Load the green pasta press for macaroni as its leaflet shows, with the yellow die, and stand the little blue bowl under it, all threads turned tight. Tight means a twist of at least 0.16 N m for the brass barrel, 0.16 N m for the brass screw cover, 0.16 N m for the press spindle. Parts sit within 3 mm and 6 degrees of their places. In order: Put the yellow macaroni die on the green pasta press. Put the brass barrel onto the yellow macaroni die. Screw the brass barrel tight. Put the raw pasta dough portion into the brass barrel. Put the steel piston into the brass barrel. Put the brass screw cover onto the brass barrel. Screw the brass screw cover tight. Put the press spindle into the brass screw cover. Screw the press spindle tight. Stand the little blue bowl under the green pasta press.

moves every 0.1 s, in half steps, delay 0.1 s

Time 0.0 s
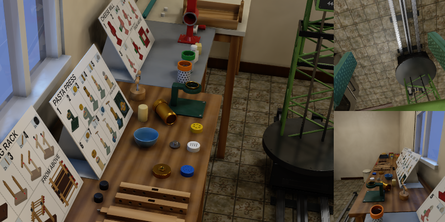C532 R701714649500600500402500517104e704558718

hold
B501500497
B504500488
B509500476
B514500463
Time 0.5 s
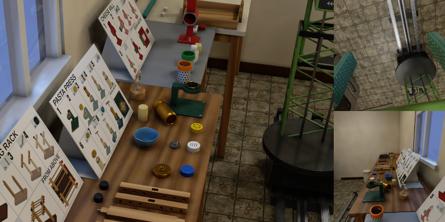C532 R696714648500600500402500520104e702558718

B519501452
B522501443
B525502436
B528504429
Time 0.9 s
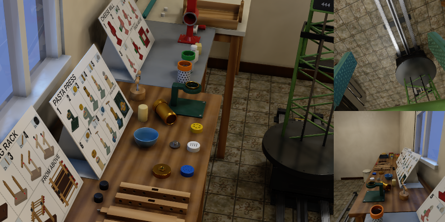C532 R663714644500600500406500534104e681558713

B530506424
B530508422
B529509422
B528510424
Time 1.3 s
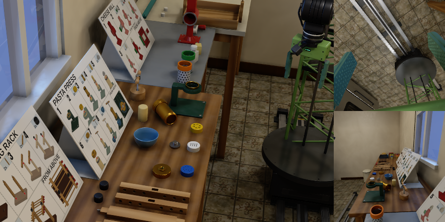C532 R614714647500600500416500555104e648558710

B526511428
B523512433
B520512441
B516511450
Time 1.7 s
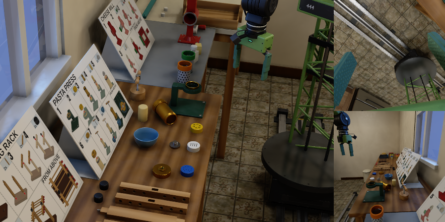C532 R574714659500600500430500571104e619558714

B512509460
B509506471
B505503483
hold
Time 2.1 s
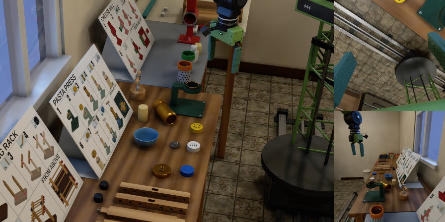C532 R555714669500600500438500578104e604558719

hold
hold
hold
hold
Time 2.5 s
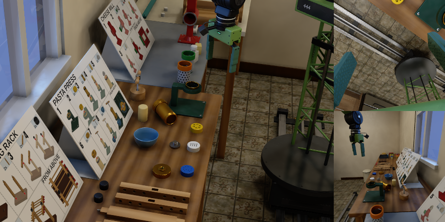C532 R554714669500600500438500579104e603558720

hold
R500502500
R500510500e500510500
R500522500e500522500
R500534500e500534500
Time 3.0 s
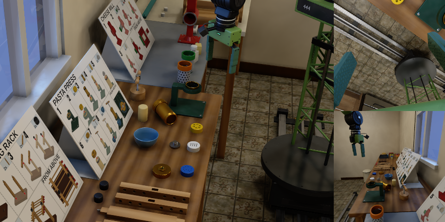C532 R554715669500600500438500579104e602559719

R500544500e498542499
R500552500e497548498
R500550500e497548498
R500544500e500542500
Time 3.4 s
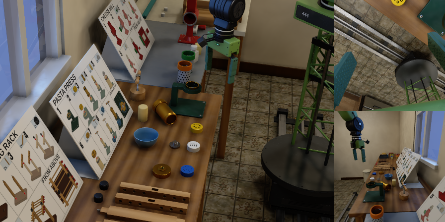C532 R554726669500600500438500579104e602568719

R500538500e500540500
R500540500e500540500
R500540500e502540501
R500542500e500542500
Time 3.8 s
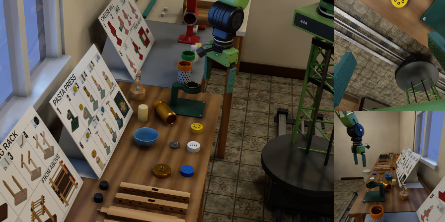C532 R554734669500600500438500579104e602577719

R500542500e500542500
R500542500e500542500
R500540500e502542501
R500540500e502542501
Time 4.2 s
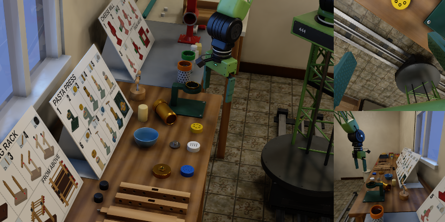C532 R554744669500600500438500579104e602586719

R500542500e500542500
R500540500e500540500
R500532500e502536504
R500520500e504524505
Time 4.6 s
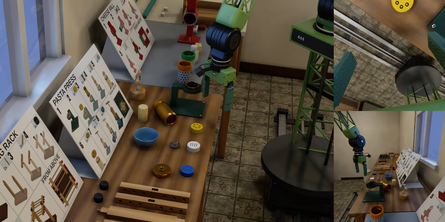C532 R554752669500600500438500579104e602595719

hold
hold
hold
hold
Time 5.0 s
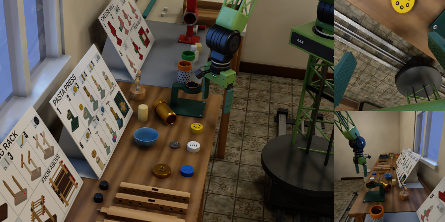C532 R554753669500600500438500579104e603598720

hold
R483508500500514500500
R467516502500530500460
R459528503500536500460
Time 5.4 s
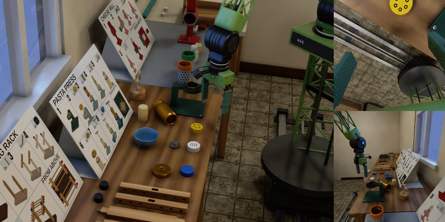C532 R552755669500600500444500583104e602599719

R462534503500536500460
R463540501500536500463
R464542500500536500500
R470542501500536500500
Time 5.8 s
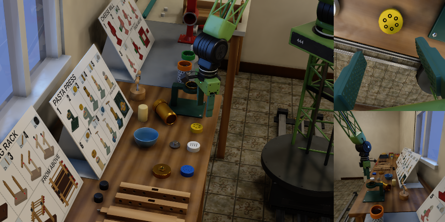C532 R544762670500600500468500595063e595605718

R477544501500534500500
R487528501499520502500
hold
hold
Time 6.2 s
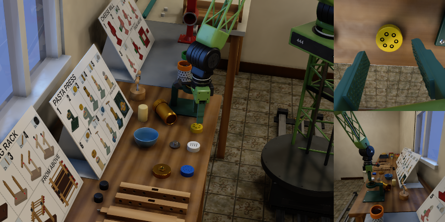C532 R540769670500600500487500599060e589612716

R500500500500500500500
R500506500
R500526500
R498550499
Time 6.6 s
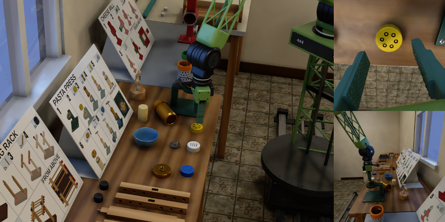C532 R540770670500600500487500599060e589612716

R498560499
R500550500
R500528500
hold
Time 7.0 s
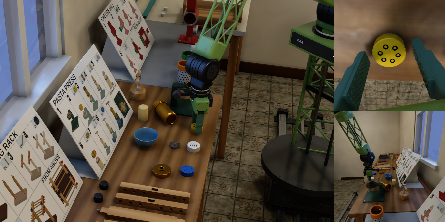C532 R540781670500600500487500599060e585620713

hold
hold
R500500500502502501477
hold
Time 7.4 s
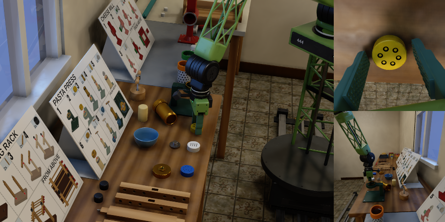C532 R539782670500600500487500599060e585621713

R500500500500500500500
hold
hold
hold
R500500500500500500493
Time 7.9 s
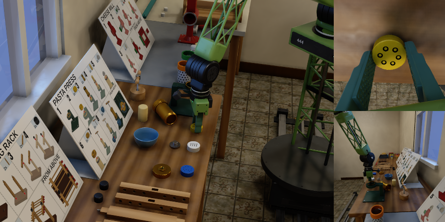C532 R539781670500600500488500599042e585621712

hold
hold
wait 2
R502468501500508500500
R501436503500518500500
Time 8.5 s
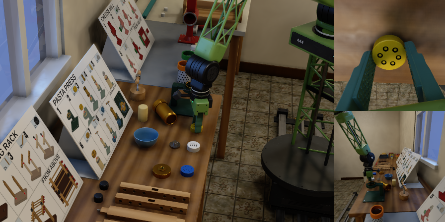C532 R539782670500600500488500599041e585621712

R499414512500526500500
R496414519501532498500
R496416534501534498500
R496420545500534500500
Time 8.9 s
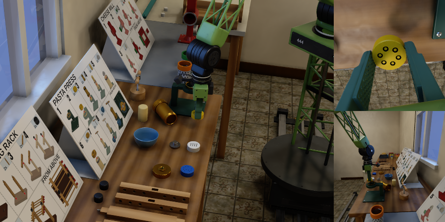C532 R539766672500600500506500600041e590609719

R493434560500534500500
R494446573500534500500
R492460582500534500500
R492468586501534498500
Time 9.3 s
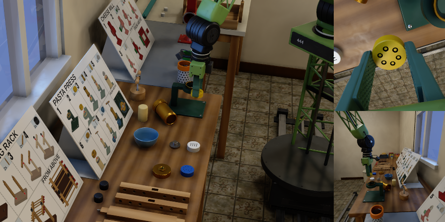C532 R538751685500600500531500595041e593597731

R491478584501534498500
R493486578503530499500
R496502555502522501500
R496516531500514500500
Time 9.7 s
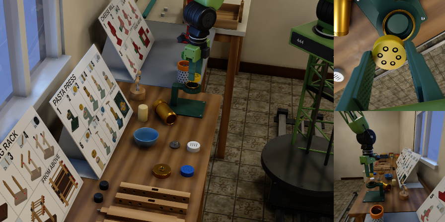C532 R536746703500600500553500585041e593590742

R498518511
hold
hold
R500498500
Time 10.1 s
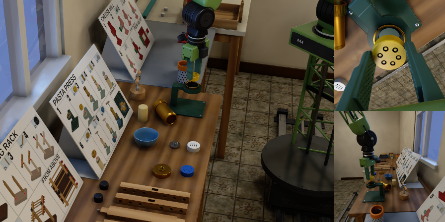C532 R536748707500600500559500581041e591591744

R499502502
R499512502
R499524502
R497526501
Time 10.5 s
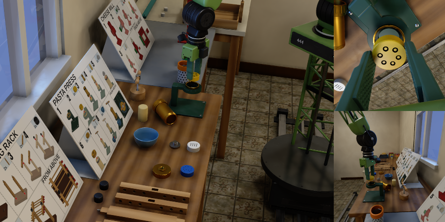C532 R536749707500600500558500581041e590591744

R499522502
R499520502
R500518500
R500514500
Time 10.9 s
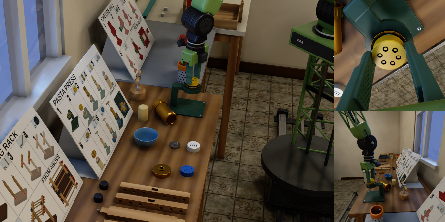C532 R535754707500600500558500581041e588594742

R500510500
hold
hold
hold
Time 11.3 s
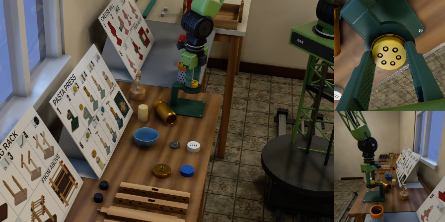C532 R535756707500600500558500581041e587596742

hold
R500500500500500500510
R500500500500500500509
hold
hold
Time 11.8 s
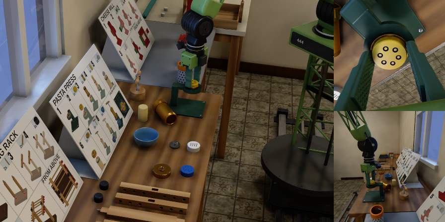C532 R535756707500600500558500581050e587596742

hold
hold
R493468495504506505500
R486440485509512511520
R469438464513516516500
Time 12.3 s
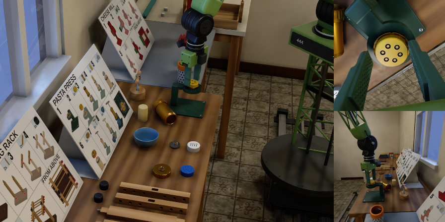C532 R534752706498600502561500579050e588594742

R449460443518520520500
R438482431520524521500
R439494429521524522500
R443524434523522520500
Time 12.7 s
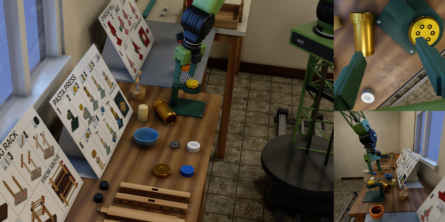C532 R524744694486598516573499569070e593595734

R449548443524522519500
R464570461524522519500
R476584479524522519500
R486582493521520515500
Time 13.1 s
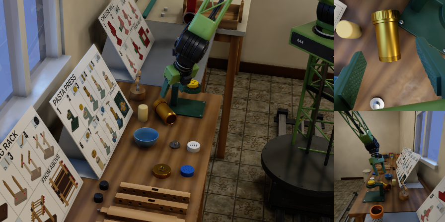C532 R515755684477591535583499555070e589612718

R494570498518516512500
R499542502512510508500
hold
hold
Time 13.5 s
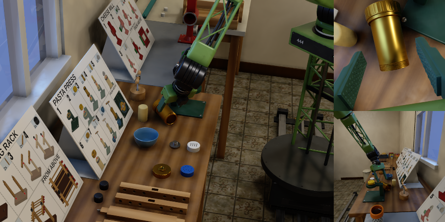C532 R513767683475584548589500546070e584627708

hold
R498532499
R497558501498500499500
R493566510
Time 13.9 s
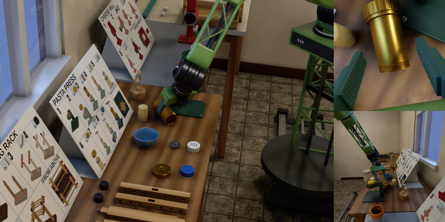C532 R513771683475585547589500546070e584629707

R489548519
R494526515
R497510505
hold
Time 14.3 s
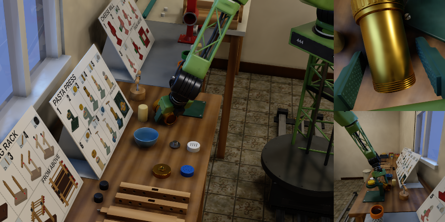C532 R511780686476585547589500546070e579636706

hold
R492500516500502500500
R486498531
R488500525
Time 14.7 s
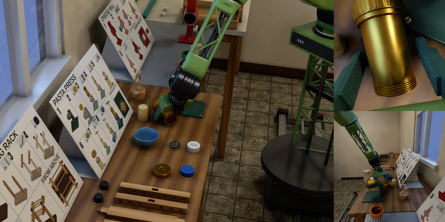C532 R510780688476585547589500546070e579636707

hold
R500500500
hold
hold
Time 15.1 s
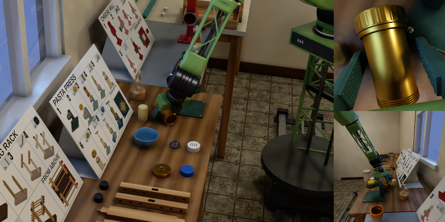C532 R509780690476585547589500546070e578635709

hold
R500500500500500500471
hold
hold
hold
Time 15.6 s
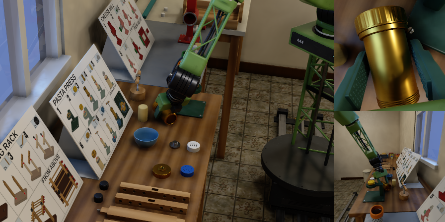C532 R509780690476585547589500546050e577635709

hold
hold
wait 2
R501474498496500499500
R502448497491500496500
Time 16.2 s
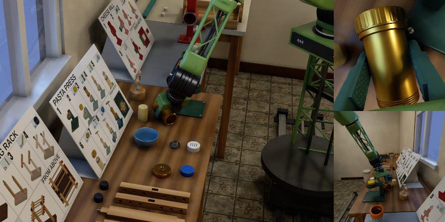C532 R509780690476585547589500546049e577635709

R503438495481502489500
R506448492471502485500
R506454492468500483500
R507450493467500485500
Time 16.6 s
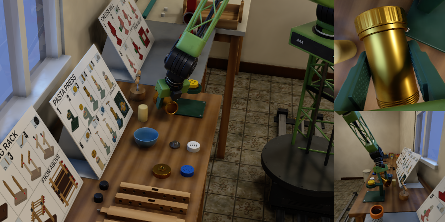C532 R510768689484593533589500545049e579624716

R507454493467500485500
R509452494468500483500
R509450494466500482500
R511452495465500484500
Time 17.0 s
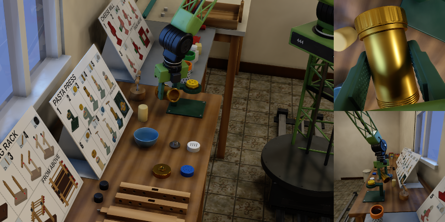C532 R512759688495599510589500545049e579613727

R513452499465500484500
R516452501466500482500
R519452504466500482500
R522454507465500484500
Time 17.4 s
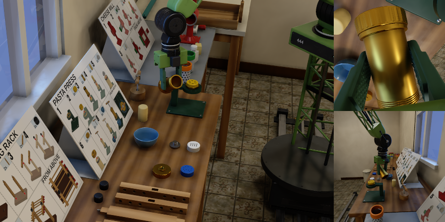C532 R515749687508599485589500545049e579605739

R525458512465500484500
R529464518466500482500
R533472520466500482500
R536478522466500482500
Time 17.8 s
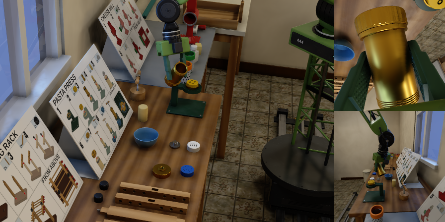C532 R521741690519591462589500545049e578599750

R536484525466500482500
R535488526466500482500
R535492526465500484500
R537494528465500484500
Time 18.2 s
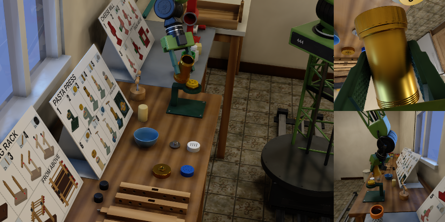C532 R529738695530576442589500545049e574598759

R537494528466500482500
R534498528468500483500
R525508520471500485500
R515518513478500490500
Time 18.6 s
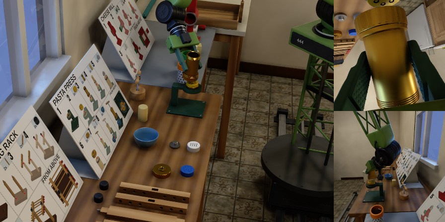C532 R536738701537556426589500545049e568601767

R508514506487500494500
R505504503495500497500
hold
hold
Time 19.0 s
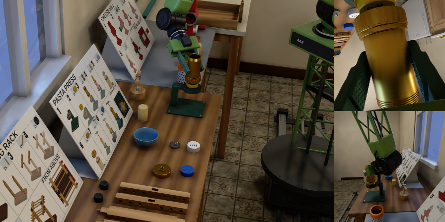C532 R538740702539549422589500545049e563606769

R499502502502500501500
R499506502503500502500
R499512502
R499516502
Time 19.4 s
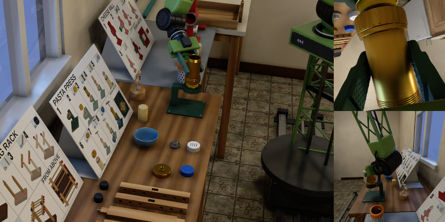C532 R537741702539550423589500545049e563607768

R499516502
R500512500
R500506500
hold
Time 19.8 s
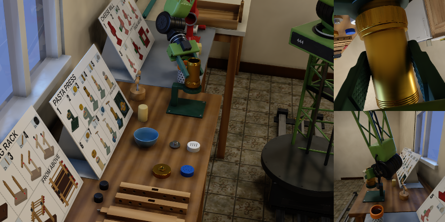C532 R538745702539550423589500545049e561609768

hold
R498502499500500500517
hold
hold
hold
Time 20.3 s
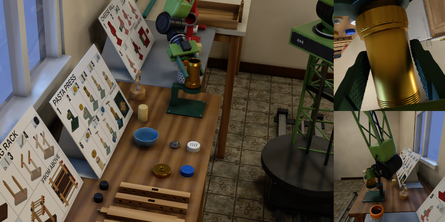C532 R537745702539550423589500545061e561609768

R501500503507494505500
R504502505518486510500
R505500506524480514500
R504500505526476515500
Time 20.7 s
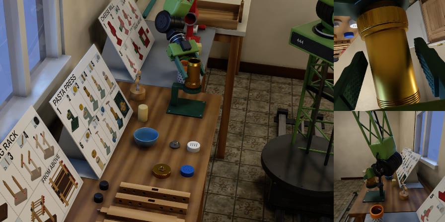C532 R538745703541556428587500549066e563608767

R502500504526476518500
R501500506525476520500
R501498506525476520500
R500500507524478521500
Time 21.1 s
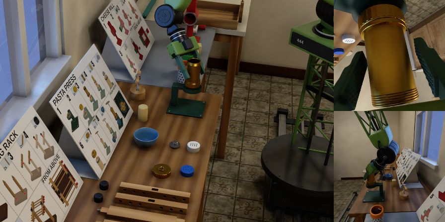C532 R538745704543573447577501564066e569602762

R498500506523478523500
R498496506523476523500
R497496505521476522500
R497498505520476524500
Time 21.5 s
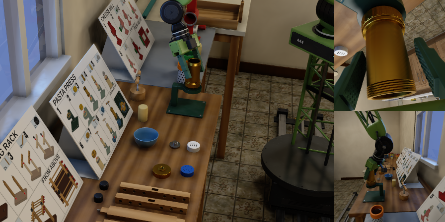C532 R538745705537587468565500576066e576597756

R495496507519478525500
R497494505518478527500
R495494504517476528500
R493496503515476527500
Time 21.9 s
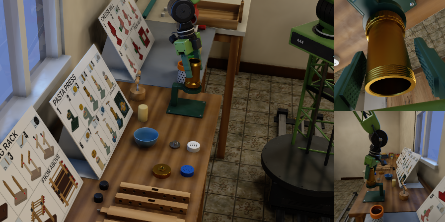C532 R537744707525596485551500586066e584593751

R493494503514478529500
R493494503514478529500
R496494499510482524500
hold
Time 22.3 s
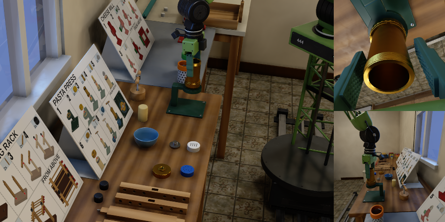C532 R535743707505600498535500594066e592588747

R499500502501498503500
hold
R500500500
R500498500500500500490
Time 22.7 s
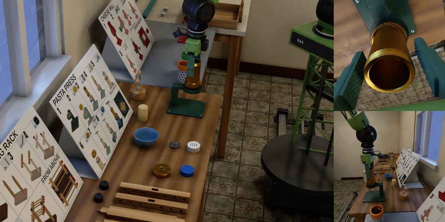C532 R535743707500600500532500595066e593587746

R500500500
R500502500500500500478
hold
R500500500
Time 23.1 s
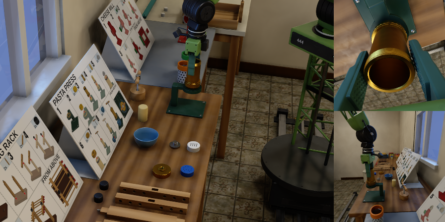C532 R535743707500600500532500595049e593587746

hold
R500500500502518501492
R500500500502552501500
R500500500502576501500
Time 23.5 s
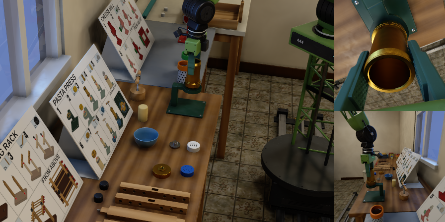C532 R535743707500600500541500591049e593587746

R500500500502582501500
R500500500502582501500
R500500500502584501500
R500500500500584500500
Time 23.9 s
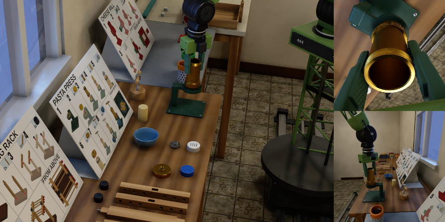C532 R535743707500600500586500551049e593587746

R500500500500584500500
R500500500501582498500
R500500500501582498500
R500500500501584498500
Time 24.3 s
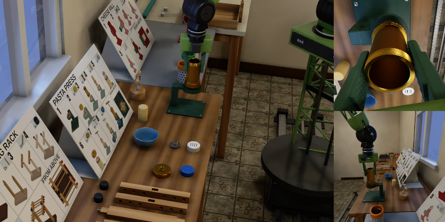C532 R535743707500600500600500491049e593587746

R500500500501584498500
R500500500501584498500
R500500500501566498510
R500500500501532498509
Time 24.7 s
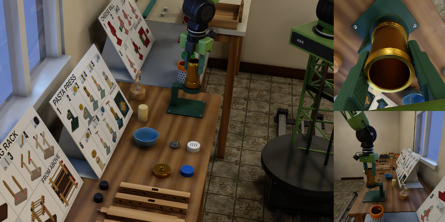C532 R535743707500600500576500435049e593587746

hold
hold
hold
hold
R500500500500464500500
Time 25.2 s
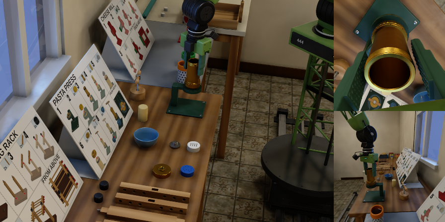C532 R535743707501600500571500429058e593587746

R500500500500430500500
R500500500500418500500
R500500500500416500500
R500500500500416500500
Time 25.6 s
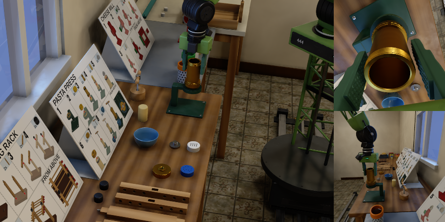C532 R535743707500600500596500471058e593587746

R500500500500416500500
R500500500500416500500
R500500500500416500500
R500500500500416500500
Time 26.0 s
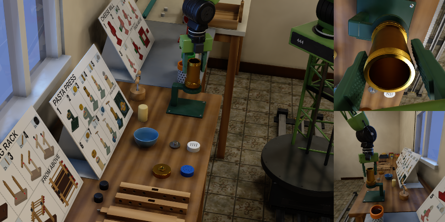C532 R535743707500600501594500533058e593587746

R500500500500418500500
R500500500500418500500
R500500500500418500500
R500500500500420500500
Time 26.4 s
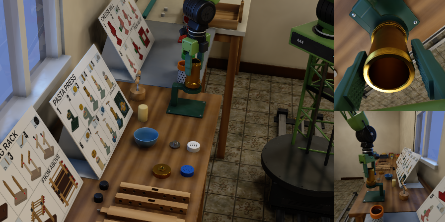C532 R535743707499600501558500582058e593587746

R500500500500420500500
R500498500500420500500
R498500499501420498500
R500500500501420498500
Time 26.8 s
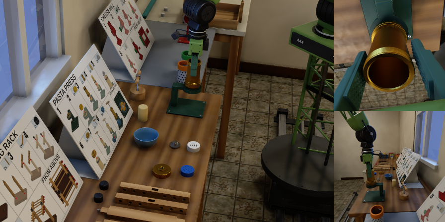C532 R535742707499600500501500600058e594587746

R500500500500420500500
R500498500500420500500
R500500500500420500500
R500502500500420500500
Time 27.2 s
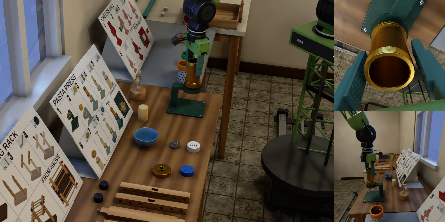C532 R535742707499600500444499583058e594587746

R500500500500420500500
R500500500500420500500
R500500500500418500500
R500500500500418500500
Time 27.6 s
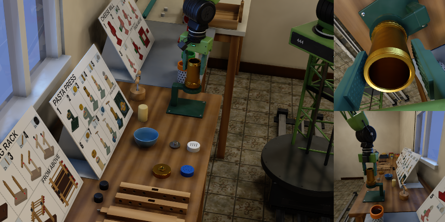C532 R535743707499600500407499537058e594587746

R500500500500420500500
R500500500500420500500
R500500500500422500500
R500500500500448500500
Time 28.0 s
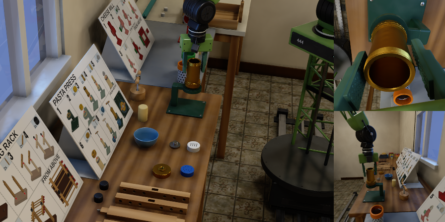C532 R535743707499600500403499477058e594587746

R500500500500480500500
R500500500500496500500
R500500500500500500486
hold
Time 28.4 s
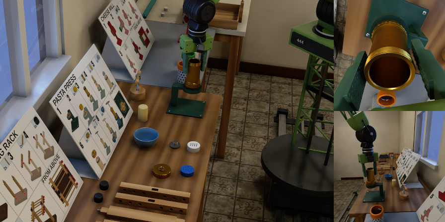C532 R535743707500600500408499462058e593587746

hold
hold
R500500500500502500500
R500500500500526500500
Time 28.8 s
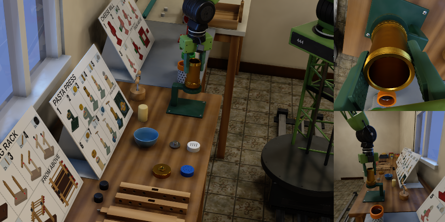C532 R535743707500600500407500462049e593587746

R500500500500558500492
R500500500500576500500
R500500500500582500500
R500500500500582500500
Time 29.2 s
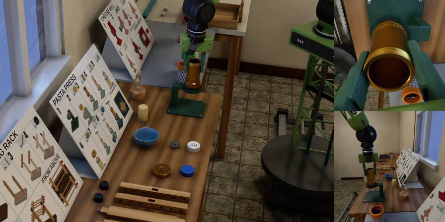C532 R535743707500600500400500504049e593587746

R500500500500580500500
R500500500500580500500
R500500500500580500500
R500500500500580500500
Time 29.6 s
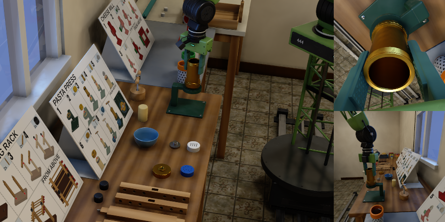C532 R535743707500600500420500561049e593587746

R500500500500580500500
R500500500500580500500
R500500500500580500500
R500500500500582500500
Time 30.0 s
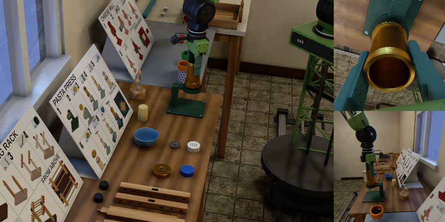C532 R535743707500600500469500595049e593587746

R500500500500582500500
R500500500500580500500
R500500500500580500500
R499500502500580500500
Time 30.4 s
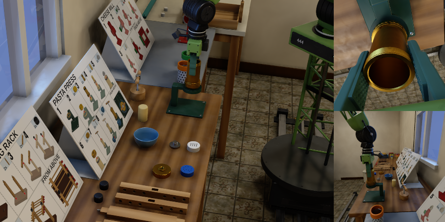C532 R535743707500600500528500596049e593587746

R499500502500580500500
R500500500500582500500
R500500500500582500500
R500500500500582500500
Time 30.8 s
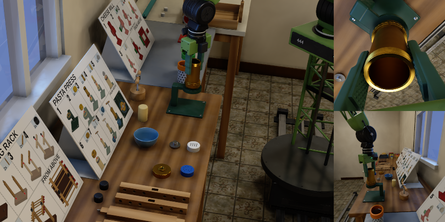C532 R535743707500600500578500562049e593587746

R499500502500584500500
R499500502501584498500
R500500500501584498500
R500500500500584500500
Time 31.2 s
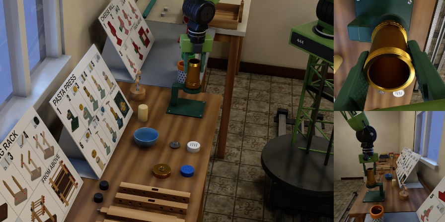C532 R535743707500600500600500505049e593588746

R500500500500584500500
R500500500500584500500
R500500500500582500510
R500500500500562500509
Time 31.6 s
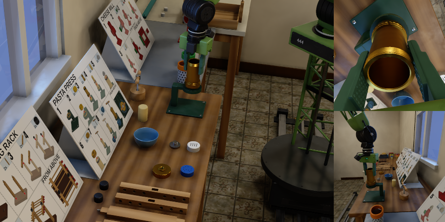C532 R535743707500600500583500445049e593588746

R500500500500528500500
hold
hold
hold
R500500500500466500500
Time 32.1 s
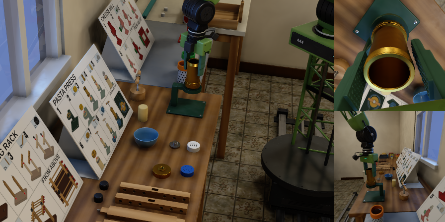C532 R535743707500600500571500430058e593588746

R500500500500430500500
R500500500500416500500
R500500500500416500500
R500500500500416500500
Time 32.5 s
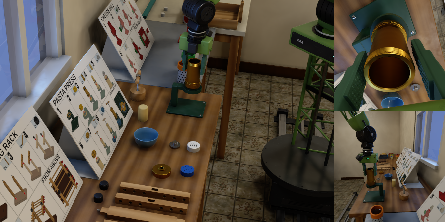C532 R535743707500600500596500471058e593588746

R500500500501416498500
R500500500501418498500
R500500500500418500500
R502498501500416500500
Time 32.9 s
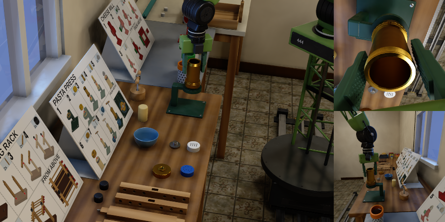C532 R535743707500600501595500532058e593588746

R502498501500416500500
R500500500500418500500
R499500502500418500500
R500500500500420500500
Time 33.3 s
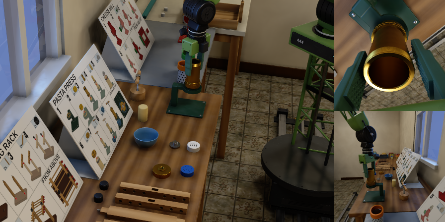C532 R535743707500600501558500582058e593587746

R500500500500420500500
R498500499500420500500
R498500499500420500500
R500500500500420500500
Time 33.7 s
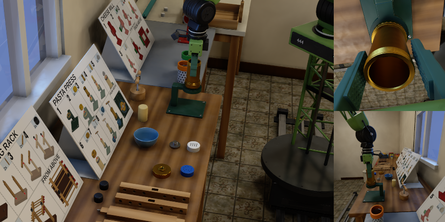C532 R535743707499600500501500600058e594587746

R500500500500420500500
R500500500500420500500
R500500500501420498500
R500500500501420498500
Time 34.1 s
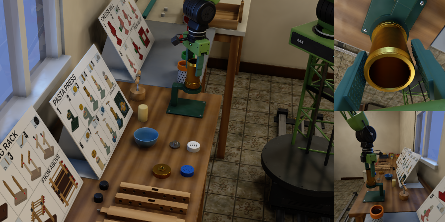C532 R535743707499600500445500583058e594587746

R500500500500418500500
R500500500500418500500
R500500500500420500500
R500502500500420500500
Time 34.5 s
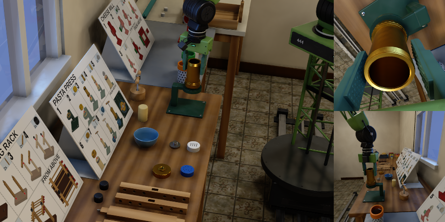C532 R535743707500600500407500536058e593587746

R500500500500420500500
R500500500500420500500
R500500500500422500500
R500500500500448500500
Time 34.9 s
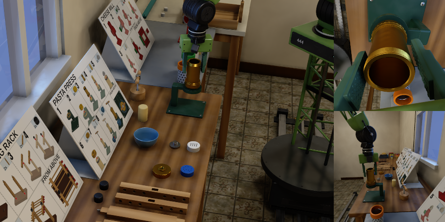C532 R535743707500600500403500477058e593587746

R500500500500478500500
R500500500
R500500500500500500486
hold
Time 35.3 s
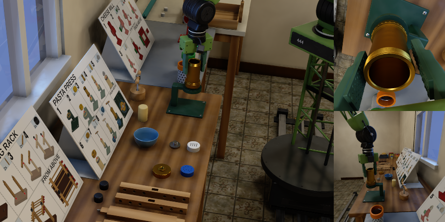C532 R535743707500600500408500461058e593587746

hold
hold
R500500500500504500500
R500500500500528500493
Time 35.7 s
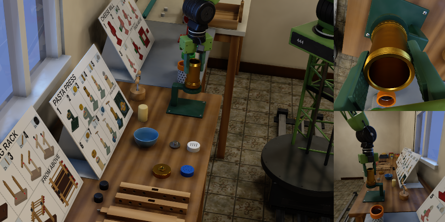C532 R535743707500600500408500462049e593587746

R500500500500558500504
R500500500500576500500
R500500500500580500500
R500500500500580500500
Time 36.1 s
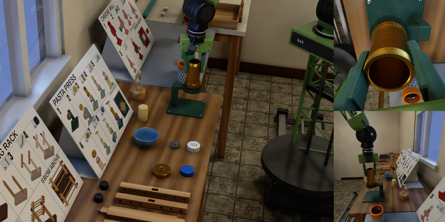C532 R535743707500600500400500505049e593587746

R500500500500580500500
R500500500500582500500
R500500500500582500500
R500500500500580500500
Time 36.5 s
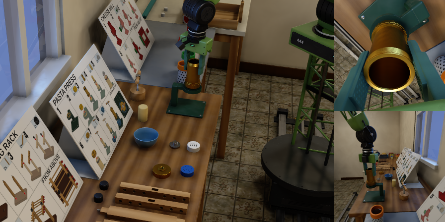C532 R535743707500600500421500561049e593587746

R500500500500580500500
R500500500500580500500
R500500500500580500500
R500500500500580500500
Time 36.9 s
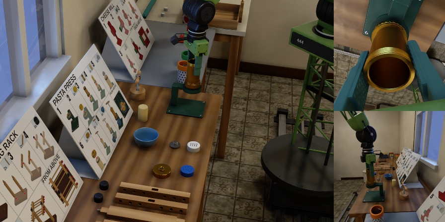C532 R535743707500600500469500595049e593588746

R500500500500580500500
R500500500500580500500
R500500500500580500500
R500500500500580500500
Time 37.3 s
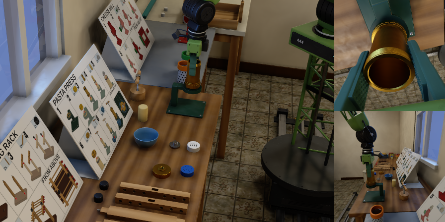C532 R535743707500600500528500596049e593588746

R500500500500582500500
R500500500500582500500
R500500500500582500500
R500500500500584500500
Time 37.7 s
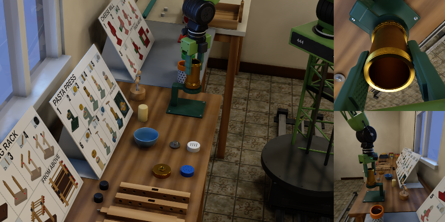C532 R535743707500600500578500562049e593588746

R500500500500584500500
R500500500500584500500
R500500500501584498500
R500500500501582498500
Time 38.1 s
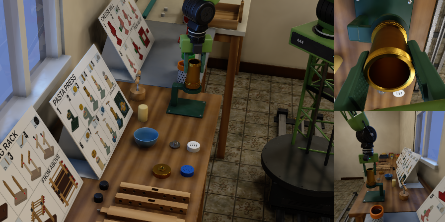C532 R535743707500600500600500504049e593588746

R500500500501582498500
R500500500501584498500
R500500500501584498510
R500500500500562500509
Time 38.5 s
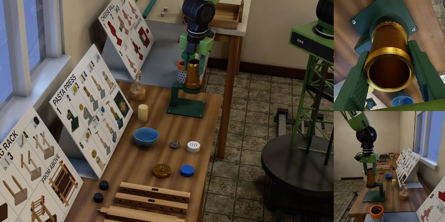C532 R535743707500600500584500445049e593588746

R500500500500528500500
hold
hold
hold
R500498500500466500500
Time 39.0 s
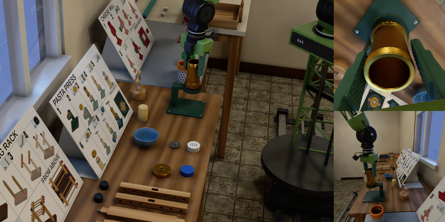C532 R535743707500600500571500429058e593588746

R500500500500430500500
R500500500500416500500
R500500500500416500500
R500500500500416500500
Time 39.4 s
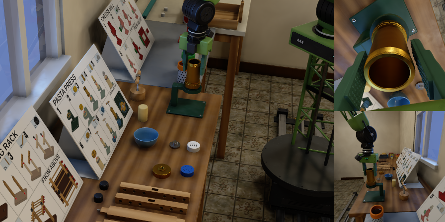C532 R535743707500600500593500464058e593588746

R500500500500416500500
R500500500500416500500
R500500500500416500500
R500500500500418500500
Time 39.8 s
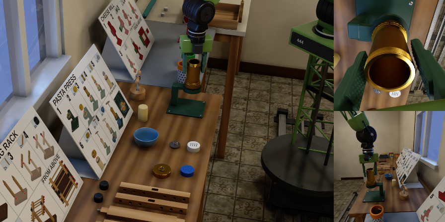C532 R535743707500600500597500525058e593588746

R500500500500418500500
R500500500500418500500
R500500500500418500500
R500500500500420500500
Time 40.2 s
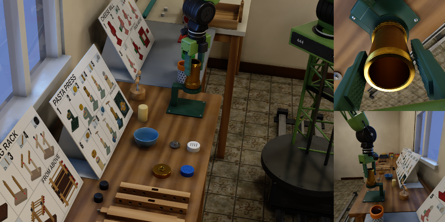C532 R535743707500600500564500577058e593588746

R500500500500420500500
R500500500500420500500
R500500500500420500500
R500500500500420500500
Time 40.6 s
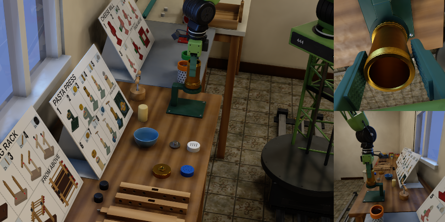C532 R535743707500600500509500600058e593588746

R500500500500420500500
R500500500500420500500
R500500500500420500500
R500500500500418500500
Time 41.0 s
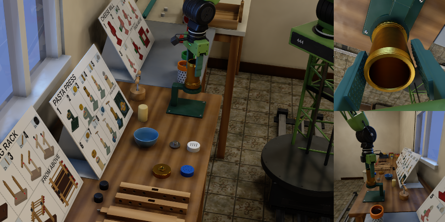C532 R535743707500600500451500587058e593588746

R500500500500418500500
R500500500500420500500
R500500500500420500500
R500500500500420500500
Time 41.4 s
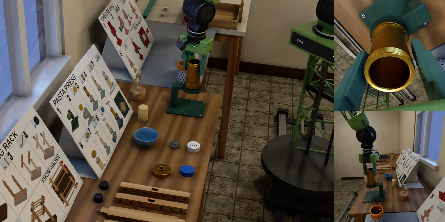C532 R535743707500600499410500543058e593588746

R500500500500420500500
R500500500500420500500
R500500500500422500500
R500500500500446500500
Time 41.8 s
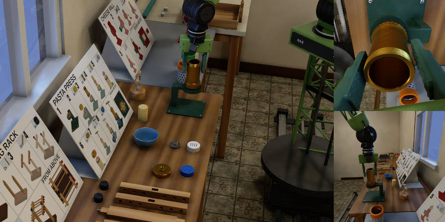C532 R535743707500600499401500485058e593588746

hold
hold
R500500500500500500486
hold
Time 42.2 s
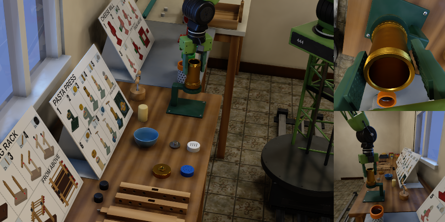C532 R535743707500600500408500462058e593588746

hold
hold
R500500500500502500500
R500500500500528500492
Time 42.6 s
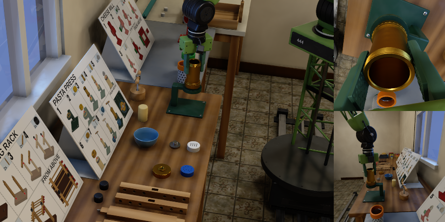C532 R535743707500600500408500462049e593588746

R500500500500560500500
R500500500500576500500
R500500500500580500500
R500500500502580501500
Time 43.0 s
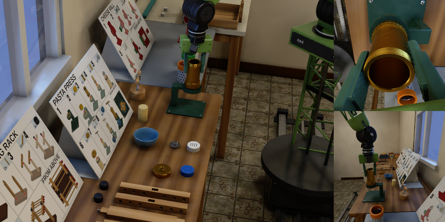C532 R535743707500600499400500497049e593588746

R500500500502580501500
R500500500500580500500
R499500502502580501500
R500500500502580501500
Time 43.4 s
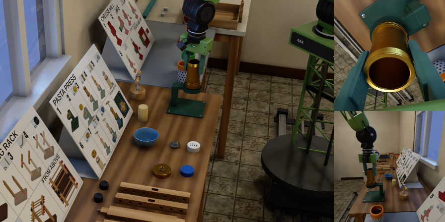C532 R535743707500600499416500554049e593588746

R500500500500580500500
R500500500500580500500
R500500500500582500500
R500500500500582500500
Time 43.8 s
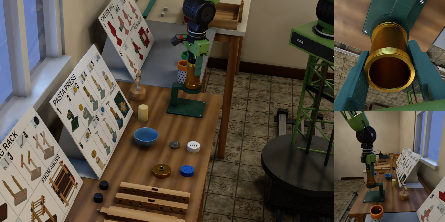C532 R535743707500600500461500592049e593588746

R500500500501580498500
R500500500501580498500
R500500500501580498500
R500500500501580498500
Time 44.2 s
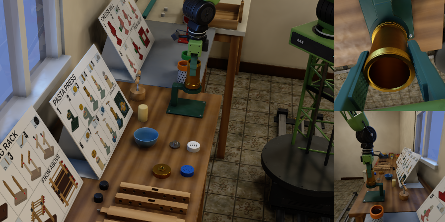C532 R535743707499600500521500598049e593588746

R500500500501580498500
R500498500501582498500
R500498500501582498500
R500498500501584498500
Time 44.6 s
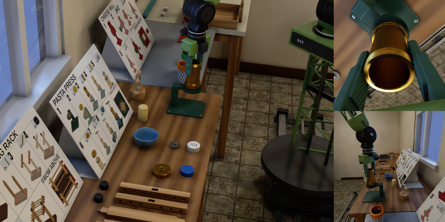C532 R535743707500600500573500568049e593588746

R500498500501584498500
R500498500501584498500
R500498500500584500500
R500498500500584500500
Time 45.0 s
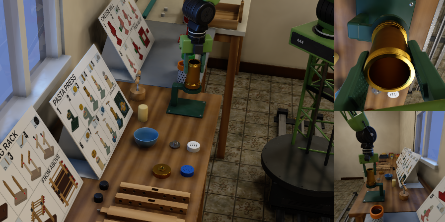C532 R535744707500600500599500512049e593588746

R500498500500584500500
R500498500500582500500
R500498500500582500510
R500498500500562500509
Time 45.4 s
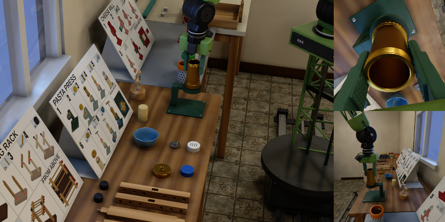C532 R535744707500600500588500452049e593588746

R500500500500528500500
hold
hold
R500500500500500500500
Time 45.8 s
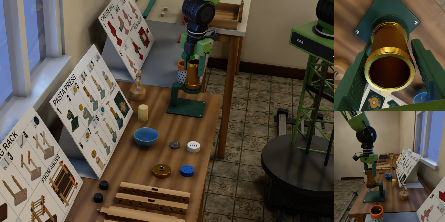C532 R535744707500600500571500429058e593588746

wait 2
R500500500500466500500
R500500500500432500500
R500500500500418500500
R500498500500418500500
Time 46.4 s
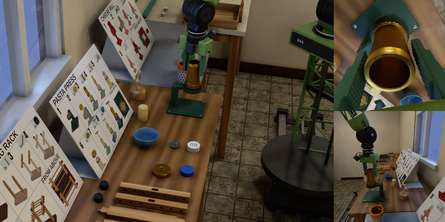C532 R535744707500600500586500449058e593588746

R500498500500418500500
R500500500500418500500
R500502500501418498500
R500500500501418498500
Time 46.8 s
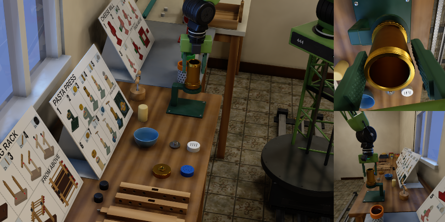C532 R535743707500600500600500508058e593588746

R500500500500418500500
R502500501498418499500
R500500500500418500500
R498500499500418500500
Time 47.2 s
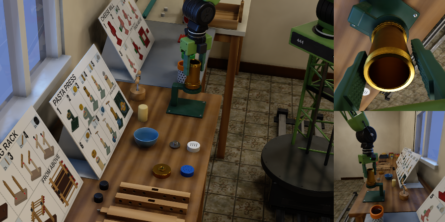C532 R535743707500600500577500564058e593588746

R500500500500418500500
R499500502500418500500
R500500500500418500500
R501500498500418500500
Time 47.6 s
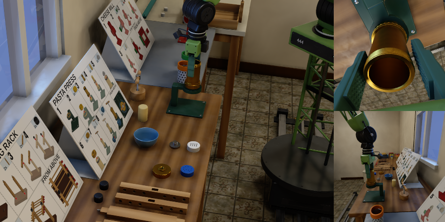C532 R535744707500600500526500597058e593588746

R500500500500418500500
R500500500500418500500
R500500500500418500500
R500500500500418500500
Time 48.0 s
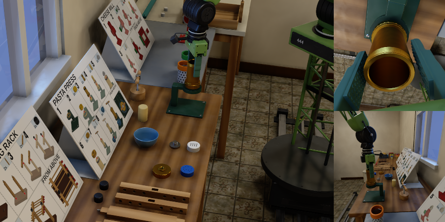C532 R535743707499600500465500594058e593588746

R500500500500418500500
R500500500500418500500
R500500500500418500500
R500500500500418500500
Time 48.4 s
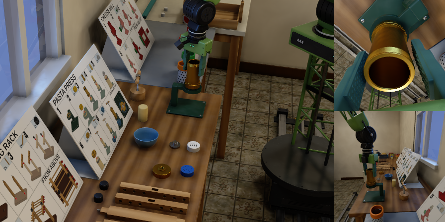C532 R535744707499600500417500556058e593588746

R500500500500418500500
R500500500500418500500
R500500500500418500500
R500500500500418500500
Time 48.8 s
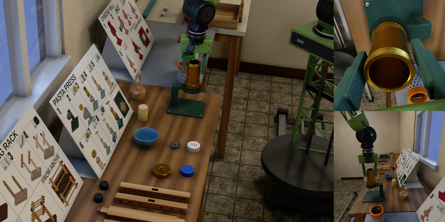C532 R535744707500600499400500498058e593588746

R500500500500418500500
R500500500500418500500
R500500500500418500500
R500500500500418500500
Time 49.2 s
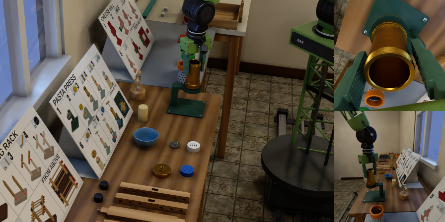C532 R535744707500600499420500440058e593588746

R500500500500418500500
R500500500500418500500
R500500500500422500500
R500498500500448500500
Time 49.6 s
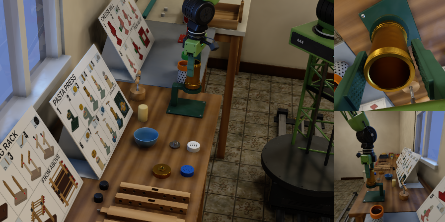C532 R535744707501600499469500405058e593588746

hold
R500500500
R500502500500500500486
hold
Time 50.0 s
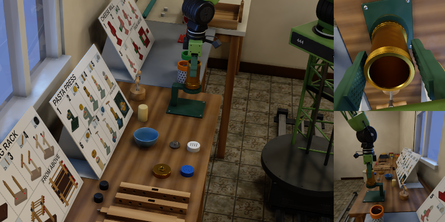C532 R535743707501600500491500400058e593588746

hold
R500500500500500500493
R500500500500504500500
R500500500500530500500
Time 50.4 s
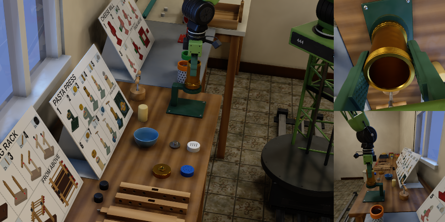C532 R535744707501600500492500400049e593588746

R500500500500562500500
R500500500500578500500
R500500500500580500504
R500500500500580500500
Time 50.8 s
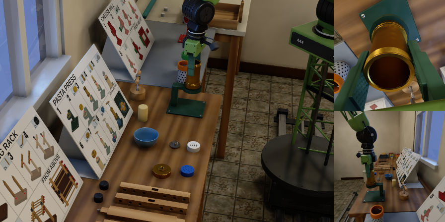C532 R535744707500600499455500411049e593588746

R500500500500580500500
R500500500500580500500
R500500500502580501500
R500500500502580501500
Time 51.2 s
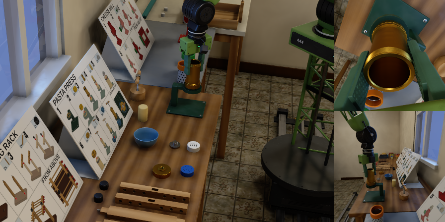C532 R535744707500600499412500452049e593588746

R500500500500580500500
R500500500500580500500
R500500500500582500500
R500498500500582500500
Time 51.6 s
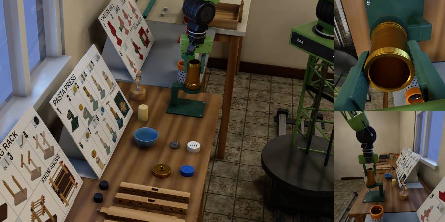C532 R535744707500600499400500510049e593588746

R500498500500580500500
R500498500500580500500
R500498500500580500500
R500498500501580498500
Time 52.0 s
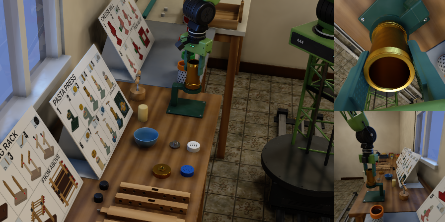C532 R535744707499600499424500565049e593588746

R500498500501580498500
R500498500500580500500
R500498500500580500500
R500498500500582500500
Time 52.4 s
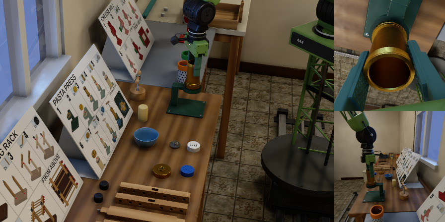C532 R535744707499600500474500596049e593588746

R500498500500582500500
R500498500500580500500
R500498500500580500500
R500498500500580500500
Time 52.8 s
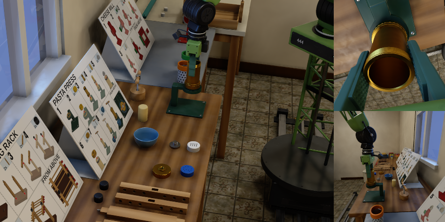C532 R535744707499600500534500594049e593588746

R500498500500580500500
R500498500500582500500
R500498500500582500500
R500498500500568500500
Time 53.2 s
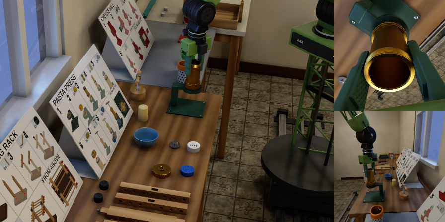C532 R535744707500600500581500558049e593588746

R500498500500536500500
hold
hold
hold
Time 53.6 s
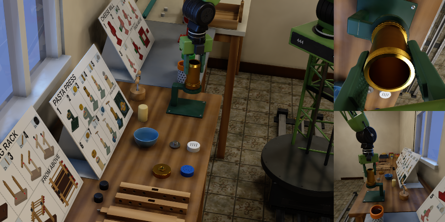C532 R535744707500600500595500531049e593588746

hold
hold
R500496500
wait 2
R500496500500536500500
R500496500500566500500
R500496500500550500500
R499498497498522499500
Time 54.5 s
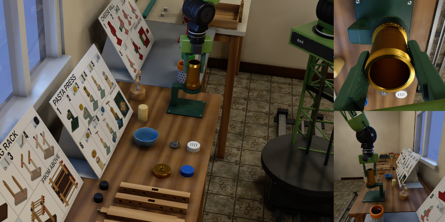C532 R535744707500600501600500504049e593588746

hold
hold
R501498498500534500500
R501498498500568500500
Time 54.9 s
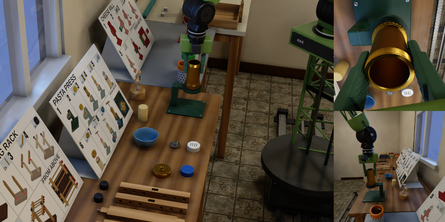C532 R535744707500600500600500497049e593588746

R501500498500560500500
R500500500
R500500500501510498500
hold
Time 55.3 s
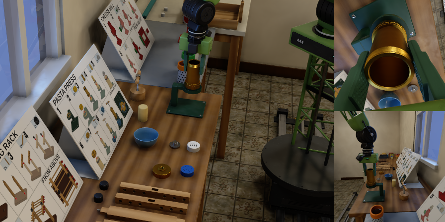C532 R535743707500600500594500467049e593588746

hold
R500500500500536500500
R500500500500566500500
R500500500500552500500
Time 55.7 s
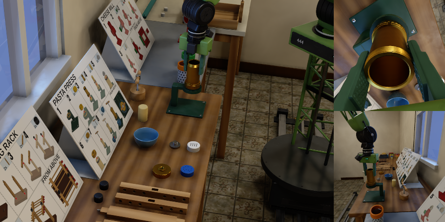C532 R535743707500600500587500451049e593588746

hold
hold
hold
R500502500500502500511
hold
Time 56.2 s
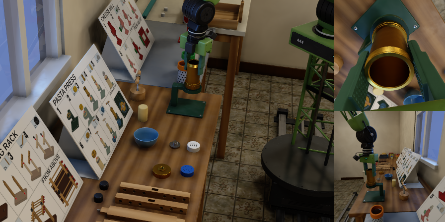C532 R535743707500600500579500439049e593588746

hold
hold
hold
hold
hold
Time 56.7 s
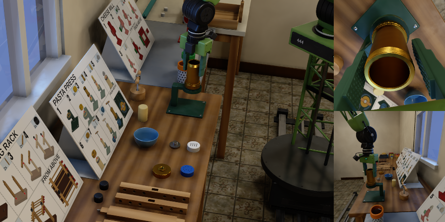C532 R535744707500600500579500438060e593588746

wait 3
R500468500
R498436499500498500500
R497416498500490500500
R487422494500480500492
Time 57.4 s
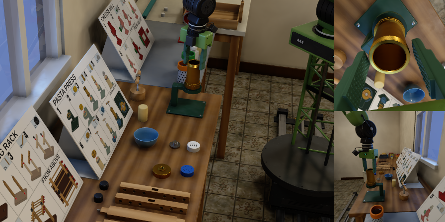C532 R535734707500600500580500439060e596584748

R468442483500472500500
R448466474500466500500
R433498467501464498500
R432518465500464500500
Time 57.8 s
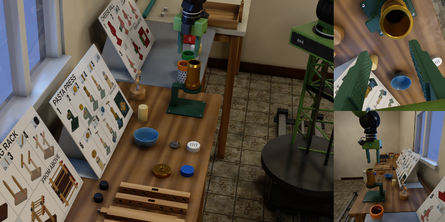C532 R527724703500600500591500458052e599581750

R433532467500466500500
R435536468500466500500
R436540466497466501500
R438542467497464501500
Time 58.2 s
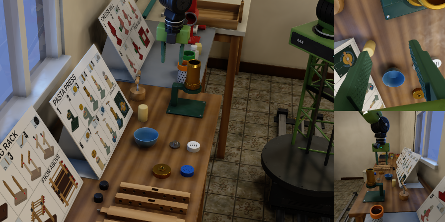C532 R513730695501600501599499483052e588592745

R441546469499464502500
R443550471500466500500
R446552473500466500500
R449558475499464502500
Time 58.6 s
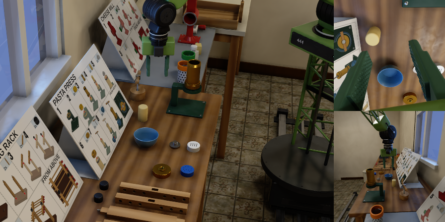C532 R500740689501600500600499510052e578605739

R460564477499464502500
R466568482499466502500
R477570487499468502500
R486562493499472502500
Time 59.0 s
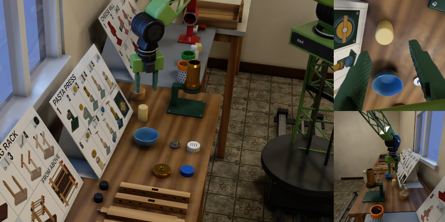C532 R491754684501600500594499535052e569619734

R495536497500484500500
R498514499
R500498500
hold
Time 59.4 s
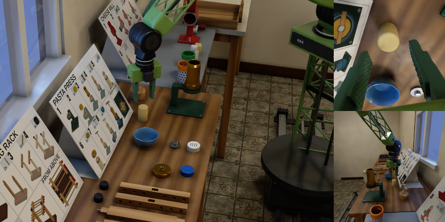C532 R490761684501600500589499545052e566626732

R500504500
R500526500499500502500
R498550499
R497556501
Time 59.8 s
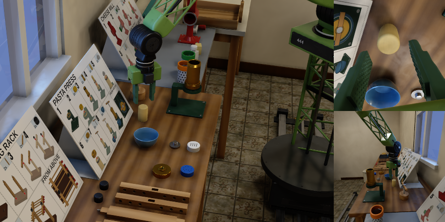C532 R490765684500600500590500545052e566627732

R500548500
R500526500
hold
hold
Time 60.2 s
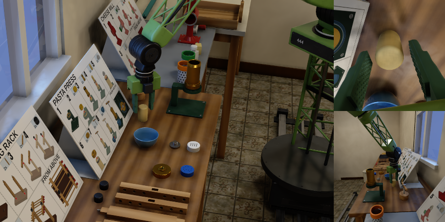C532 R490773683500600500590500545052e563632730

R500500500500498500479
hold
hold
hold
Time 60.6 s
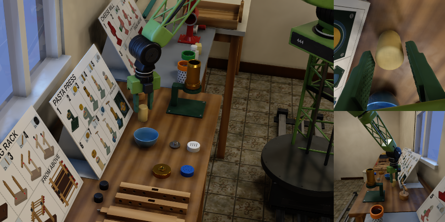C532 R490773684500600500589500545038e563633730

hold
hold
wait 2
R500484500
R500466500500500500497
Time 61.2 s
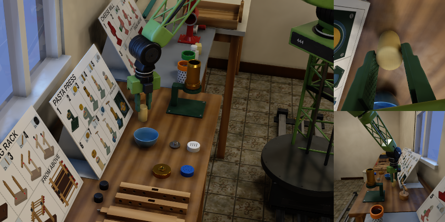C532 R490773684500600500589500545032e563633730

R500446500500500500496
R500436500500500500490
R500436500500500500510
R500446500
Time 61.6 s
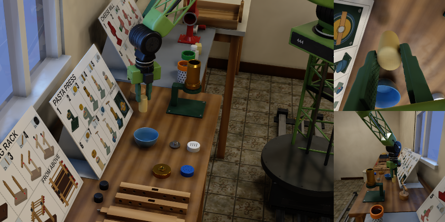C532 R490761684500600500589500545028e566626732

R500468500
R500490500500500500491
hold
hold
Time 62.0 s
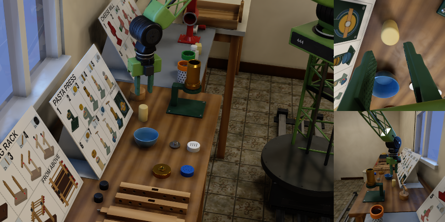C532 R490755684500600500589500545034e568622733

hold
hold
R500500500500500500521
hold
hold
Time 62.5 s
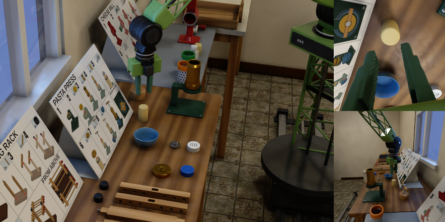C532 R490755684500600500589500545036e568622733

hold
R500504500
R502524501500488500500
R503546502500476500500
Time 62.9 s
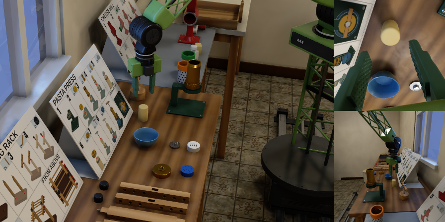C532 R490756684500600500589501546052e568622733

R502560501500474500500
R500560500500476500500
R500552500
R500544500500496500500
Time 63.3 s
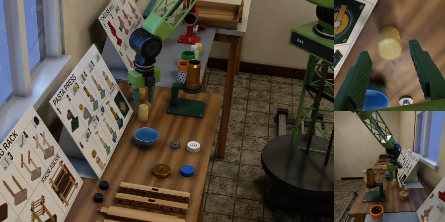C532 R490768684500600500579500562052e565628731

R500526500
hold
hold
hold
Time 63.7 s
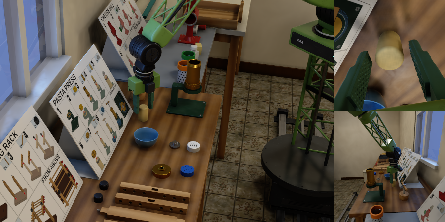C532 R490773684500600500579500562052e563632730

R500502500500500500479
hold
hold
hold
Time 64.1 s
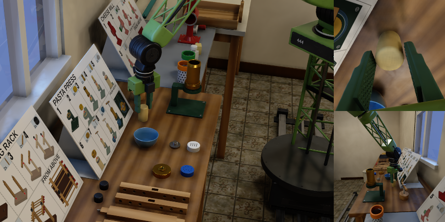C532 R490773684500600500579500562034e563632730

hold
hold
R500500500500500500497
R500498500500500500496
R500498500500500500509
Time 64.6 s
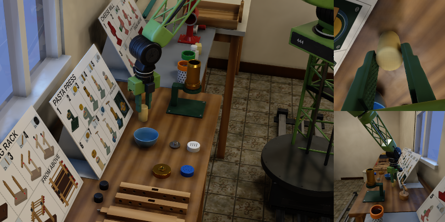C532 R490773684500600500579500562031e563632730

hold
hold
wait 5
R500484500
R500466500
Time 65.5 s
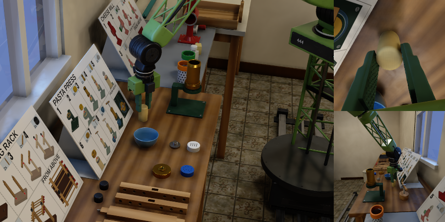C532 R490773684500600500579500562031e563632730

R502446501
R500438500
R500438500
R500446500
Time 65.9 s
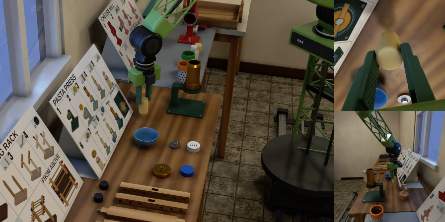C532 R490763684500600500579500562031e566626732

R500466500
hold
hold
hold
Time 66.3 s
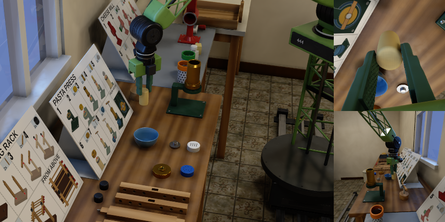C532 R490755684500600500579500562031e568622733

hold
R506468502500486500500
R513434506500474500500
R527414514500468500500
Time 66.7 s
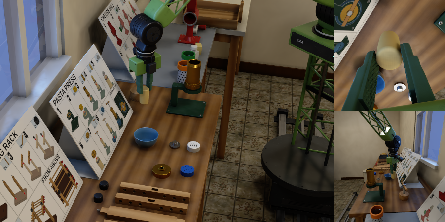C532 R491751684500600500574500567031e569620734

R540422520500464500500
R551428525500462500500
R559430531500464500500
R564438534501464498500
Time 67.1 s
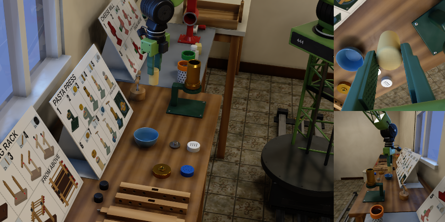C532 R500734689499600499554501584031e578605739

R568444535503464499500
R572448537500464500500
R573450538500464500500
R572452540501464498500
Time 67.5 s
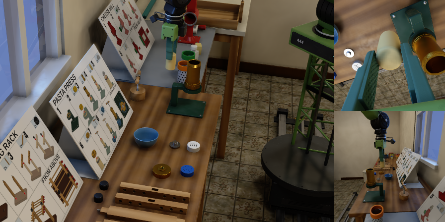C532 R515723697499600499529501596031e590590746

R575456536501464498500
R573470538501464498500
R568488535501466498500
R545514523501476498500
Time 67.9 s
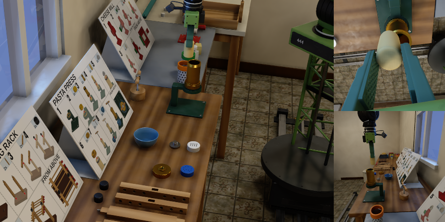C532 R531715705499600500502500600031e603577753

R520532509501484498500
R505526503
hold
R500498500
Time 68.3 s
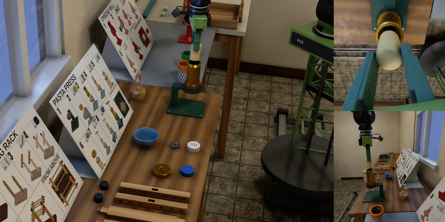C532 R535719707500600500492500600031e605576754

hold
hold
hold
R500508500
R500516500
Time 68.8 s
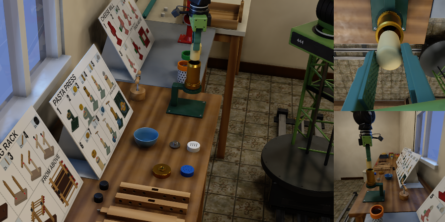C532 R535719707500600500492500600031e604576754

R500518500
R500518500
R500530500
R500542500
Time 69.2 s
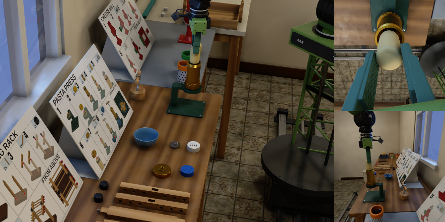C532 R535723707500600500492500600031e603578752

R500546500
R500540500499500502509
R500524500
R502508501500500500500
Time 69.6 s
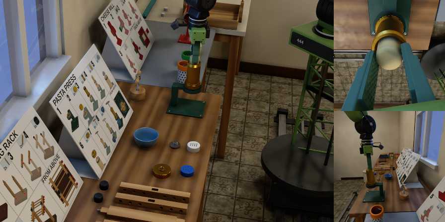C532 R535732707500600500492500600035e599582750

hold
hold
hold
R496476488500490500500
R491456470500478500489
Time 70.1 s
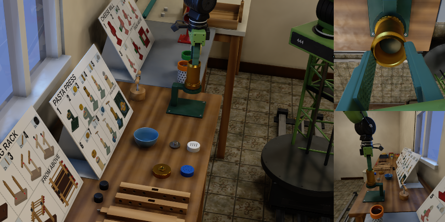C532 R535733707500600500492500600040e598582749

R487466445500470500500
R480494426500466500500
R477516417500466500500
R480524419500466500500
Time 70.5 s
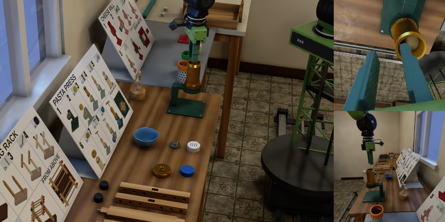C532 R532727696500600500472500596029e600583745

R479526420500464500500
R479528420500464500500
R479530420499466502500
R481530422499466502500
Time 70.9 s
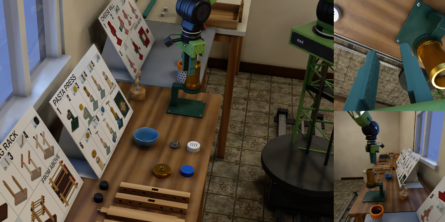C532 R528733679500600500448500585029e595593734

R480534423498464499500
R480540426498464499500
R481546429499466502500
R484550431499466502500
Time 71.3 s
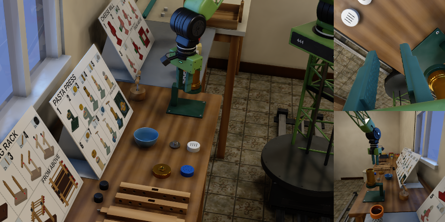C532 R524740662500600500427500569029e591605723

R484558438499464502500
R484568448500464500500
R489574459500466500500
R493578468497466501500
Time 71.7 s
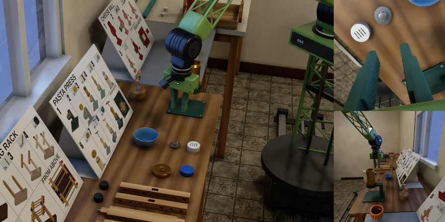C532 R521752649500600500412500547029e587619712

R494576481497468501500
R497564491499474502500
R499538497500484500500
R501512498
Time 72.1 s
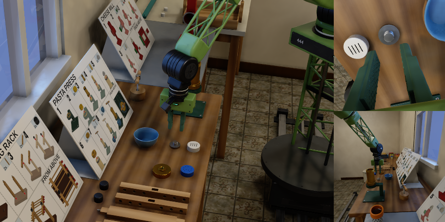C532 R519768644500600500403500526029e583631706

hold
hold
R500528500
R498554499501500503500
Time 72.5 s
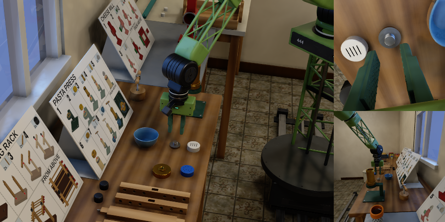C532 R520770644500600500403501523029e583632706

R498562499
R500546500
R500526500
hold
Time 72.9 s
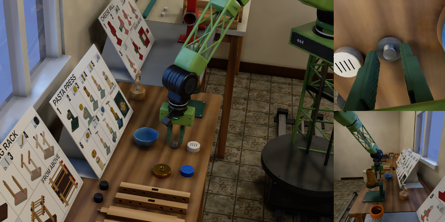C532 R519781644499600500403499523029e580639703

hold
hold
R500500500500500500482
R500500500
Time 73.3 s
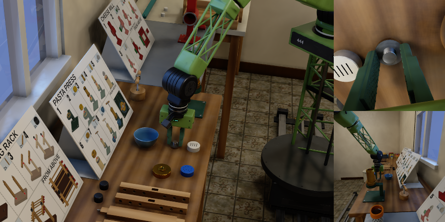C532 R519782644499600500403499523029e580640703

hold
hold
hold
hold
R501468503500492500490
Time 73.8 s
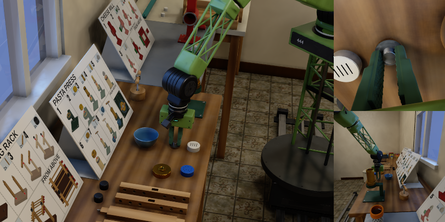C532 R519782644499600500403499523017e580640703

R501432506500482500500
R504408515500472500500
R506408526500466500500
R509410540501464498500
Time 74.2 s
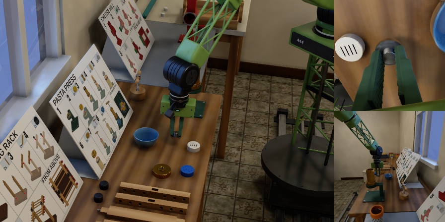C532 R520770645499600499401499511017e583631706

R514412551501464498500
R517422560501464498500
R519428568500464500500
R520434574500464500500
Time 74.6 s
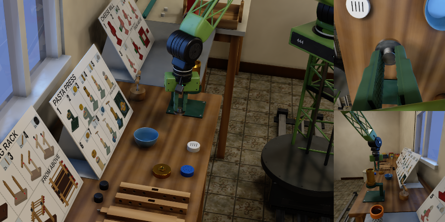C532 R522752656500600499401500484017e588614716

R519440578501466498500
R521446582501464498500
R522448585501464498500
R524450586501464498500
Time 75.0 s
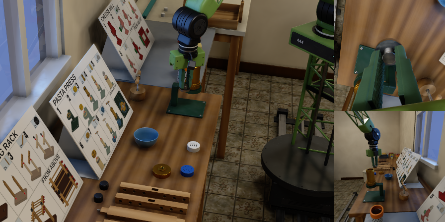C532 R527739672500600499409499458017e593599729

R522452585503464499500
R522452588502464501500
R524456586500464500500
R523472583501466498500
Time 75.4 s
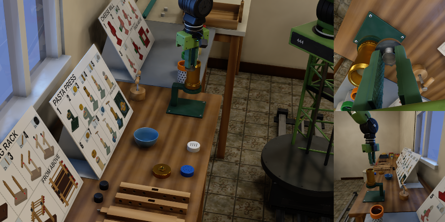C532 R531728691500600500424499435017e599586742

R517494575501470498500
R511516548501478498500
R504528522500486500500
R502526504
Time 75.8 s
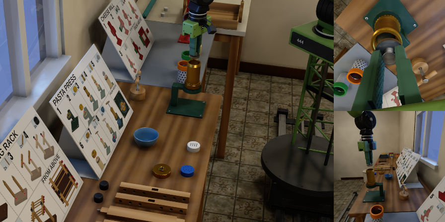C532 R535726706500600499440500420017e601579751

R502510501502498501500
hold
R498498499500500500500
hold
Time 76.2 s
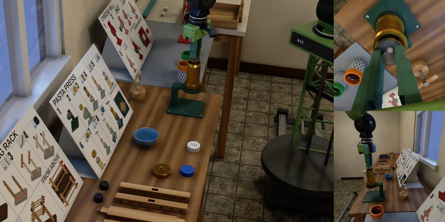C532 R535729707500600500442500418017e600580750

R500500500
R500504500
R500508500
R500514500
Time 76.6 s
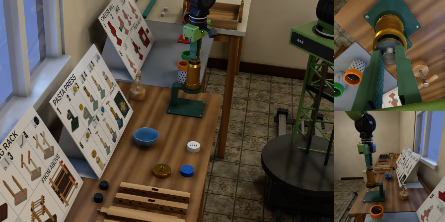C532 R535730707500600500442500418017e599581750

R500516500
R500516500
R500514500
R500508500
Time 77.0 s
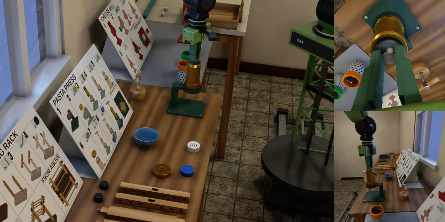C532 R535733707500600500442500418017e598582749

hold
hold
R500500500500500500510
R500500500500500500507
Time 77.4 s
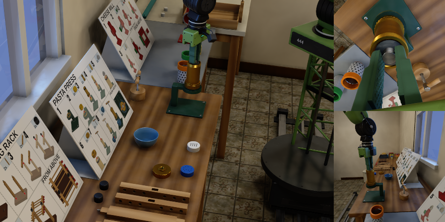C532 R535734707500600500442500418017e597583749

hold
hold
hold
hold
R498468492500496500500
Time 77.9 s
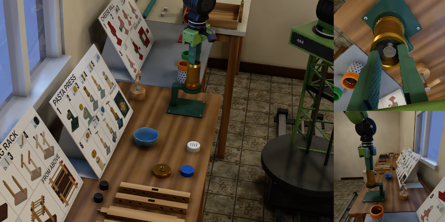C532 R535734707500600500442500418024e597583749

R495438479500492500540
R487444448500490500540
R477476417500490500540
R472512399500488500536
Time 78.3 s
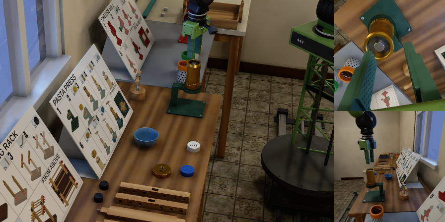C532 R533724699500600500447500415045e601580749

R474530400500488500500
R471544400500488500500
R473550402500486500500
R473550404497486501500
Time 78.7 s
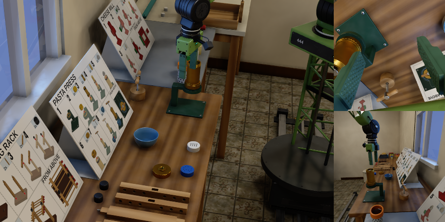C532 R527731678500600501455501411074e596591735

R473548404497488501500
R473550404499488502500
R474550403500488500500
R474550403500488500500
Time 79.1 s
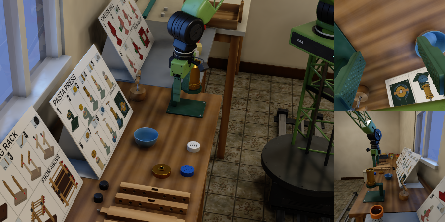C532 R522741657500600500464500407074e591607721

R473550404499488502500
R473548404499488502500
R473548404497488501500
R473552404497488501500
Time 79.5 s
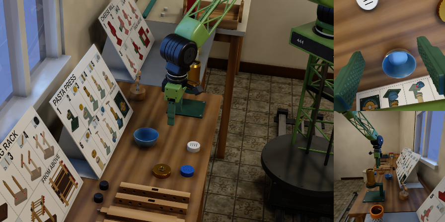C532 R516752636501600501472501404074e586625707

R473550404499488502500
R473550404499488502500
R474552410499488502500
R479552425499488502500
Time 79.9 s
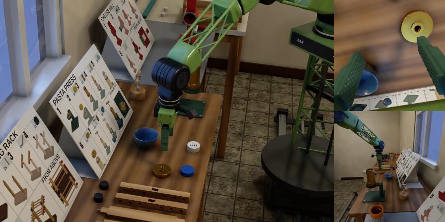C532 R511762616500600500481500402074e583649695

R485548444498490499500
R490528472
R497510491
R500498500499500502500
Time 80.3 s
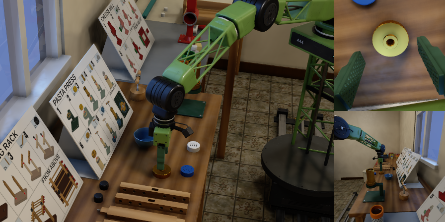C532 R508770606501600500487500401074e581669687

hold
R500506500
R498526499
R498550499501500503500
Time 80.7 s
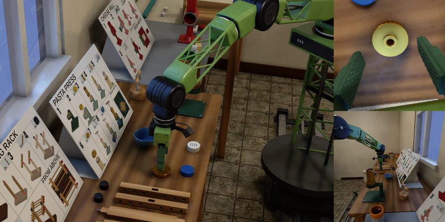C532 R508771606500600500487500401074e581669687

R498558499
R501546498
R500528500
hold
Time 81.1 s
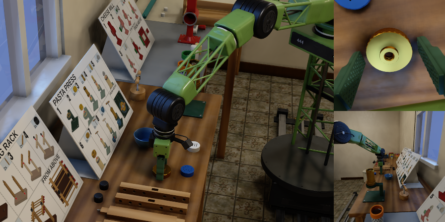C532 R508782605499600500487500401074e580675686

R500498500
hold
hold
hold
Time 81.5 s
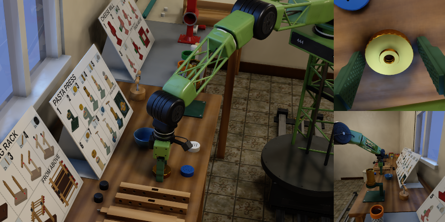C532 R508782605499600500487500401074e580676686

R500498500500500500477
hold
hold
hold
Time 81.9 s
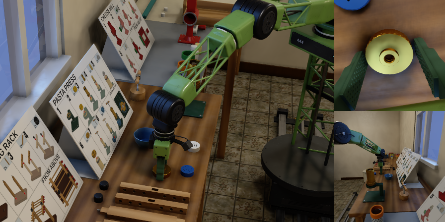C532 R508782605499600500487500401060e580676686

hold
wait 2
R500500500500500500490
hold
hold
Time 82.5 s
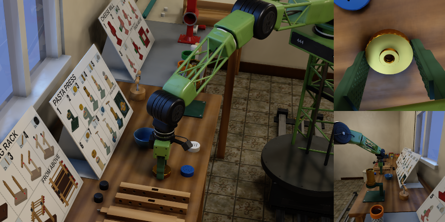C532 R508782605499600500487500401058e580676686

hold
hold
R504474515500496500500
R510448536500494500500
R516430562498490499500
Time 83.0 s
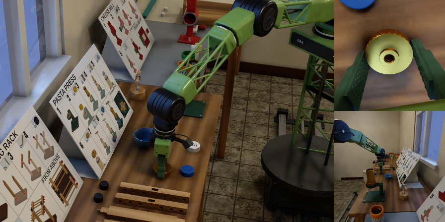C532 R509779607499600500489500401058e580673687

R521440580501488498500
R524444589501488498500
R526444590500486500500
R526444590500486500500
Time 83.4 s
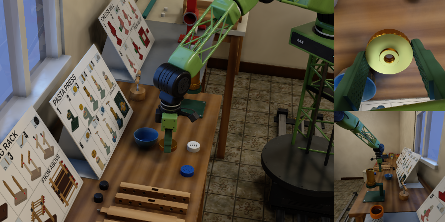C532 R513766624499600499497499400058e582648696

R525446592501488498500
R525446592501488498500
R526446590501486498500
R526444590503486499500
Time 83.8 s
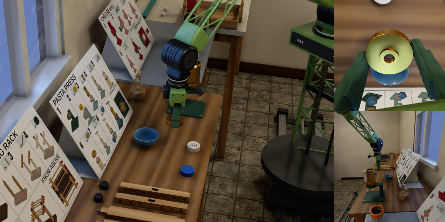C532 R518755644499600499507499400058e585626708

R525446592503486499500
R526446590501486498500
R526446590501488498500
R523446591501488498500
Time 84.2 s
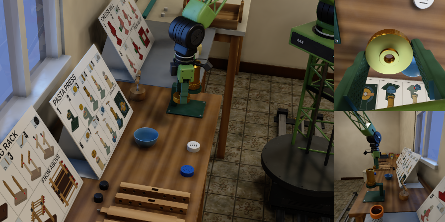C532 R524743664500600500518500402058e590608721

R524446589501486498500
R523446591500486500500
R526448590500488500500
R525448592501488498500
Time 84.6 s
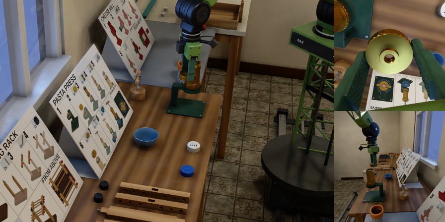C532 R529732683499600499527499404058e595593735

R525452592501486498500
R524468586501488498500
R520490577501490498500
R512516549503492499500
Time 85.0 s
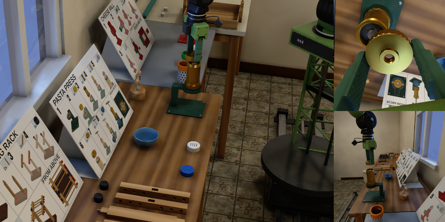C532 R534724702500600499536499407058e601580748

R507530522502494501500
R502524504
hold
hold
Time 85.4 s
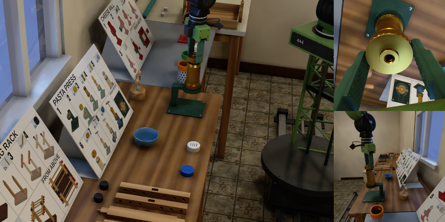C532 R535729707500600500539500408058e600580751

hold
R498500499
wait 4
R498506499
R498512499
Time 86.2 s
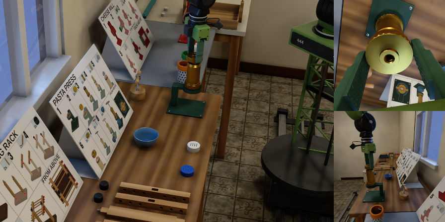C532 R535729707500600500539500408058e600580751

R498516499
R500516500
R502512501
R502510501
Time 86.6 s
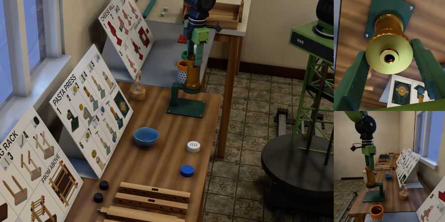C532 R535732707500600500539500408058e598582750

hold
R500504500
hold
hold
R498502499500534500500
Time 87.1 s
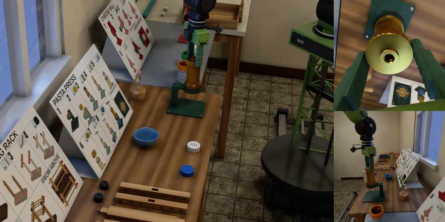C532 R535733707500600500539500408058e598582749

R498502499500568500500
R498502499500580500500
R498502499500580500500
R498502499500582500500
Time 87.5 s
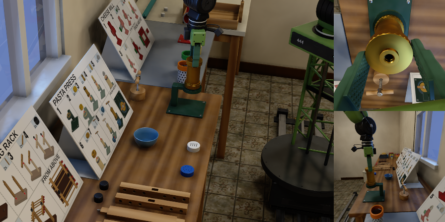C532 R535733707500600500501500400058e598582749

R498502499500582500500
R498502499500582500500
R499502497500582500500
R499502497500582500500
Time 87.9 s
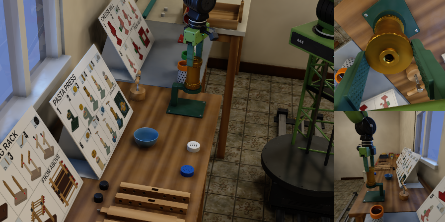C532 R535733707500600500444500417058e598582749

R498502499500582500500
R497502498500582500500
R497502498500582500500
R498502496499582502500
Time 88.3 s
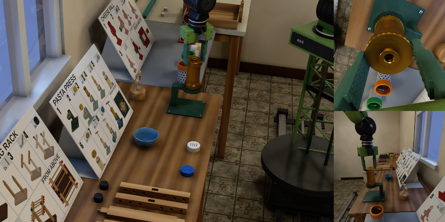C532 R535733707500600500407500463058e598582749

R498502496499582502500
R497502498500582500500
R497502498500582500500
R497502498499582502500
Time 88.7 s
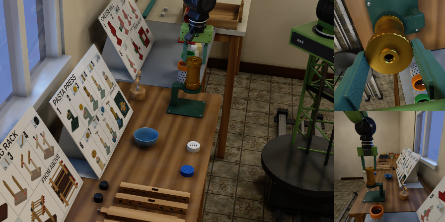C532 R535733707500600500403500523058e598582749

R497502498499582502500
R497502498499582502500
R497502498500582500500
R497502498500582500500
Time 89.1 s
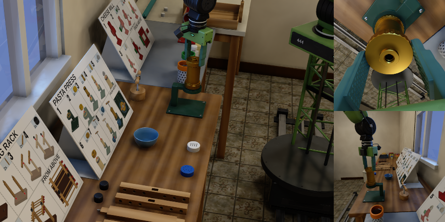C532 R535733707500600500433500574058e598582749

R497502498501582503500
R497502498501582503500
R497500498502582501500
R496500499502582501500
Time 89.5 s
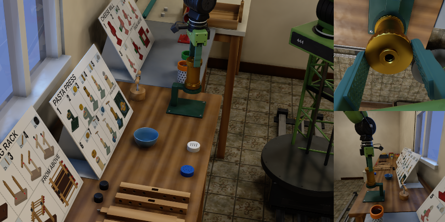C532 R535733707500600500487500599058e598582749

R496500499502582501500
R496500499502582501500
R496500499502582501500
R496500499502582501500
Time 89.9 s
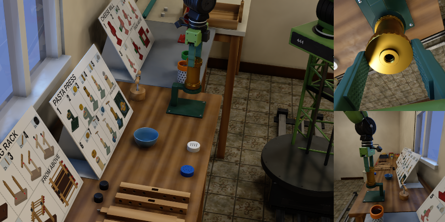C532 R535733707500600500546500589058e598582749

R496500499502582501500
R497500501502582501500
R497500501500584500500
R497500501500584500500
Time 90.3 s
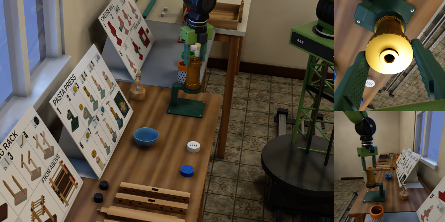C532 R535733707500600500588500547058e598582749

R497500501500586500500
R497500501500586500500
R497500501500586500500
R497500501500584500500
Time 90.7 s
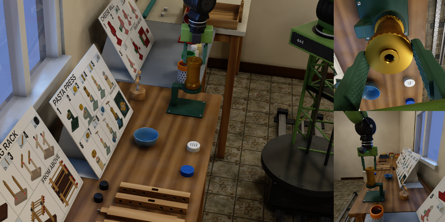C532 R535733707500600500599500486058e598582749

R498500499500584500500
R498502499501572498510
R498502499501540498509
R500502500500514500500
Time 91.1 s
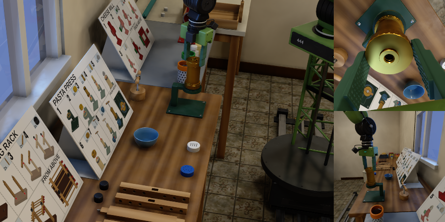C532 R535733707500600500575500434060e598583749

hold
R500498500
hold
hold
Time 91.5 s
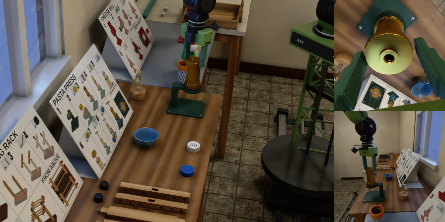C532 R535734707500600500570500429067e598583749

hold
hold
R500500500500464500500
R500500500500430500500
R500500500500418500500
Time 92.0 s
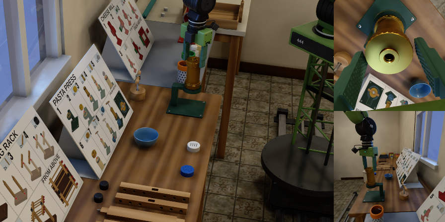C532 R535733707500600500577500437067e598583749

R500500500500418500500
R500500500500416500500
R500500500500416500500
R500500500500416500500
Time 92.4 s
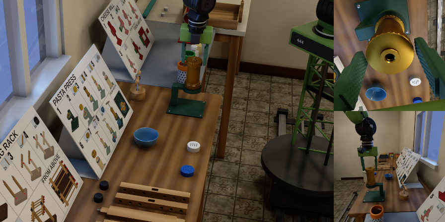C532 R535733707500600500600500494067e598583749

R500500500500418500500
R500500500500418500500
R500500500500416500500
R500500500500416500500
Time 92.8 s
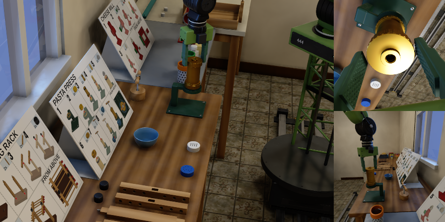C532 R535733707500600500585500553067e598583749

R500500500500418500500
R500500500500418500500
R500500500500416500500
R500500500500416500500
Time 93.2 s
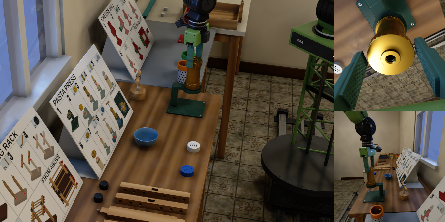C532 R535733707500600500538500593067e598583749

R500500500500418500500
R500500500500420500500
R500500500500420500500
R500500500500420500500
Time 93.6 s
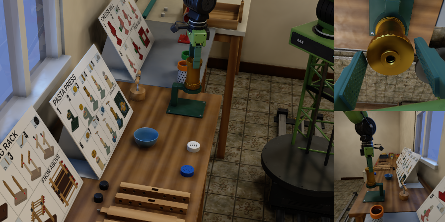C532 R535733707499600500477500597067e598583749

R500500500500420500500
R500502500500420500500
R500502500500420500500
R500500500502420501500
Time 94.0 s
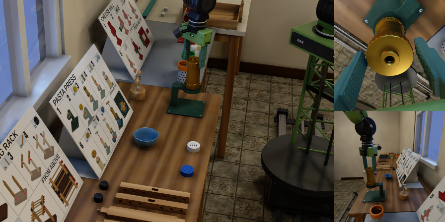C532 R535734707500600499426500567067e598583749

R500498500502420501500
R500500500500420500500
R499500502500420500500
R500500500500420500500
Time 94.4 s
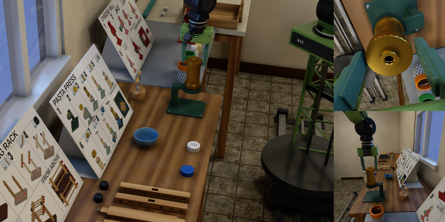C532 R535734707499600500401499513067e598583749

R500500500500420500500
R500502500500424500500
R500500500500450500500
hold
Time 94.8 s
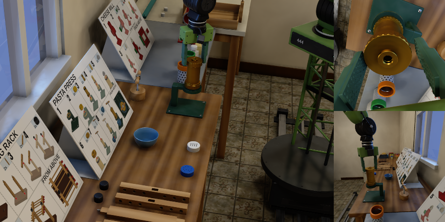C532 R535734707500600499410499456067e598583749

hold
R500500500500500500486
hold
hold
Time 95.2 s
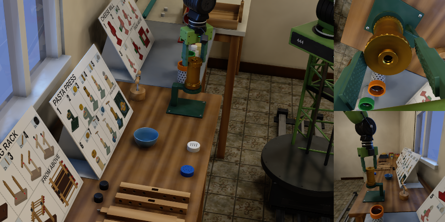C532 R535734707500600499414499448067e598583749

hold
R498500499500504500500
R498500499500530500500
R498500499500562500492
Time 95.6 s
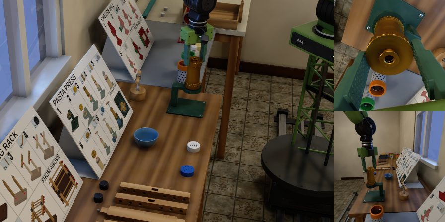C532 R535734707500600500414500449058e598583749

R498500499500578500500
R498500499500582500500
R498500499500582500500
R498500499500582500500
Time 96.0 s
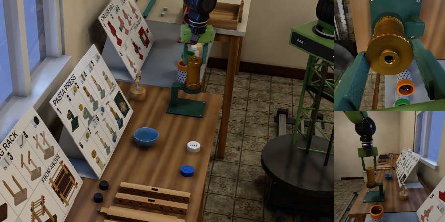C532 R535734707500600500400500498058e598583749

R498500499500582500500
R498500499500582500500
R498500499500582500500
R498500499500580500500
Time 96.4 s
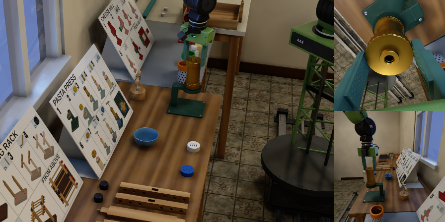C532 R535734707500600500417500555058e598583749

R498500499500580500500
R498500499500582500500
R498500499500582500500
R498500499500582500500
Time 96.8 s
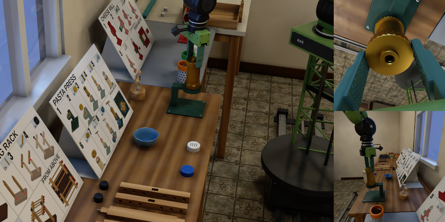C532 R535734707500600500462500593058e598583749

R498500499500584500500
R498500499500584500500
R498500499500584500500
R498500499500586500500
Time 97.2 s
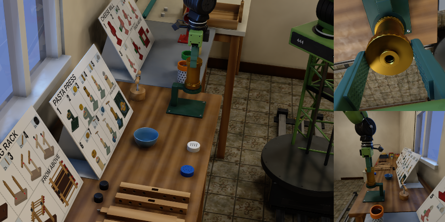C532 R535734707500600500522500598058e598583749

R498500499500586500500
R498500499500584500500
R498498499500584500500
R498498499500586500500
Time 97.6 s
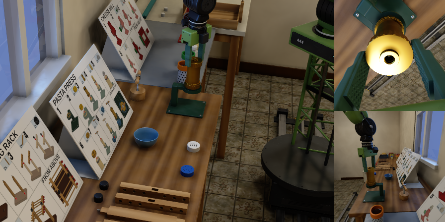C532 R535734707500600500575500566058e598583749

R498498499500586500500
R498498499500584500500
R498498499500584500500
R497498498500584500500
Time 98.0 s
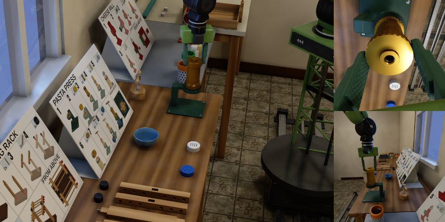C532 R535734707500600500600500510058e597583749

R497498498500586500500
R497498498500586500500
R497498498500582500510
R497498498500556500509
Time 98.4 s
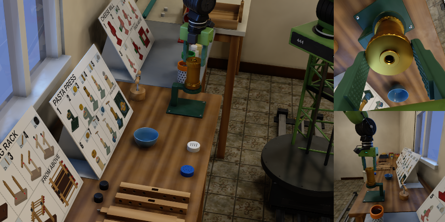C532 R535734707500600500586500449058e597583749

R500500500500524500500
hold
R500500500
hold
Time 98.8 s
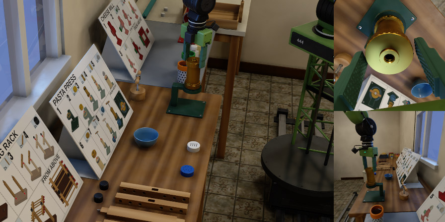C532 R535734707500600500571500429067e597583749

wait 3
R500500500500466500500
R500500500500430500500
R500500500500418500500
R500500500500418500500
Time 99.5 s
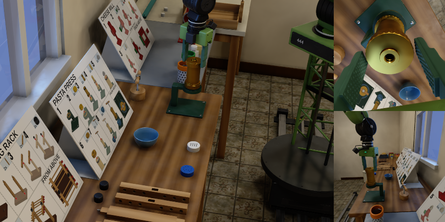C532 R535734707500600500586500449067e597583749

R500500500500416500500
R500500500500416500500
R500500500500416500500
R500500500500418500500
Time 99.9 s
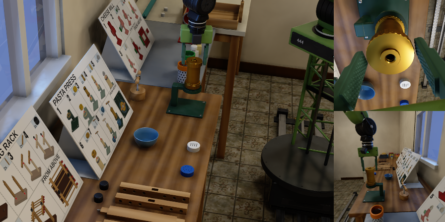C532 R535734707500600500600500509067e597583749

R500500500500418500500
R500500500500416500500
R500500500500416500500
R500500500500418500500
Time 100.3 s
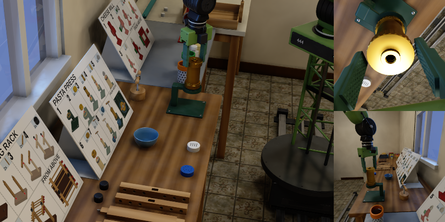C532 R535734707500600500575500566067e598583749

R500500500500418500500
R500500500500416500500
R500500500500416500500
R500500500500418500500
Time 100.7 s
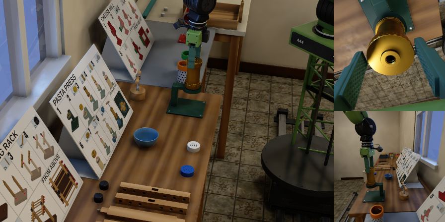C532 R535734707499600500523500597067e598583749

R500500500501420498500
R500500500501420498500
R500500500500420500500
R500500500500420500500
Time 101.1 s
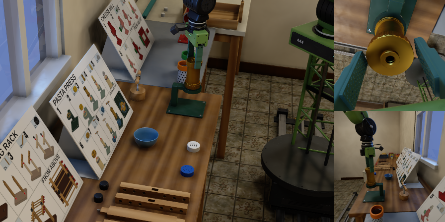C532 R535734707500600500463500593067e597583749

R500500500500420500500
R500500500500420500500
R500500500500420500500
R500500500500420500500
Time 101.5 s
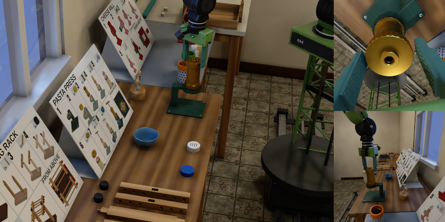C532 R535734707500600500417500555067e598583749

R500500500500420500500
R500500500500420500500
R500500500500420500500
R500502500500420500500
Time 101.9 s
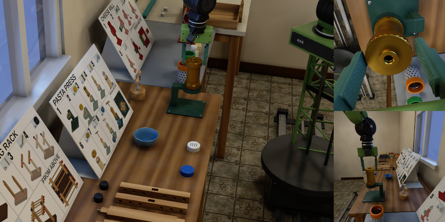C532 R535734707500600500400500499067e598583749

R500500500500424500500
R500500500500450500500
R500500500500480500500
hold
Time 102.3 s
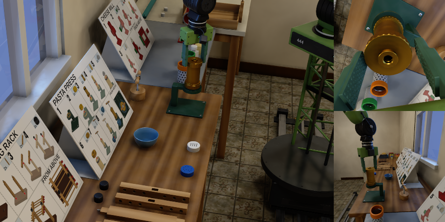C532 R535734707500600500414500450067e597583749

R500500500500502500486
hold
R500500500500500500500
hold
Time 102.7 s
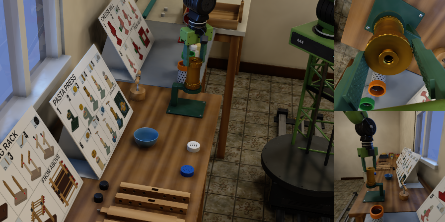C532 R535734707500600500414500449058e597583749

R497498498500504500500
R497498498500530500493
R497498498500562500504
R497498498500578500500
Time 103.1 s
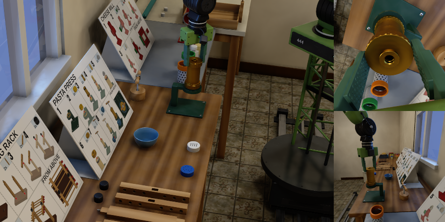C532 R535734707500600500410500456058e597583749

R497498498499582502500
R497498498499582502500
R497498498500582500500
R497498498499582502500
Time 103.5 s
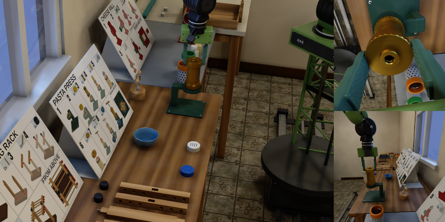C532 R535734707500600500401500513058e597583749

R497498498499580502500
R497498498499580502500
R498498499500582500500
R498498499500582500500
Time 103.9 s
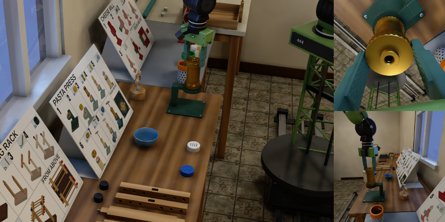C532 R535734707500600500425500567058e597583749

R498498499501582503500
R498498499501582503500
R498498499500582500500
R498498499500584500500
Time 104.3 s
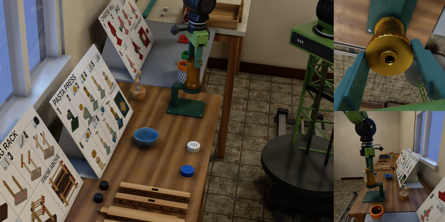C532 R535734707500600500477500597058e597583749

R498498499502584501500
R498498499502584501500
R498498499502584501500
R498498499502586501500
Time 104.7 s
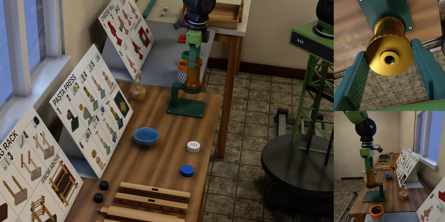C532 R535734707500600500537500593058e597583749

R498498499502586501500
R498498499500584500500
R498498499500584500500
R498498499500584500500
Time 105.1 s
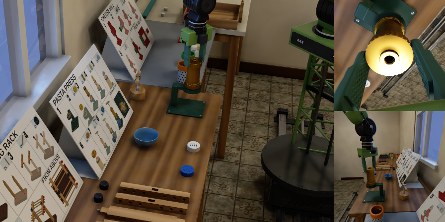C532 R535734707500600500585500553058e597583749

R498498499500584500500
R497498498500586500500
R497498498500586500500
R497498498500584500500
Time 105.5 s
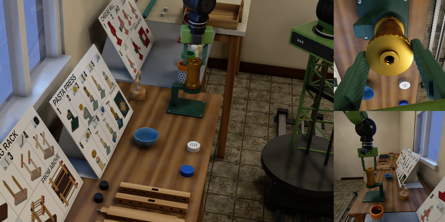C532 R535734707500600500600500494058e597583749

R497498498500584500500
R497498498500582500510
R497498498500558500509
hold
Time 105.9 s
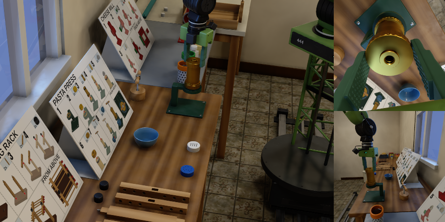C532 R535734707500600500578500437058e597583749

hold
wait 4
R502498501
hold
hold
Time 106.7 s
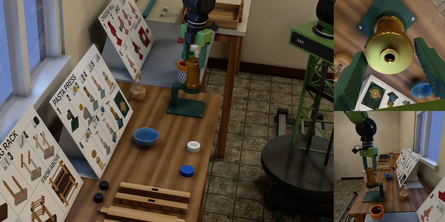C532 R535734707500600500571500430067e597583749

hold
R500502500500466500500
R500500500500432500500
R500500500500418500500
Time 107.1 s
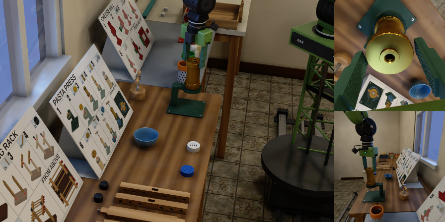C532 R535734707500600500577500437067e597583749

R500500500500416500500
R500500500500416500500
R500500500500416500500
R500500500500416500500
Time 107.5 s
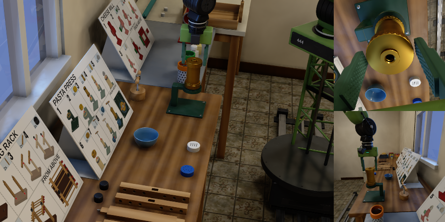C532 R535734707500600500600500494067e597583749

R500500500500416500500
R500500500500416500500
R500500500500418500500
R500500500500418500500
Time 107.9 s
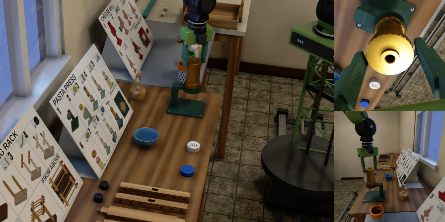C532 R535734707500600500584500554067e598583749

R500500500500416500500
R500500500500416500500
R500500500501418498500
R500500500501420498500
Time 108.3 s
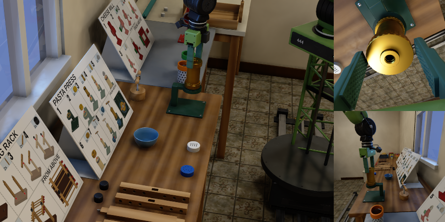C532 R535734707499600500537500593067e598583749

R500500500500420500500
R500500500500420500500
R500500500500420500500
R500500500500420500500
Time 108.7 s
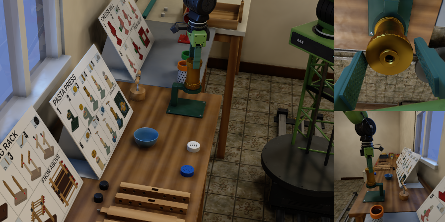C532 R535734707500600500478499597067e598583749

R500500500500420500500
R500500500500420500500
R500500500500420500500
R500500500500420500500
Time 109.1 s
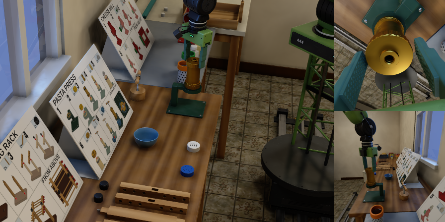C532 R535734707499600500426499568067e598583749

R500500500500420500500
R500500500500420500500
R500500500500420500500
R500500500500420500500
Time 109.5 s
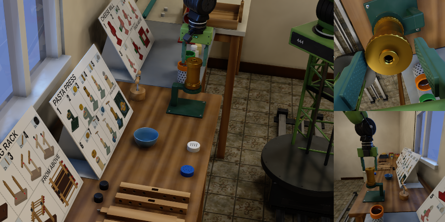C532 R535734707499600500401499514067e598583749

R500500500501420498500
R500500500500420500500
R501500498500420500500
R500500500500420500500
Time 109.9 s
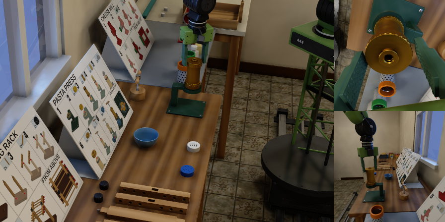C532 R535734707500600500410500455067e597583749

R500500500500420500500
R500500500500420500500
R500500500500444500500
R500500500500476500500
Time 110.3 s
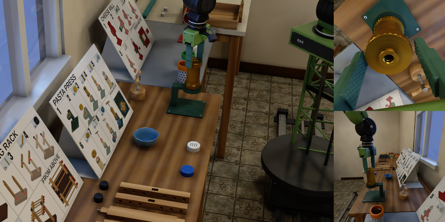C532 R535734707500600500451500413067e597583749

hold
R500500500500500500486
hold
R500500500
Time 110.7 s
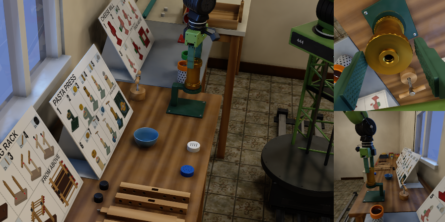C532 R535734707500600500461500408064e597583749

hold
R500500500500502500500
R498500499500524500492
R498500499500556500500
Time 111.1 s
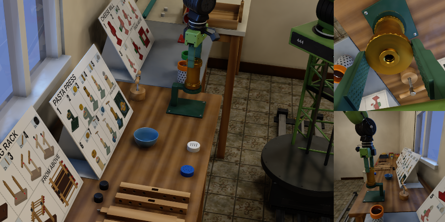C532 R535734707500600500459500409059e597583749

R498500499500576500500
R498500499500580500500
R498500499500580500500
R498500499500582500500
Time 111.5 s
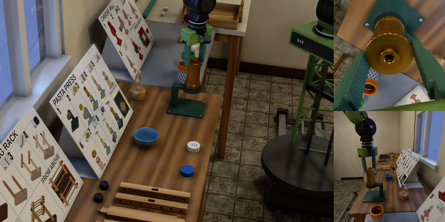C532 R535734707500600500418500443058e597583749

R498500499500582500500
R498500499500582500500
R498500499500582500500
R498500499500582500500
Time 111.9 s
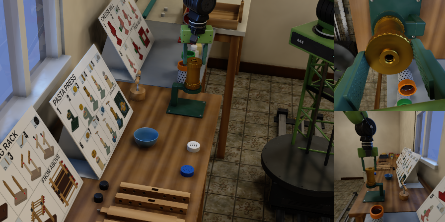C532 R535734707500600500400500500058e597583749

R498500499500580500500
R498500499500580500500
R498500499500582500500
R498500499500582500500
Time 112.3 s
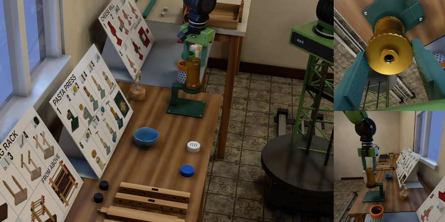C532 R535734707500600500417500556058e597583749

R498500499500582500500
R498500499500582500500
R498500499500582500500
R498500499502582501500
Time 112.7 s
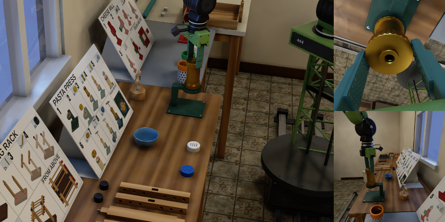C532 R535734707500600500464500593058e597583749

R498500499502584501500
R498500499500584500500
R498500499502584501500
R498500499502584501500
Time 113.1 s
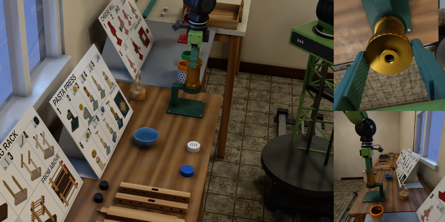C532 R535734707500600500525500597058e597583749

R498500499500584500500
R498500499500584500500
R498500499500586500500
R498500499500586500500
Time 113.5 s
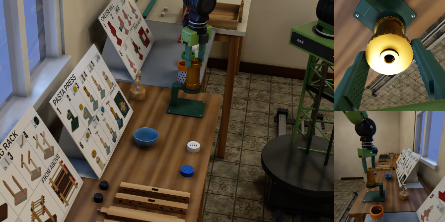C532 R535734707500600500577500564058e597583749

R498500499500584500500
R500500500500584500500
R500500500500584500500
R500500500500566500500
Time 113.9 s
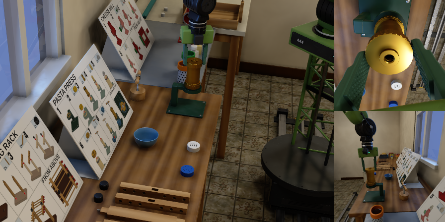C532 R535734707500600500600500507058e597583749

R500498500500534500500
hold
hold
R500500500500538500500
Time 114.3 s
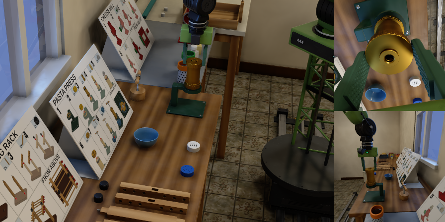C532 R535734707500600500599500485059e597583749

R500500500500566500500
R500500500501552498500
hold
R500500500500506500495
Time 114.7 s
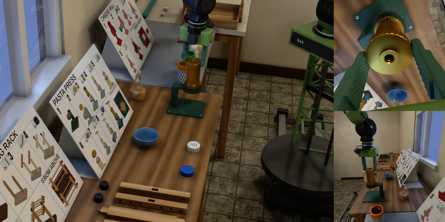C532 R535734707501600500590499456058e597583749

R500500500500504500492
hold
hold
hold
R500500500500502500510
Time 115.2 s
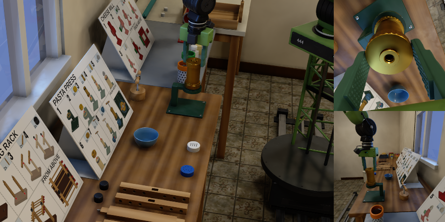C532 R535734707501600500590499456058e597583749

hold
hold
hold
hold
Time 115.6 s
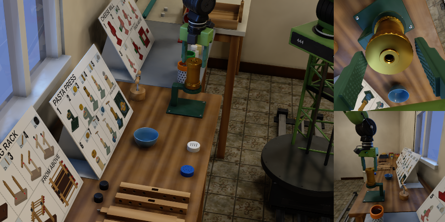C532 R535734707501600500589499455068e597583749

hold
R497464501500498500500
R491432503500496500468
R464428514499490502500
R431454523500484500500
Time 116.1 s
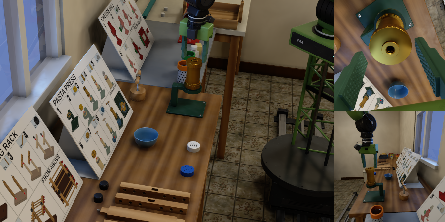C532 R534727707500600500590500456068e600580751

R409494530500482500500
R405524530500482500500
R404544531500482500500
R405552532502482501500
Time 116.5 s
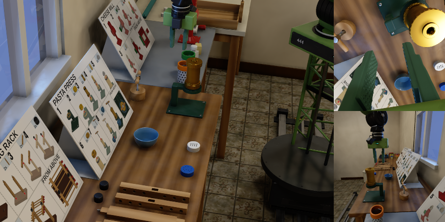C532 R517723713500600500595500468036e592584756

R408552532501482503500
R409556530499482502500
R413562528499482502500
R423568525499484502500
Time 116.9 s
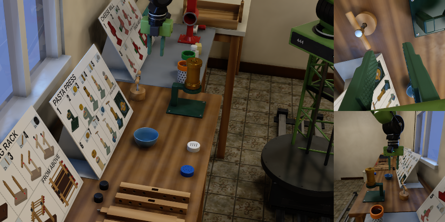C532 R497735719500600500598500481036e576597757

R444568518499486502500
R465564512501488503500
R485538504501492503500
R497512501
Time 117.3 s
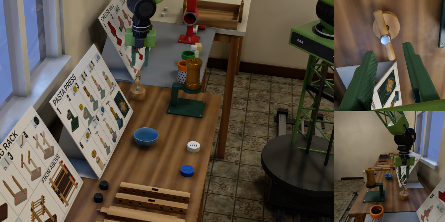C532 R484749724500600500600500492036e564610758

R502500501500500500500
hold
hold
R498528499
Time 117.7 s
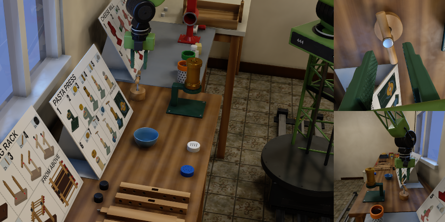C532 R484751724500600500600500493036e564611758

R497556501
R497566501
R499550502500502500500
R500528500
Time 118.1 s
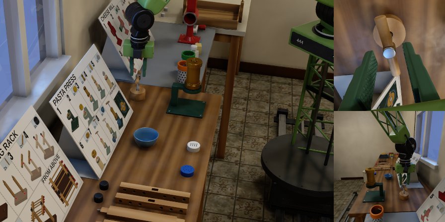C532 R484760724500600500600500493036e560616756

R500512500
hold
R500500500
hold
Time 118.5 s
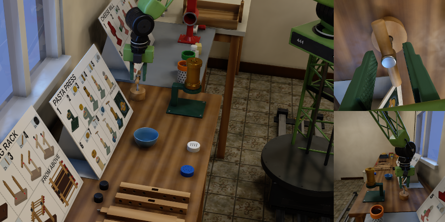C532 R484764724500600500600500492036e559618756

hold
R500500500500500500475
hold
hold
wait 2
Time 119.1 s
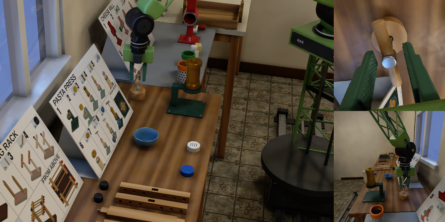C532 R484764724500600500600500492036e559619756

hold
hold
hold
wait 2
R500500500500500500490
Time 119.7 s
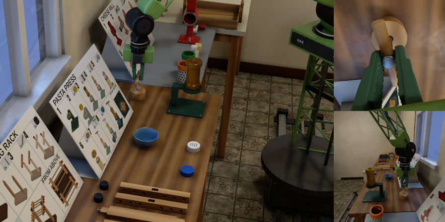C532 R484764724500600500600500492017e559619756

hold
hold
hold
hold
R500466500
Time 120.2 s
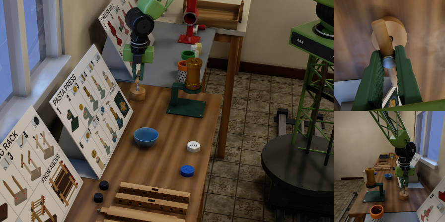C532 R484764724500600500600500492017e559619756

R503434499
R514408497
R526406491500502500500
R545410484500504500500
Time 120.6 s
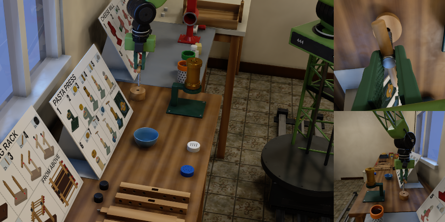C532 R485750723500600500600500492017e563611757

R560418480500504500500
R569426477501504498500
R572430476501504498500
R576430474500504500500
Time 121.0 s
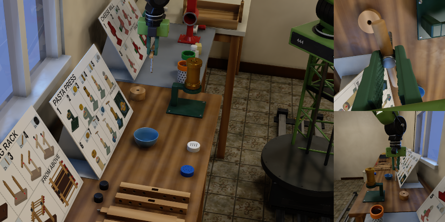C532 R498733719499600500599501489017e577596758

R576432474500504500500
R575432476
R573432475501504498500
R576432474499504497500
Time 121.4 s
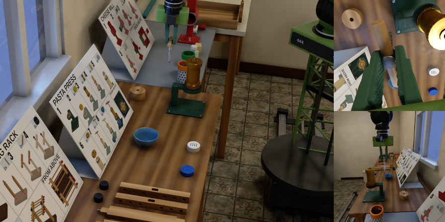C532 R515718714499600500599501487017e592583757

R576436474499504497500
R575454476500504500500
R569474477
R545504484501502498500
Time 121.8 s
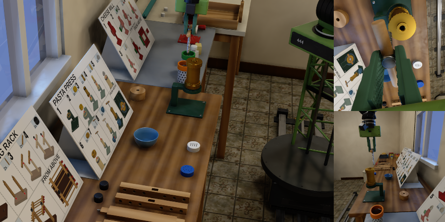C532 R531706708499600500599501483017e607573758

R519526494
R502526497
hold
hold
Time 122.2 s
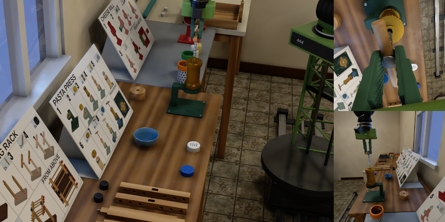C532 R535710707500600501598500483017e609572756

R499500502
hold
hold
R500504500
R501510498
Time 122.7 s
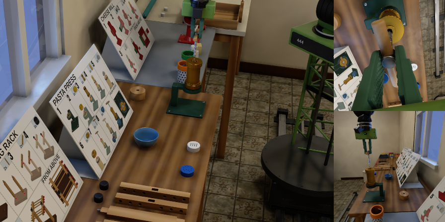C532 R535710707500600500598500483017e609572756

R501514498
R500514500499506502500
R500508500499534502500
R500502500500564500500
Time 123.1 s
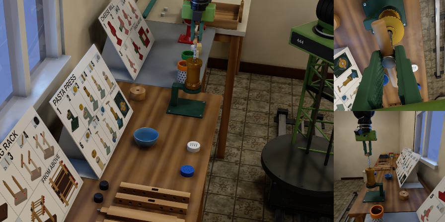C532 R535712707500600500598500481017e608573756

R500502500500564500500
R500502500500536500500
hold
hold
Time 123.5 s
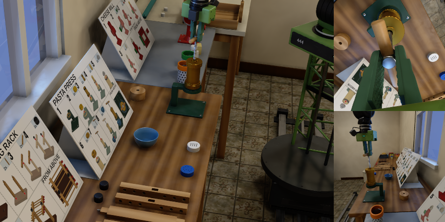C532 R535712707500600500584500446017e608573756

R500502500500500500540
R500502500500500500540
R500502500500500500540
R500500500500500500540
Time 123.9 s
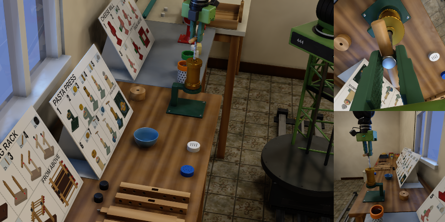C532 R535713707500600500584500445024e607573755

R500500500500500500540
R500500500500500500529
hold
hold
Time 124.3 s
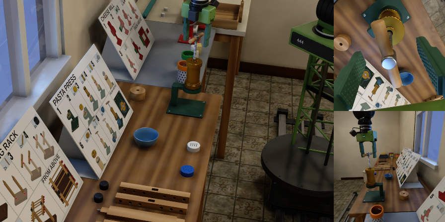C532 R535713707500600500584500445079e607573755

R503498499
R521494505500496500500
R541490511500494500500
R557490512500492500500
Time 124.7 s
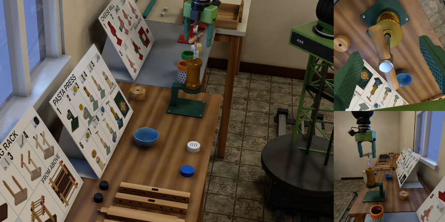C532 R538712708500600500585500447080e609572756

R560498507500490500500
R559502485500490500500
R551502460500488500500
R525502442500486500500
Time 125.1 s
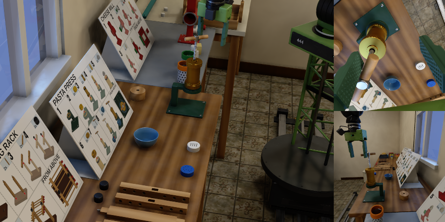C532 R550711707499600500588501453080e616568757

R494500438500488500500
R459502453498488499500
R438502477498486499500
R434502515500486500500
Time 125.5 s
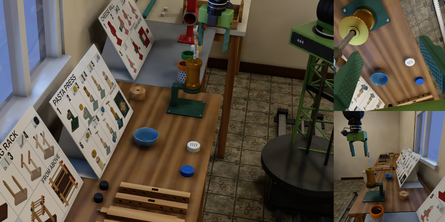C532 R547712696499600500592500462080e616571750

R447502546500488500500
R478502565500488500500
R508500573500486500500
R543500558500486500500
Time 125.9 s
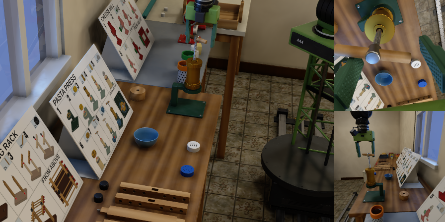C532 R539712706500600500596500471080e610573754

R564500534500488500500
R568502496500488500500
R557502466500488500500
R527502446500488500500
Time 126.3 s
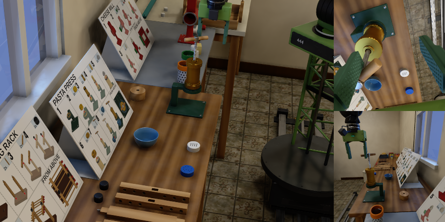C532 R551712710500600499598500480080e616567759

R497500437500486500500
R462502450501486498500
R440502474500486500500
R434502511500488500500
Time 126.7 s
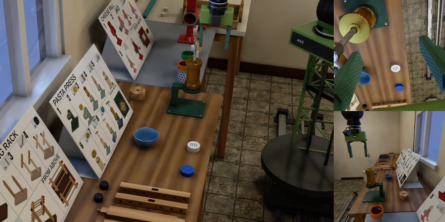C532 R549712699500600500600500490080e616570752

R443502541500488500500
R470502565500486500500
R501502573499486502500
R538500562499488502500
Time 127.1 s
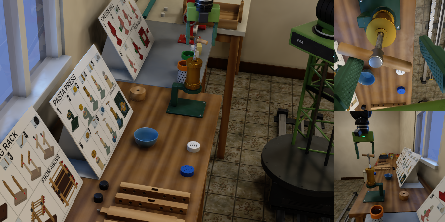C532 R539713708500600500600500500080e610572755

R562500537500488500500
R567500502500488500500
R559500470501488498500
R530502445501486498500
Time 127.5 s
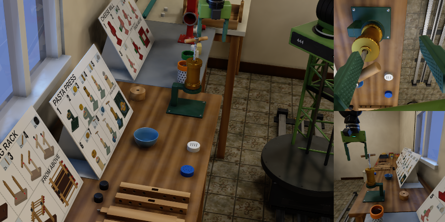C532 R551713714499600499600501509080e616567760

R498504436500486500500
R464502449500488500500
R440500471500488500500
R432502507500486500500
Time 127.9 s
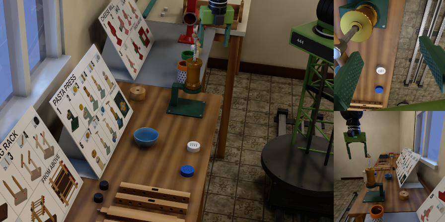C532 R549713702500600500598500519079e616569754

R438502538500486500500
R468500565500488500500
R498502574500488500500
R533500561499486502500
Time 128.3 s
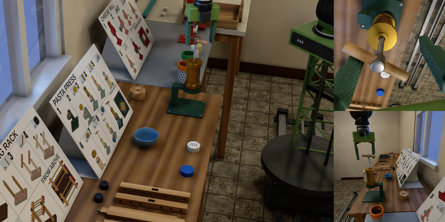C532 R539714711500600500596500529080e609572757

R555500540500488500500
R565500503500488500500
R560502473500486500500
R533502448501486498500
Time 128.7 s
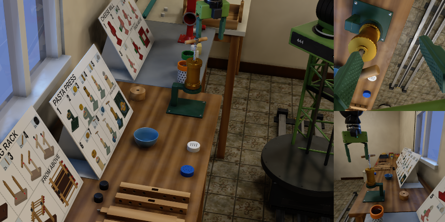C532 R550714717499600499593501538080e615567762

R500502437501488498500
R464504446500488500500
R442502468500486500500
R433500503500486500500
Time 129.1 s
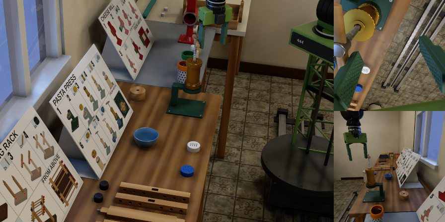C532 R548714706500600500588500547080e615569755

R436502534500488500500
R460500552499490502500
R480502554499490502500
R500500543500492500500
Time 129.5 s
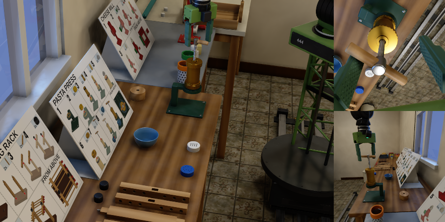C532 R537715713500600500584500554080e608572758

R506500526500496500464
R497504476
R484508431
R485510437
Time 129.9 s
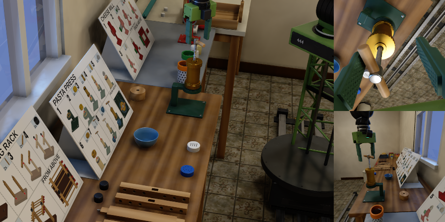C532 R536715713500600499582501557065e608572760

R495504475
hold
hold
hold
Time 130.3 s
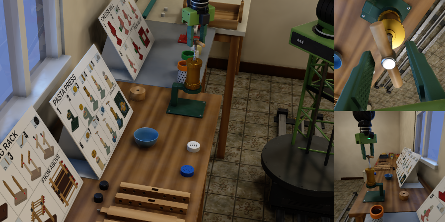C532 R535716707500600500582500557044e606574755

hold
hold
hold
R500500500500500500468
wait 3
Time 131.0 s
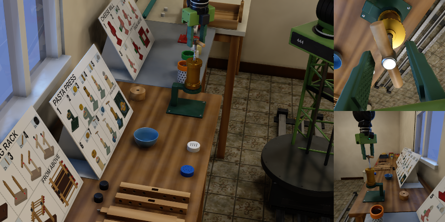C532 R535716707500600500582500557044e606574755

hold
hold
hold
hold
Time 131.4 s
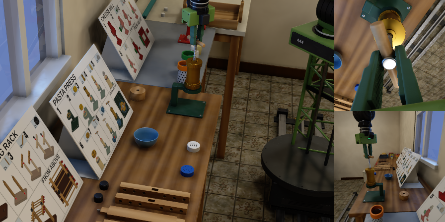C532 R535716707500600500582500557017e606574755

R500500500500514500500
R500500500500548500493
R500500500500574500500
R500500500500582500500
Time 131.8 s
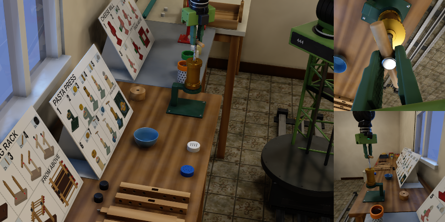C532 R535716707500600500590500543017e606574755

R500500500500582500500
R500500500500582500500
R500500500500584500500
R500500500500574500500
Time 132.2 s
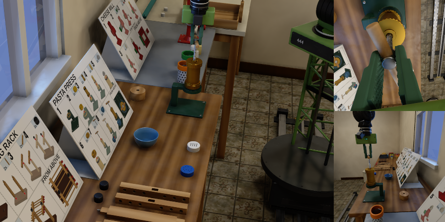C532 R535716707500600500599500484017e606574755

R500500500500542500500
R500500500500518500491
R500500500500508500490
R500500500500506500490
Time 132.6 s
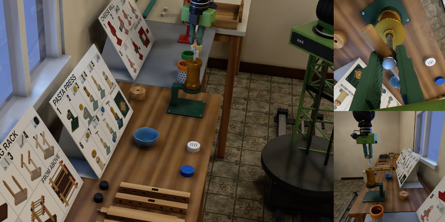C532 R535716707500600500588500453020e606574755

R500500500500506500522
hold
hold
hold
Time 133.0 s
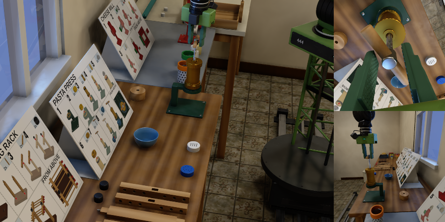C532 R535716707500600500588500452040e606574755

hold
hold
R500466500501498498500
R496438495504496498500
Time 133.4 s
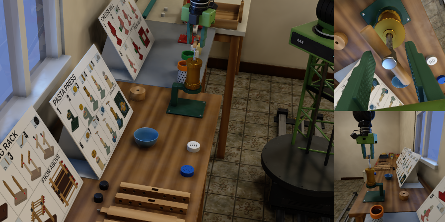C532 R535716707500600500587500451042e606574755

R487446469511488495500
R471482439518480491540
R462522421522478489540
R463542424524478490540
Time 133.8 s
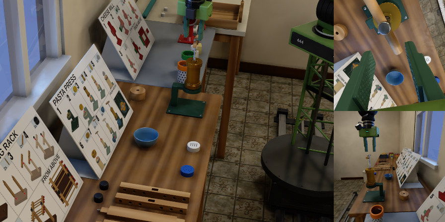C532 R531707698504599509592500461045e606576751

R463554424524476492540
R461560422524476492540
R463558424523476494500
R460558424525476495500
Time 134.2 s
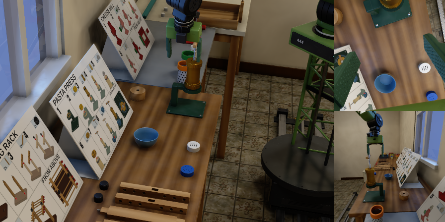C532 R523718682507596528597500477099e595595731

R460556424524476497500
R460556424526476498500
R459554429524476500500
R459554426524478500500
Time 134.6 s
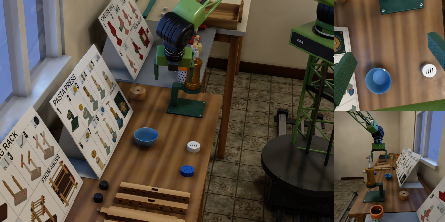C532 R515729666503589546600500494104e588619712

R460550431523478501500
R461550432523478501500
R464550439522480503500
R468556444519480504500
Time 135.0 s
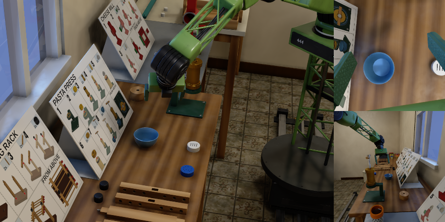C532 R506740651495580560599499510104e584647695

R469556450519480504500
R472560456521480505500
R473572462520480506500
R478572473520480506500
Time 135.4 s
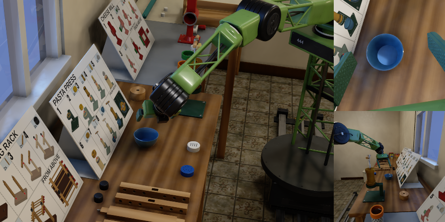C532 R500752640483570569597499524104e583676683

R482568483517482507500
R491550492512488503500
R497520498506494502500
hold
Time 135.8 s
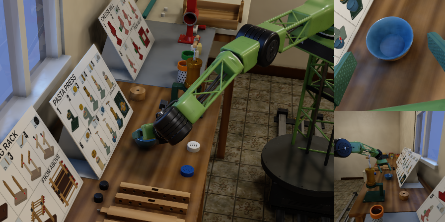C532 R498764637474562574594499534104e584698678

hold
R491522528
R482542551499500502500
R478544557
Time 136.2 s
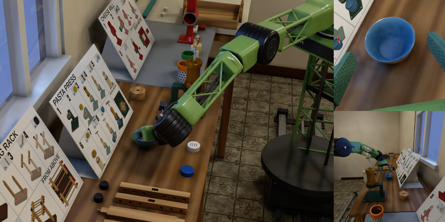C532 R496768640473561574594500534104e584696678

R485538543
R492522526
hold
hold
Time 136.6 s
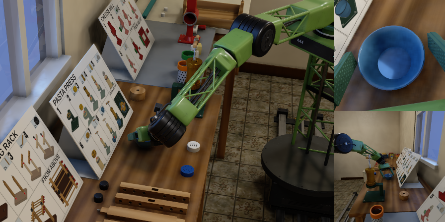C532 R493774648473561574594500534104e580691682

hold
R500502500500500500476
hold
hold
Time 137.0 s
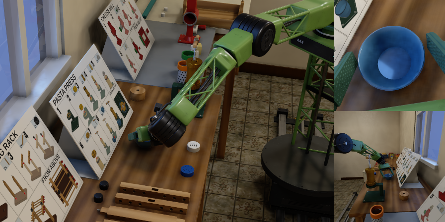C532 R493774648473562574594500534095e580690682

hold
hold
hold
R500500500500500500491
hold
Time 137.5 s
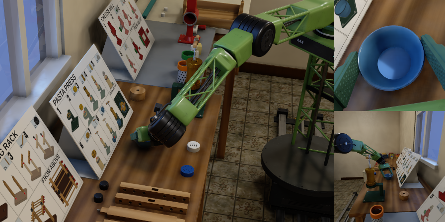C532 R493774648473562574594500534085e580690682

hold
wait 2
R507478507500498500500
R518460517500494500500
R530460530500490500500
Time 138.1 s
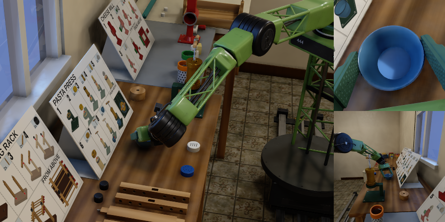C532 R494773649472561574594500535085e580688683

R539482539500486500500
R547494544500484500500
R556494550498482499500
R559496555499482497500
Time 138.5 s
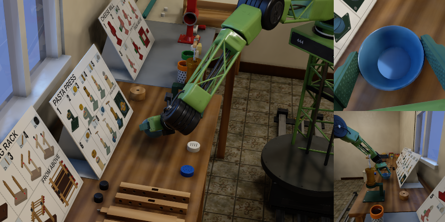C532 R501768657464561571590501544085e585664685

R563498560501480498500
R566498559500480500500
R568498561500480500500
R565498561499480497500
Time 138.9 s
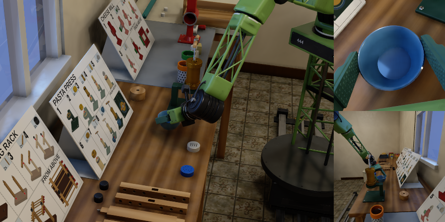C532 R515768670454561564582501558085e592643689

R565500561501480498500
R566498562500480500500
R568500561500478500500
R565498561501478498500
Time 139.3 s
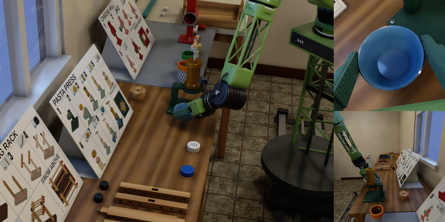C532 R529768683444561556571501570085e599629693

R557502566501480498500
R543504573500480500500
R505508571500486500500
R472512563501494498500
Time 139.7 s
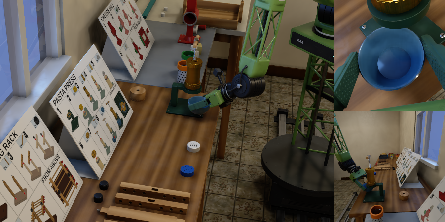C532 R540768698436561546559501581085e603620697

R457514546501498498500
R464508528
R481502514
hold
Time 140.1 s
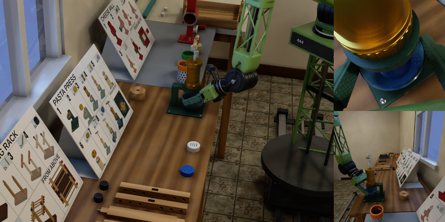C532 R534770708435561544556500583085e595620703

hold
R500498500
hold
hold
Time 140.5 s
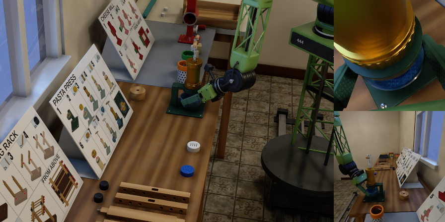C532 R533770709435561544556500583085e595620703

R500502500
R500506500
R500508500
R500506500500500500512
hold
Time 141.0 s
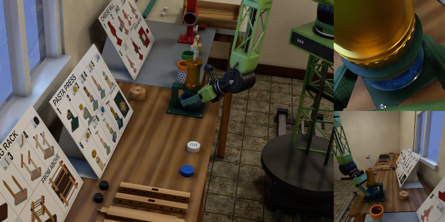C532 R533772709435561544556500583085e594621703

hold
hold
hold
hold
R524484483
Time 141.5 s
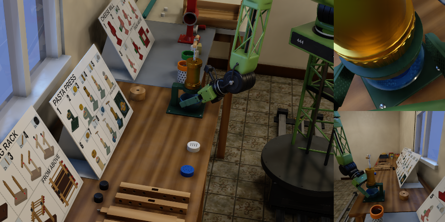C532 R533772709435561544556500583097e594621703

R551466464500500500507
R570452451
R575450450
R577448448
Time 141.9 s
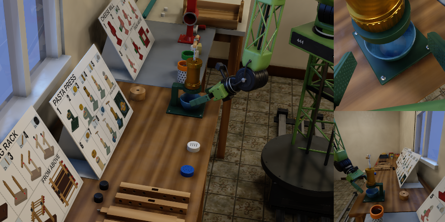C532 R544764701435561544556500583104e604616700

R573450450
R558460457
R546470468
R524484483
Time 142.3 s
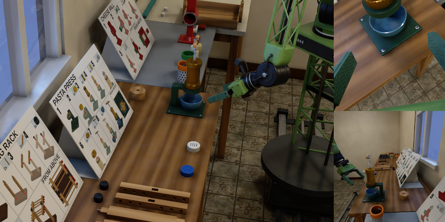C532 R558755691434561544556500583104e619607696

hold
hold
R500500500
hold
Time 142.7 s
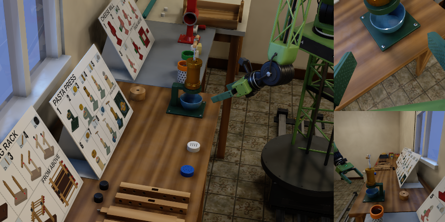C532 R560753690435561544556500583104e622606696

hold
hold
hold
hold
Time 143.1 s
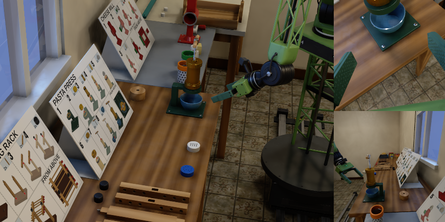C532 R560753690435561544556500583104e622606696

hold
hold
hold
hold
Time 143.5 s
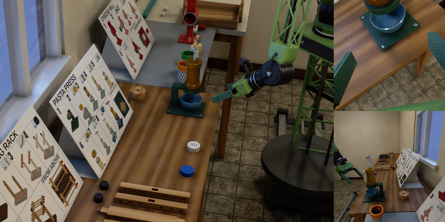C532 R560753690435561544556500583104e622606696

done
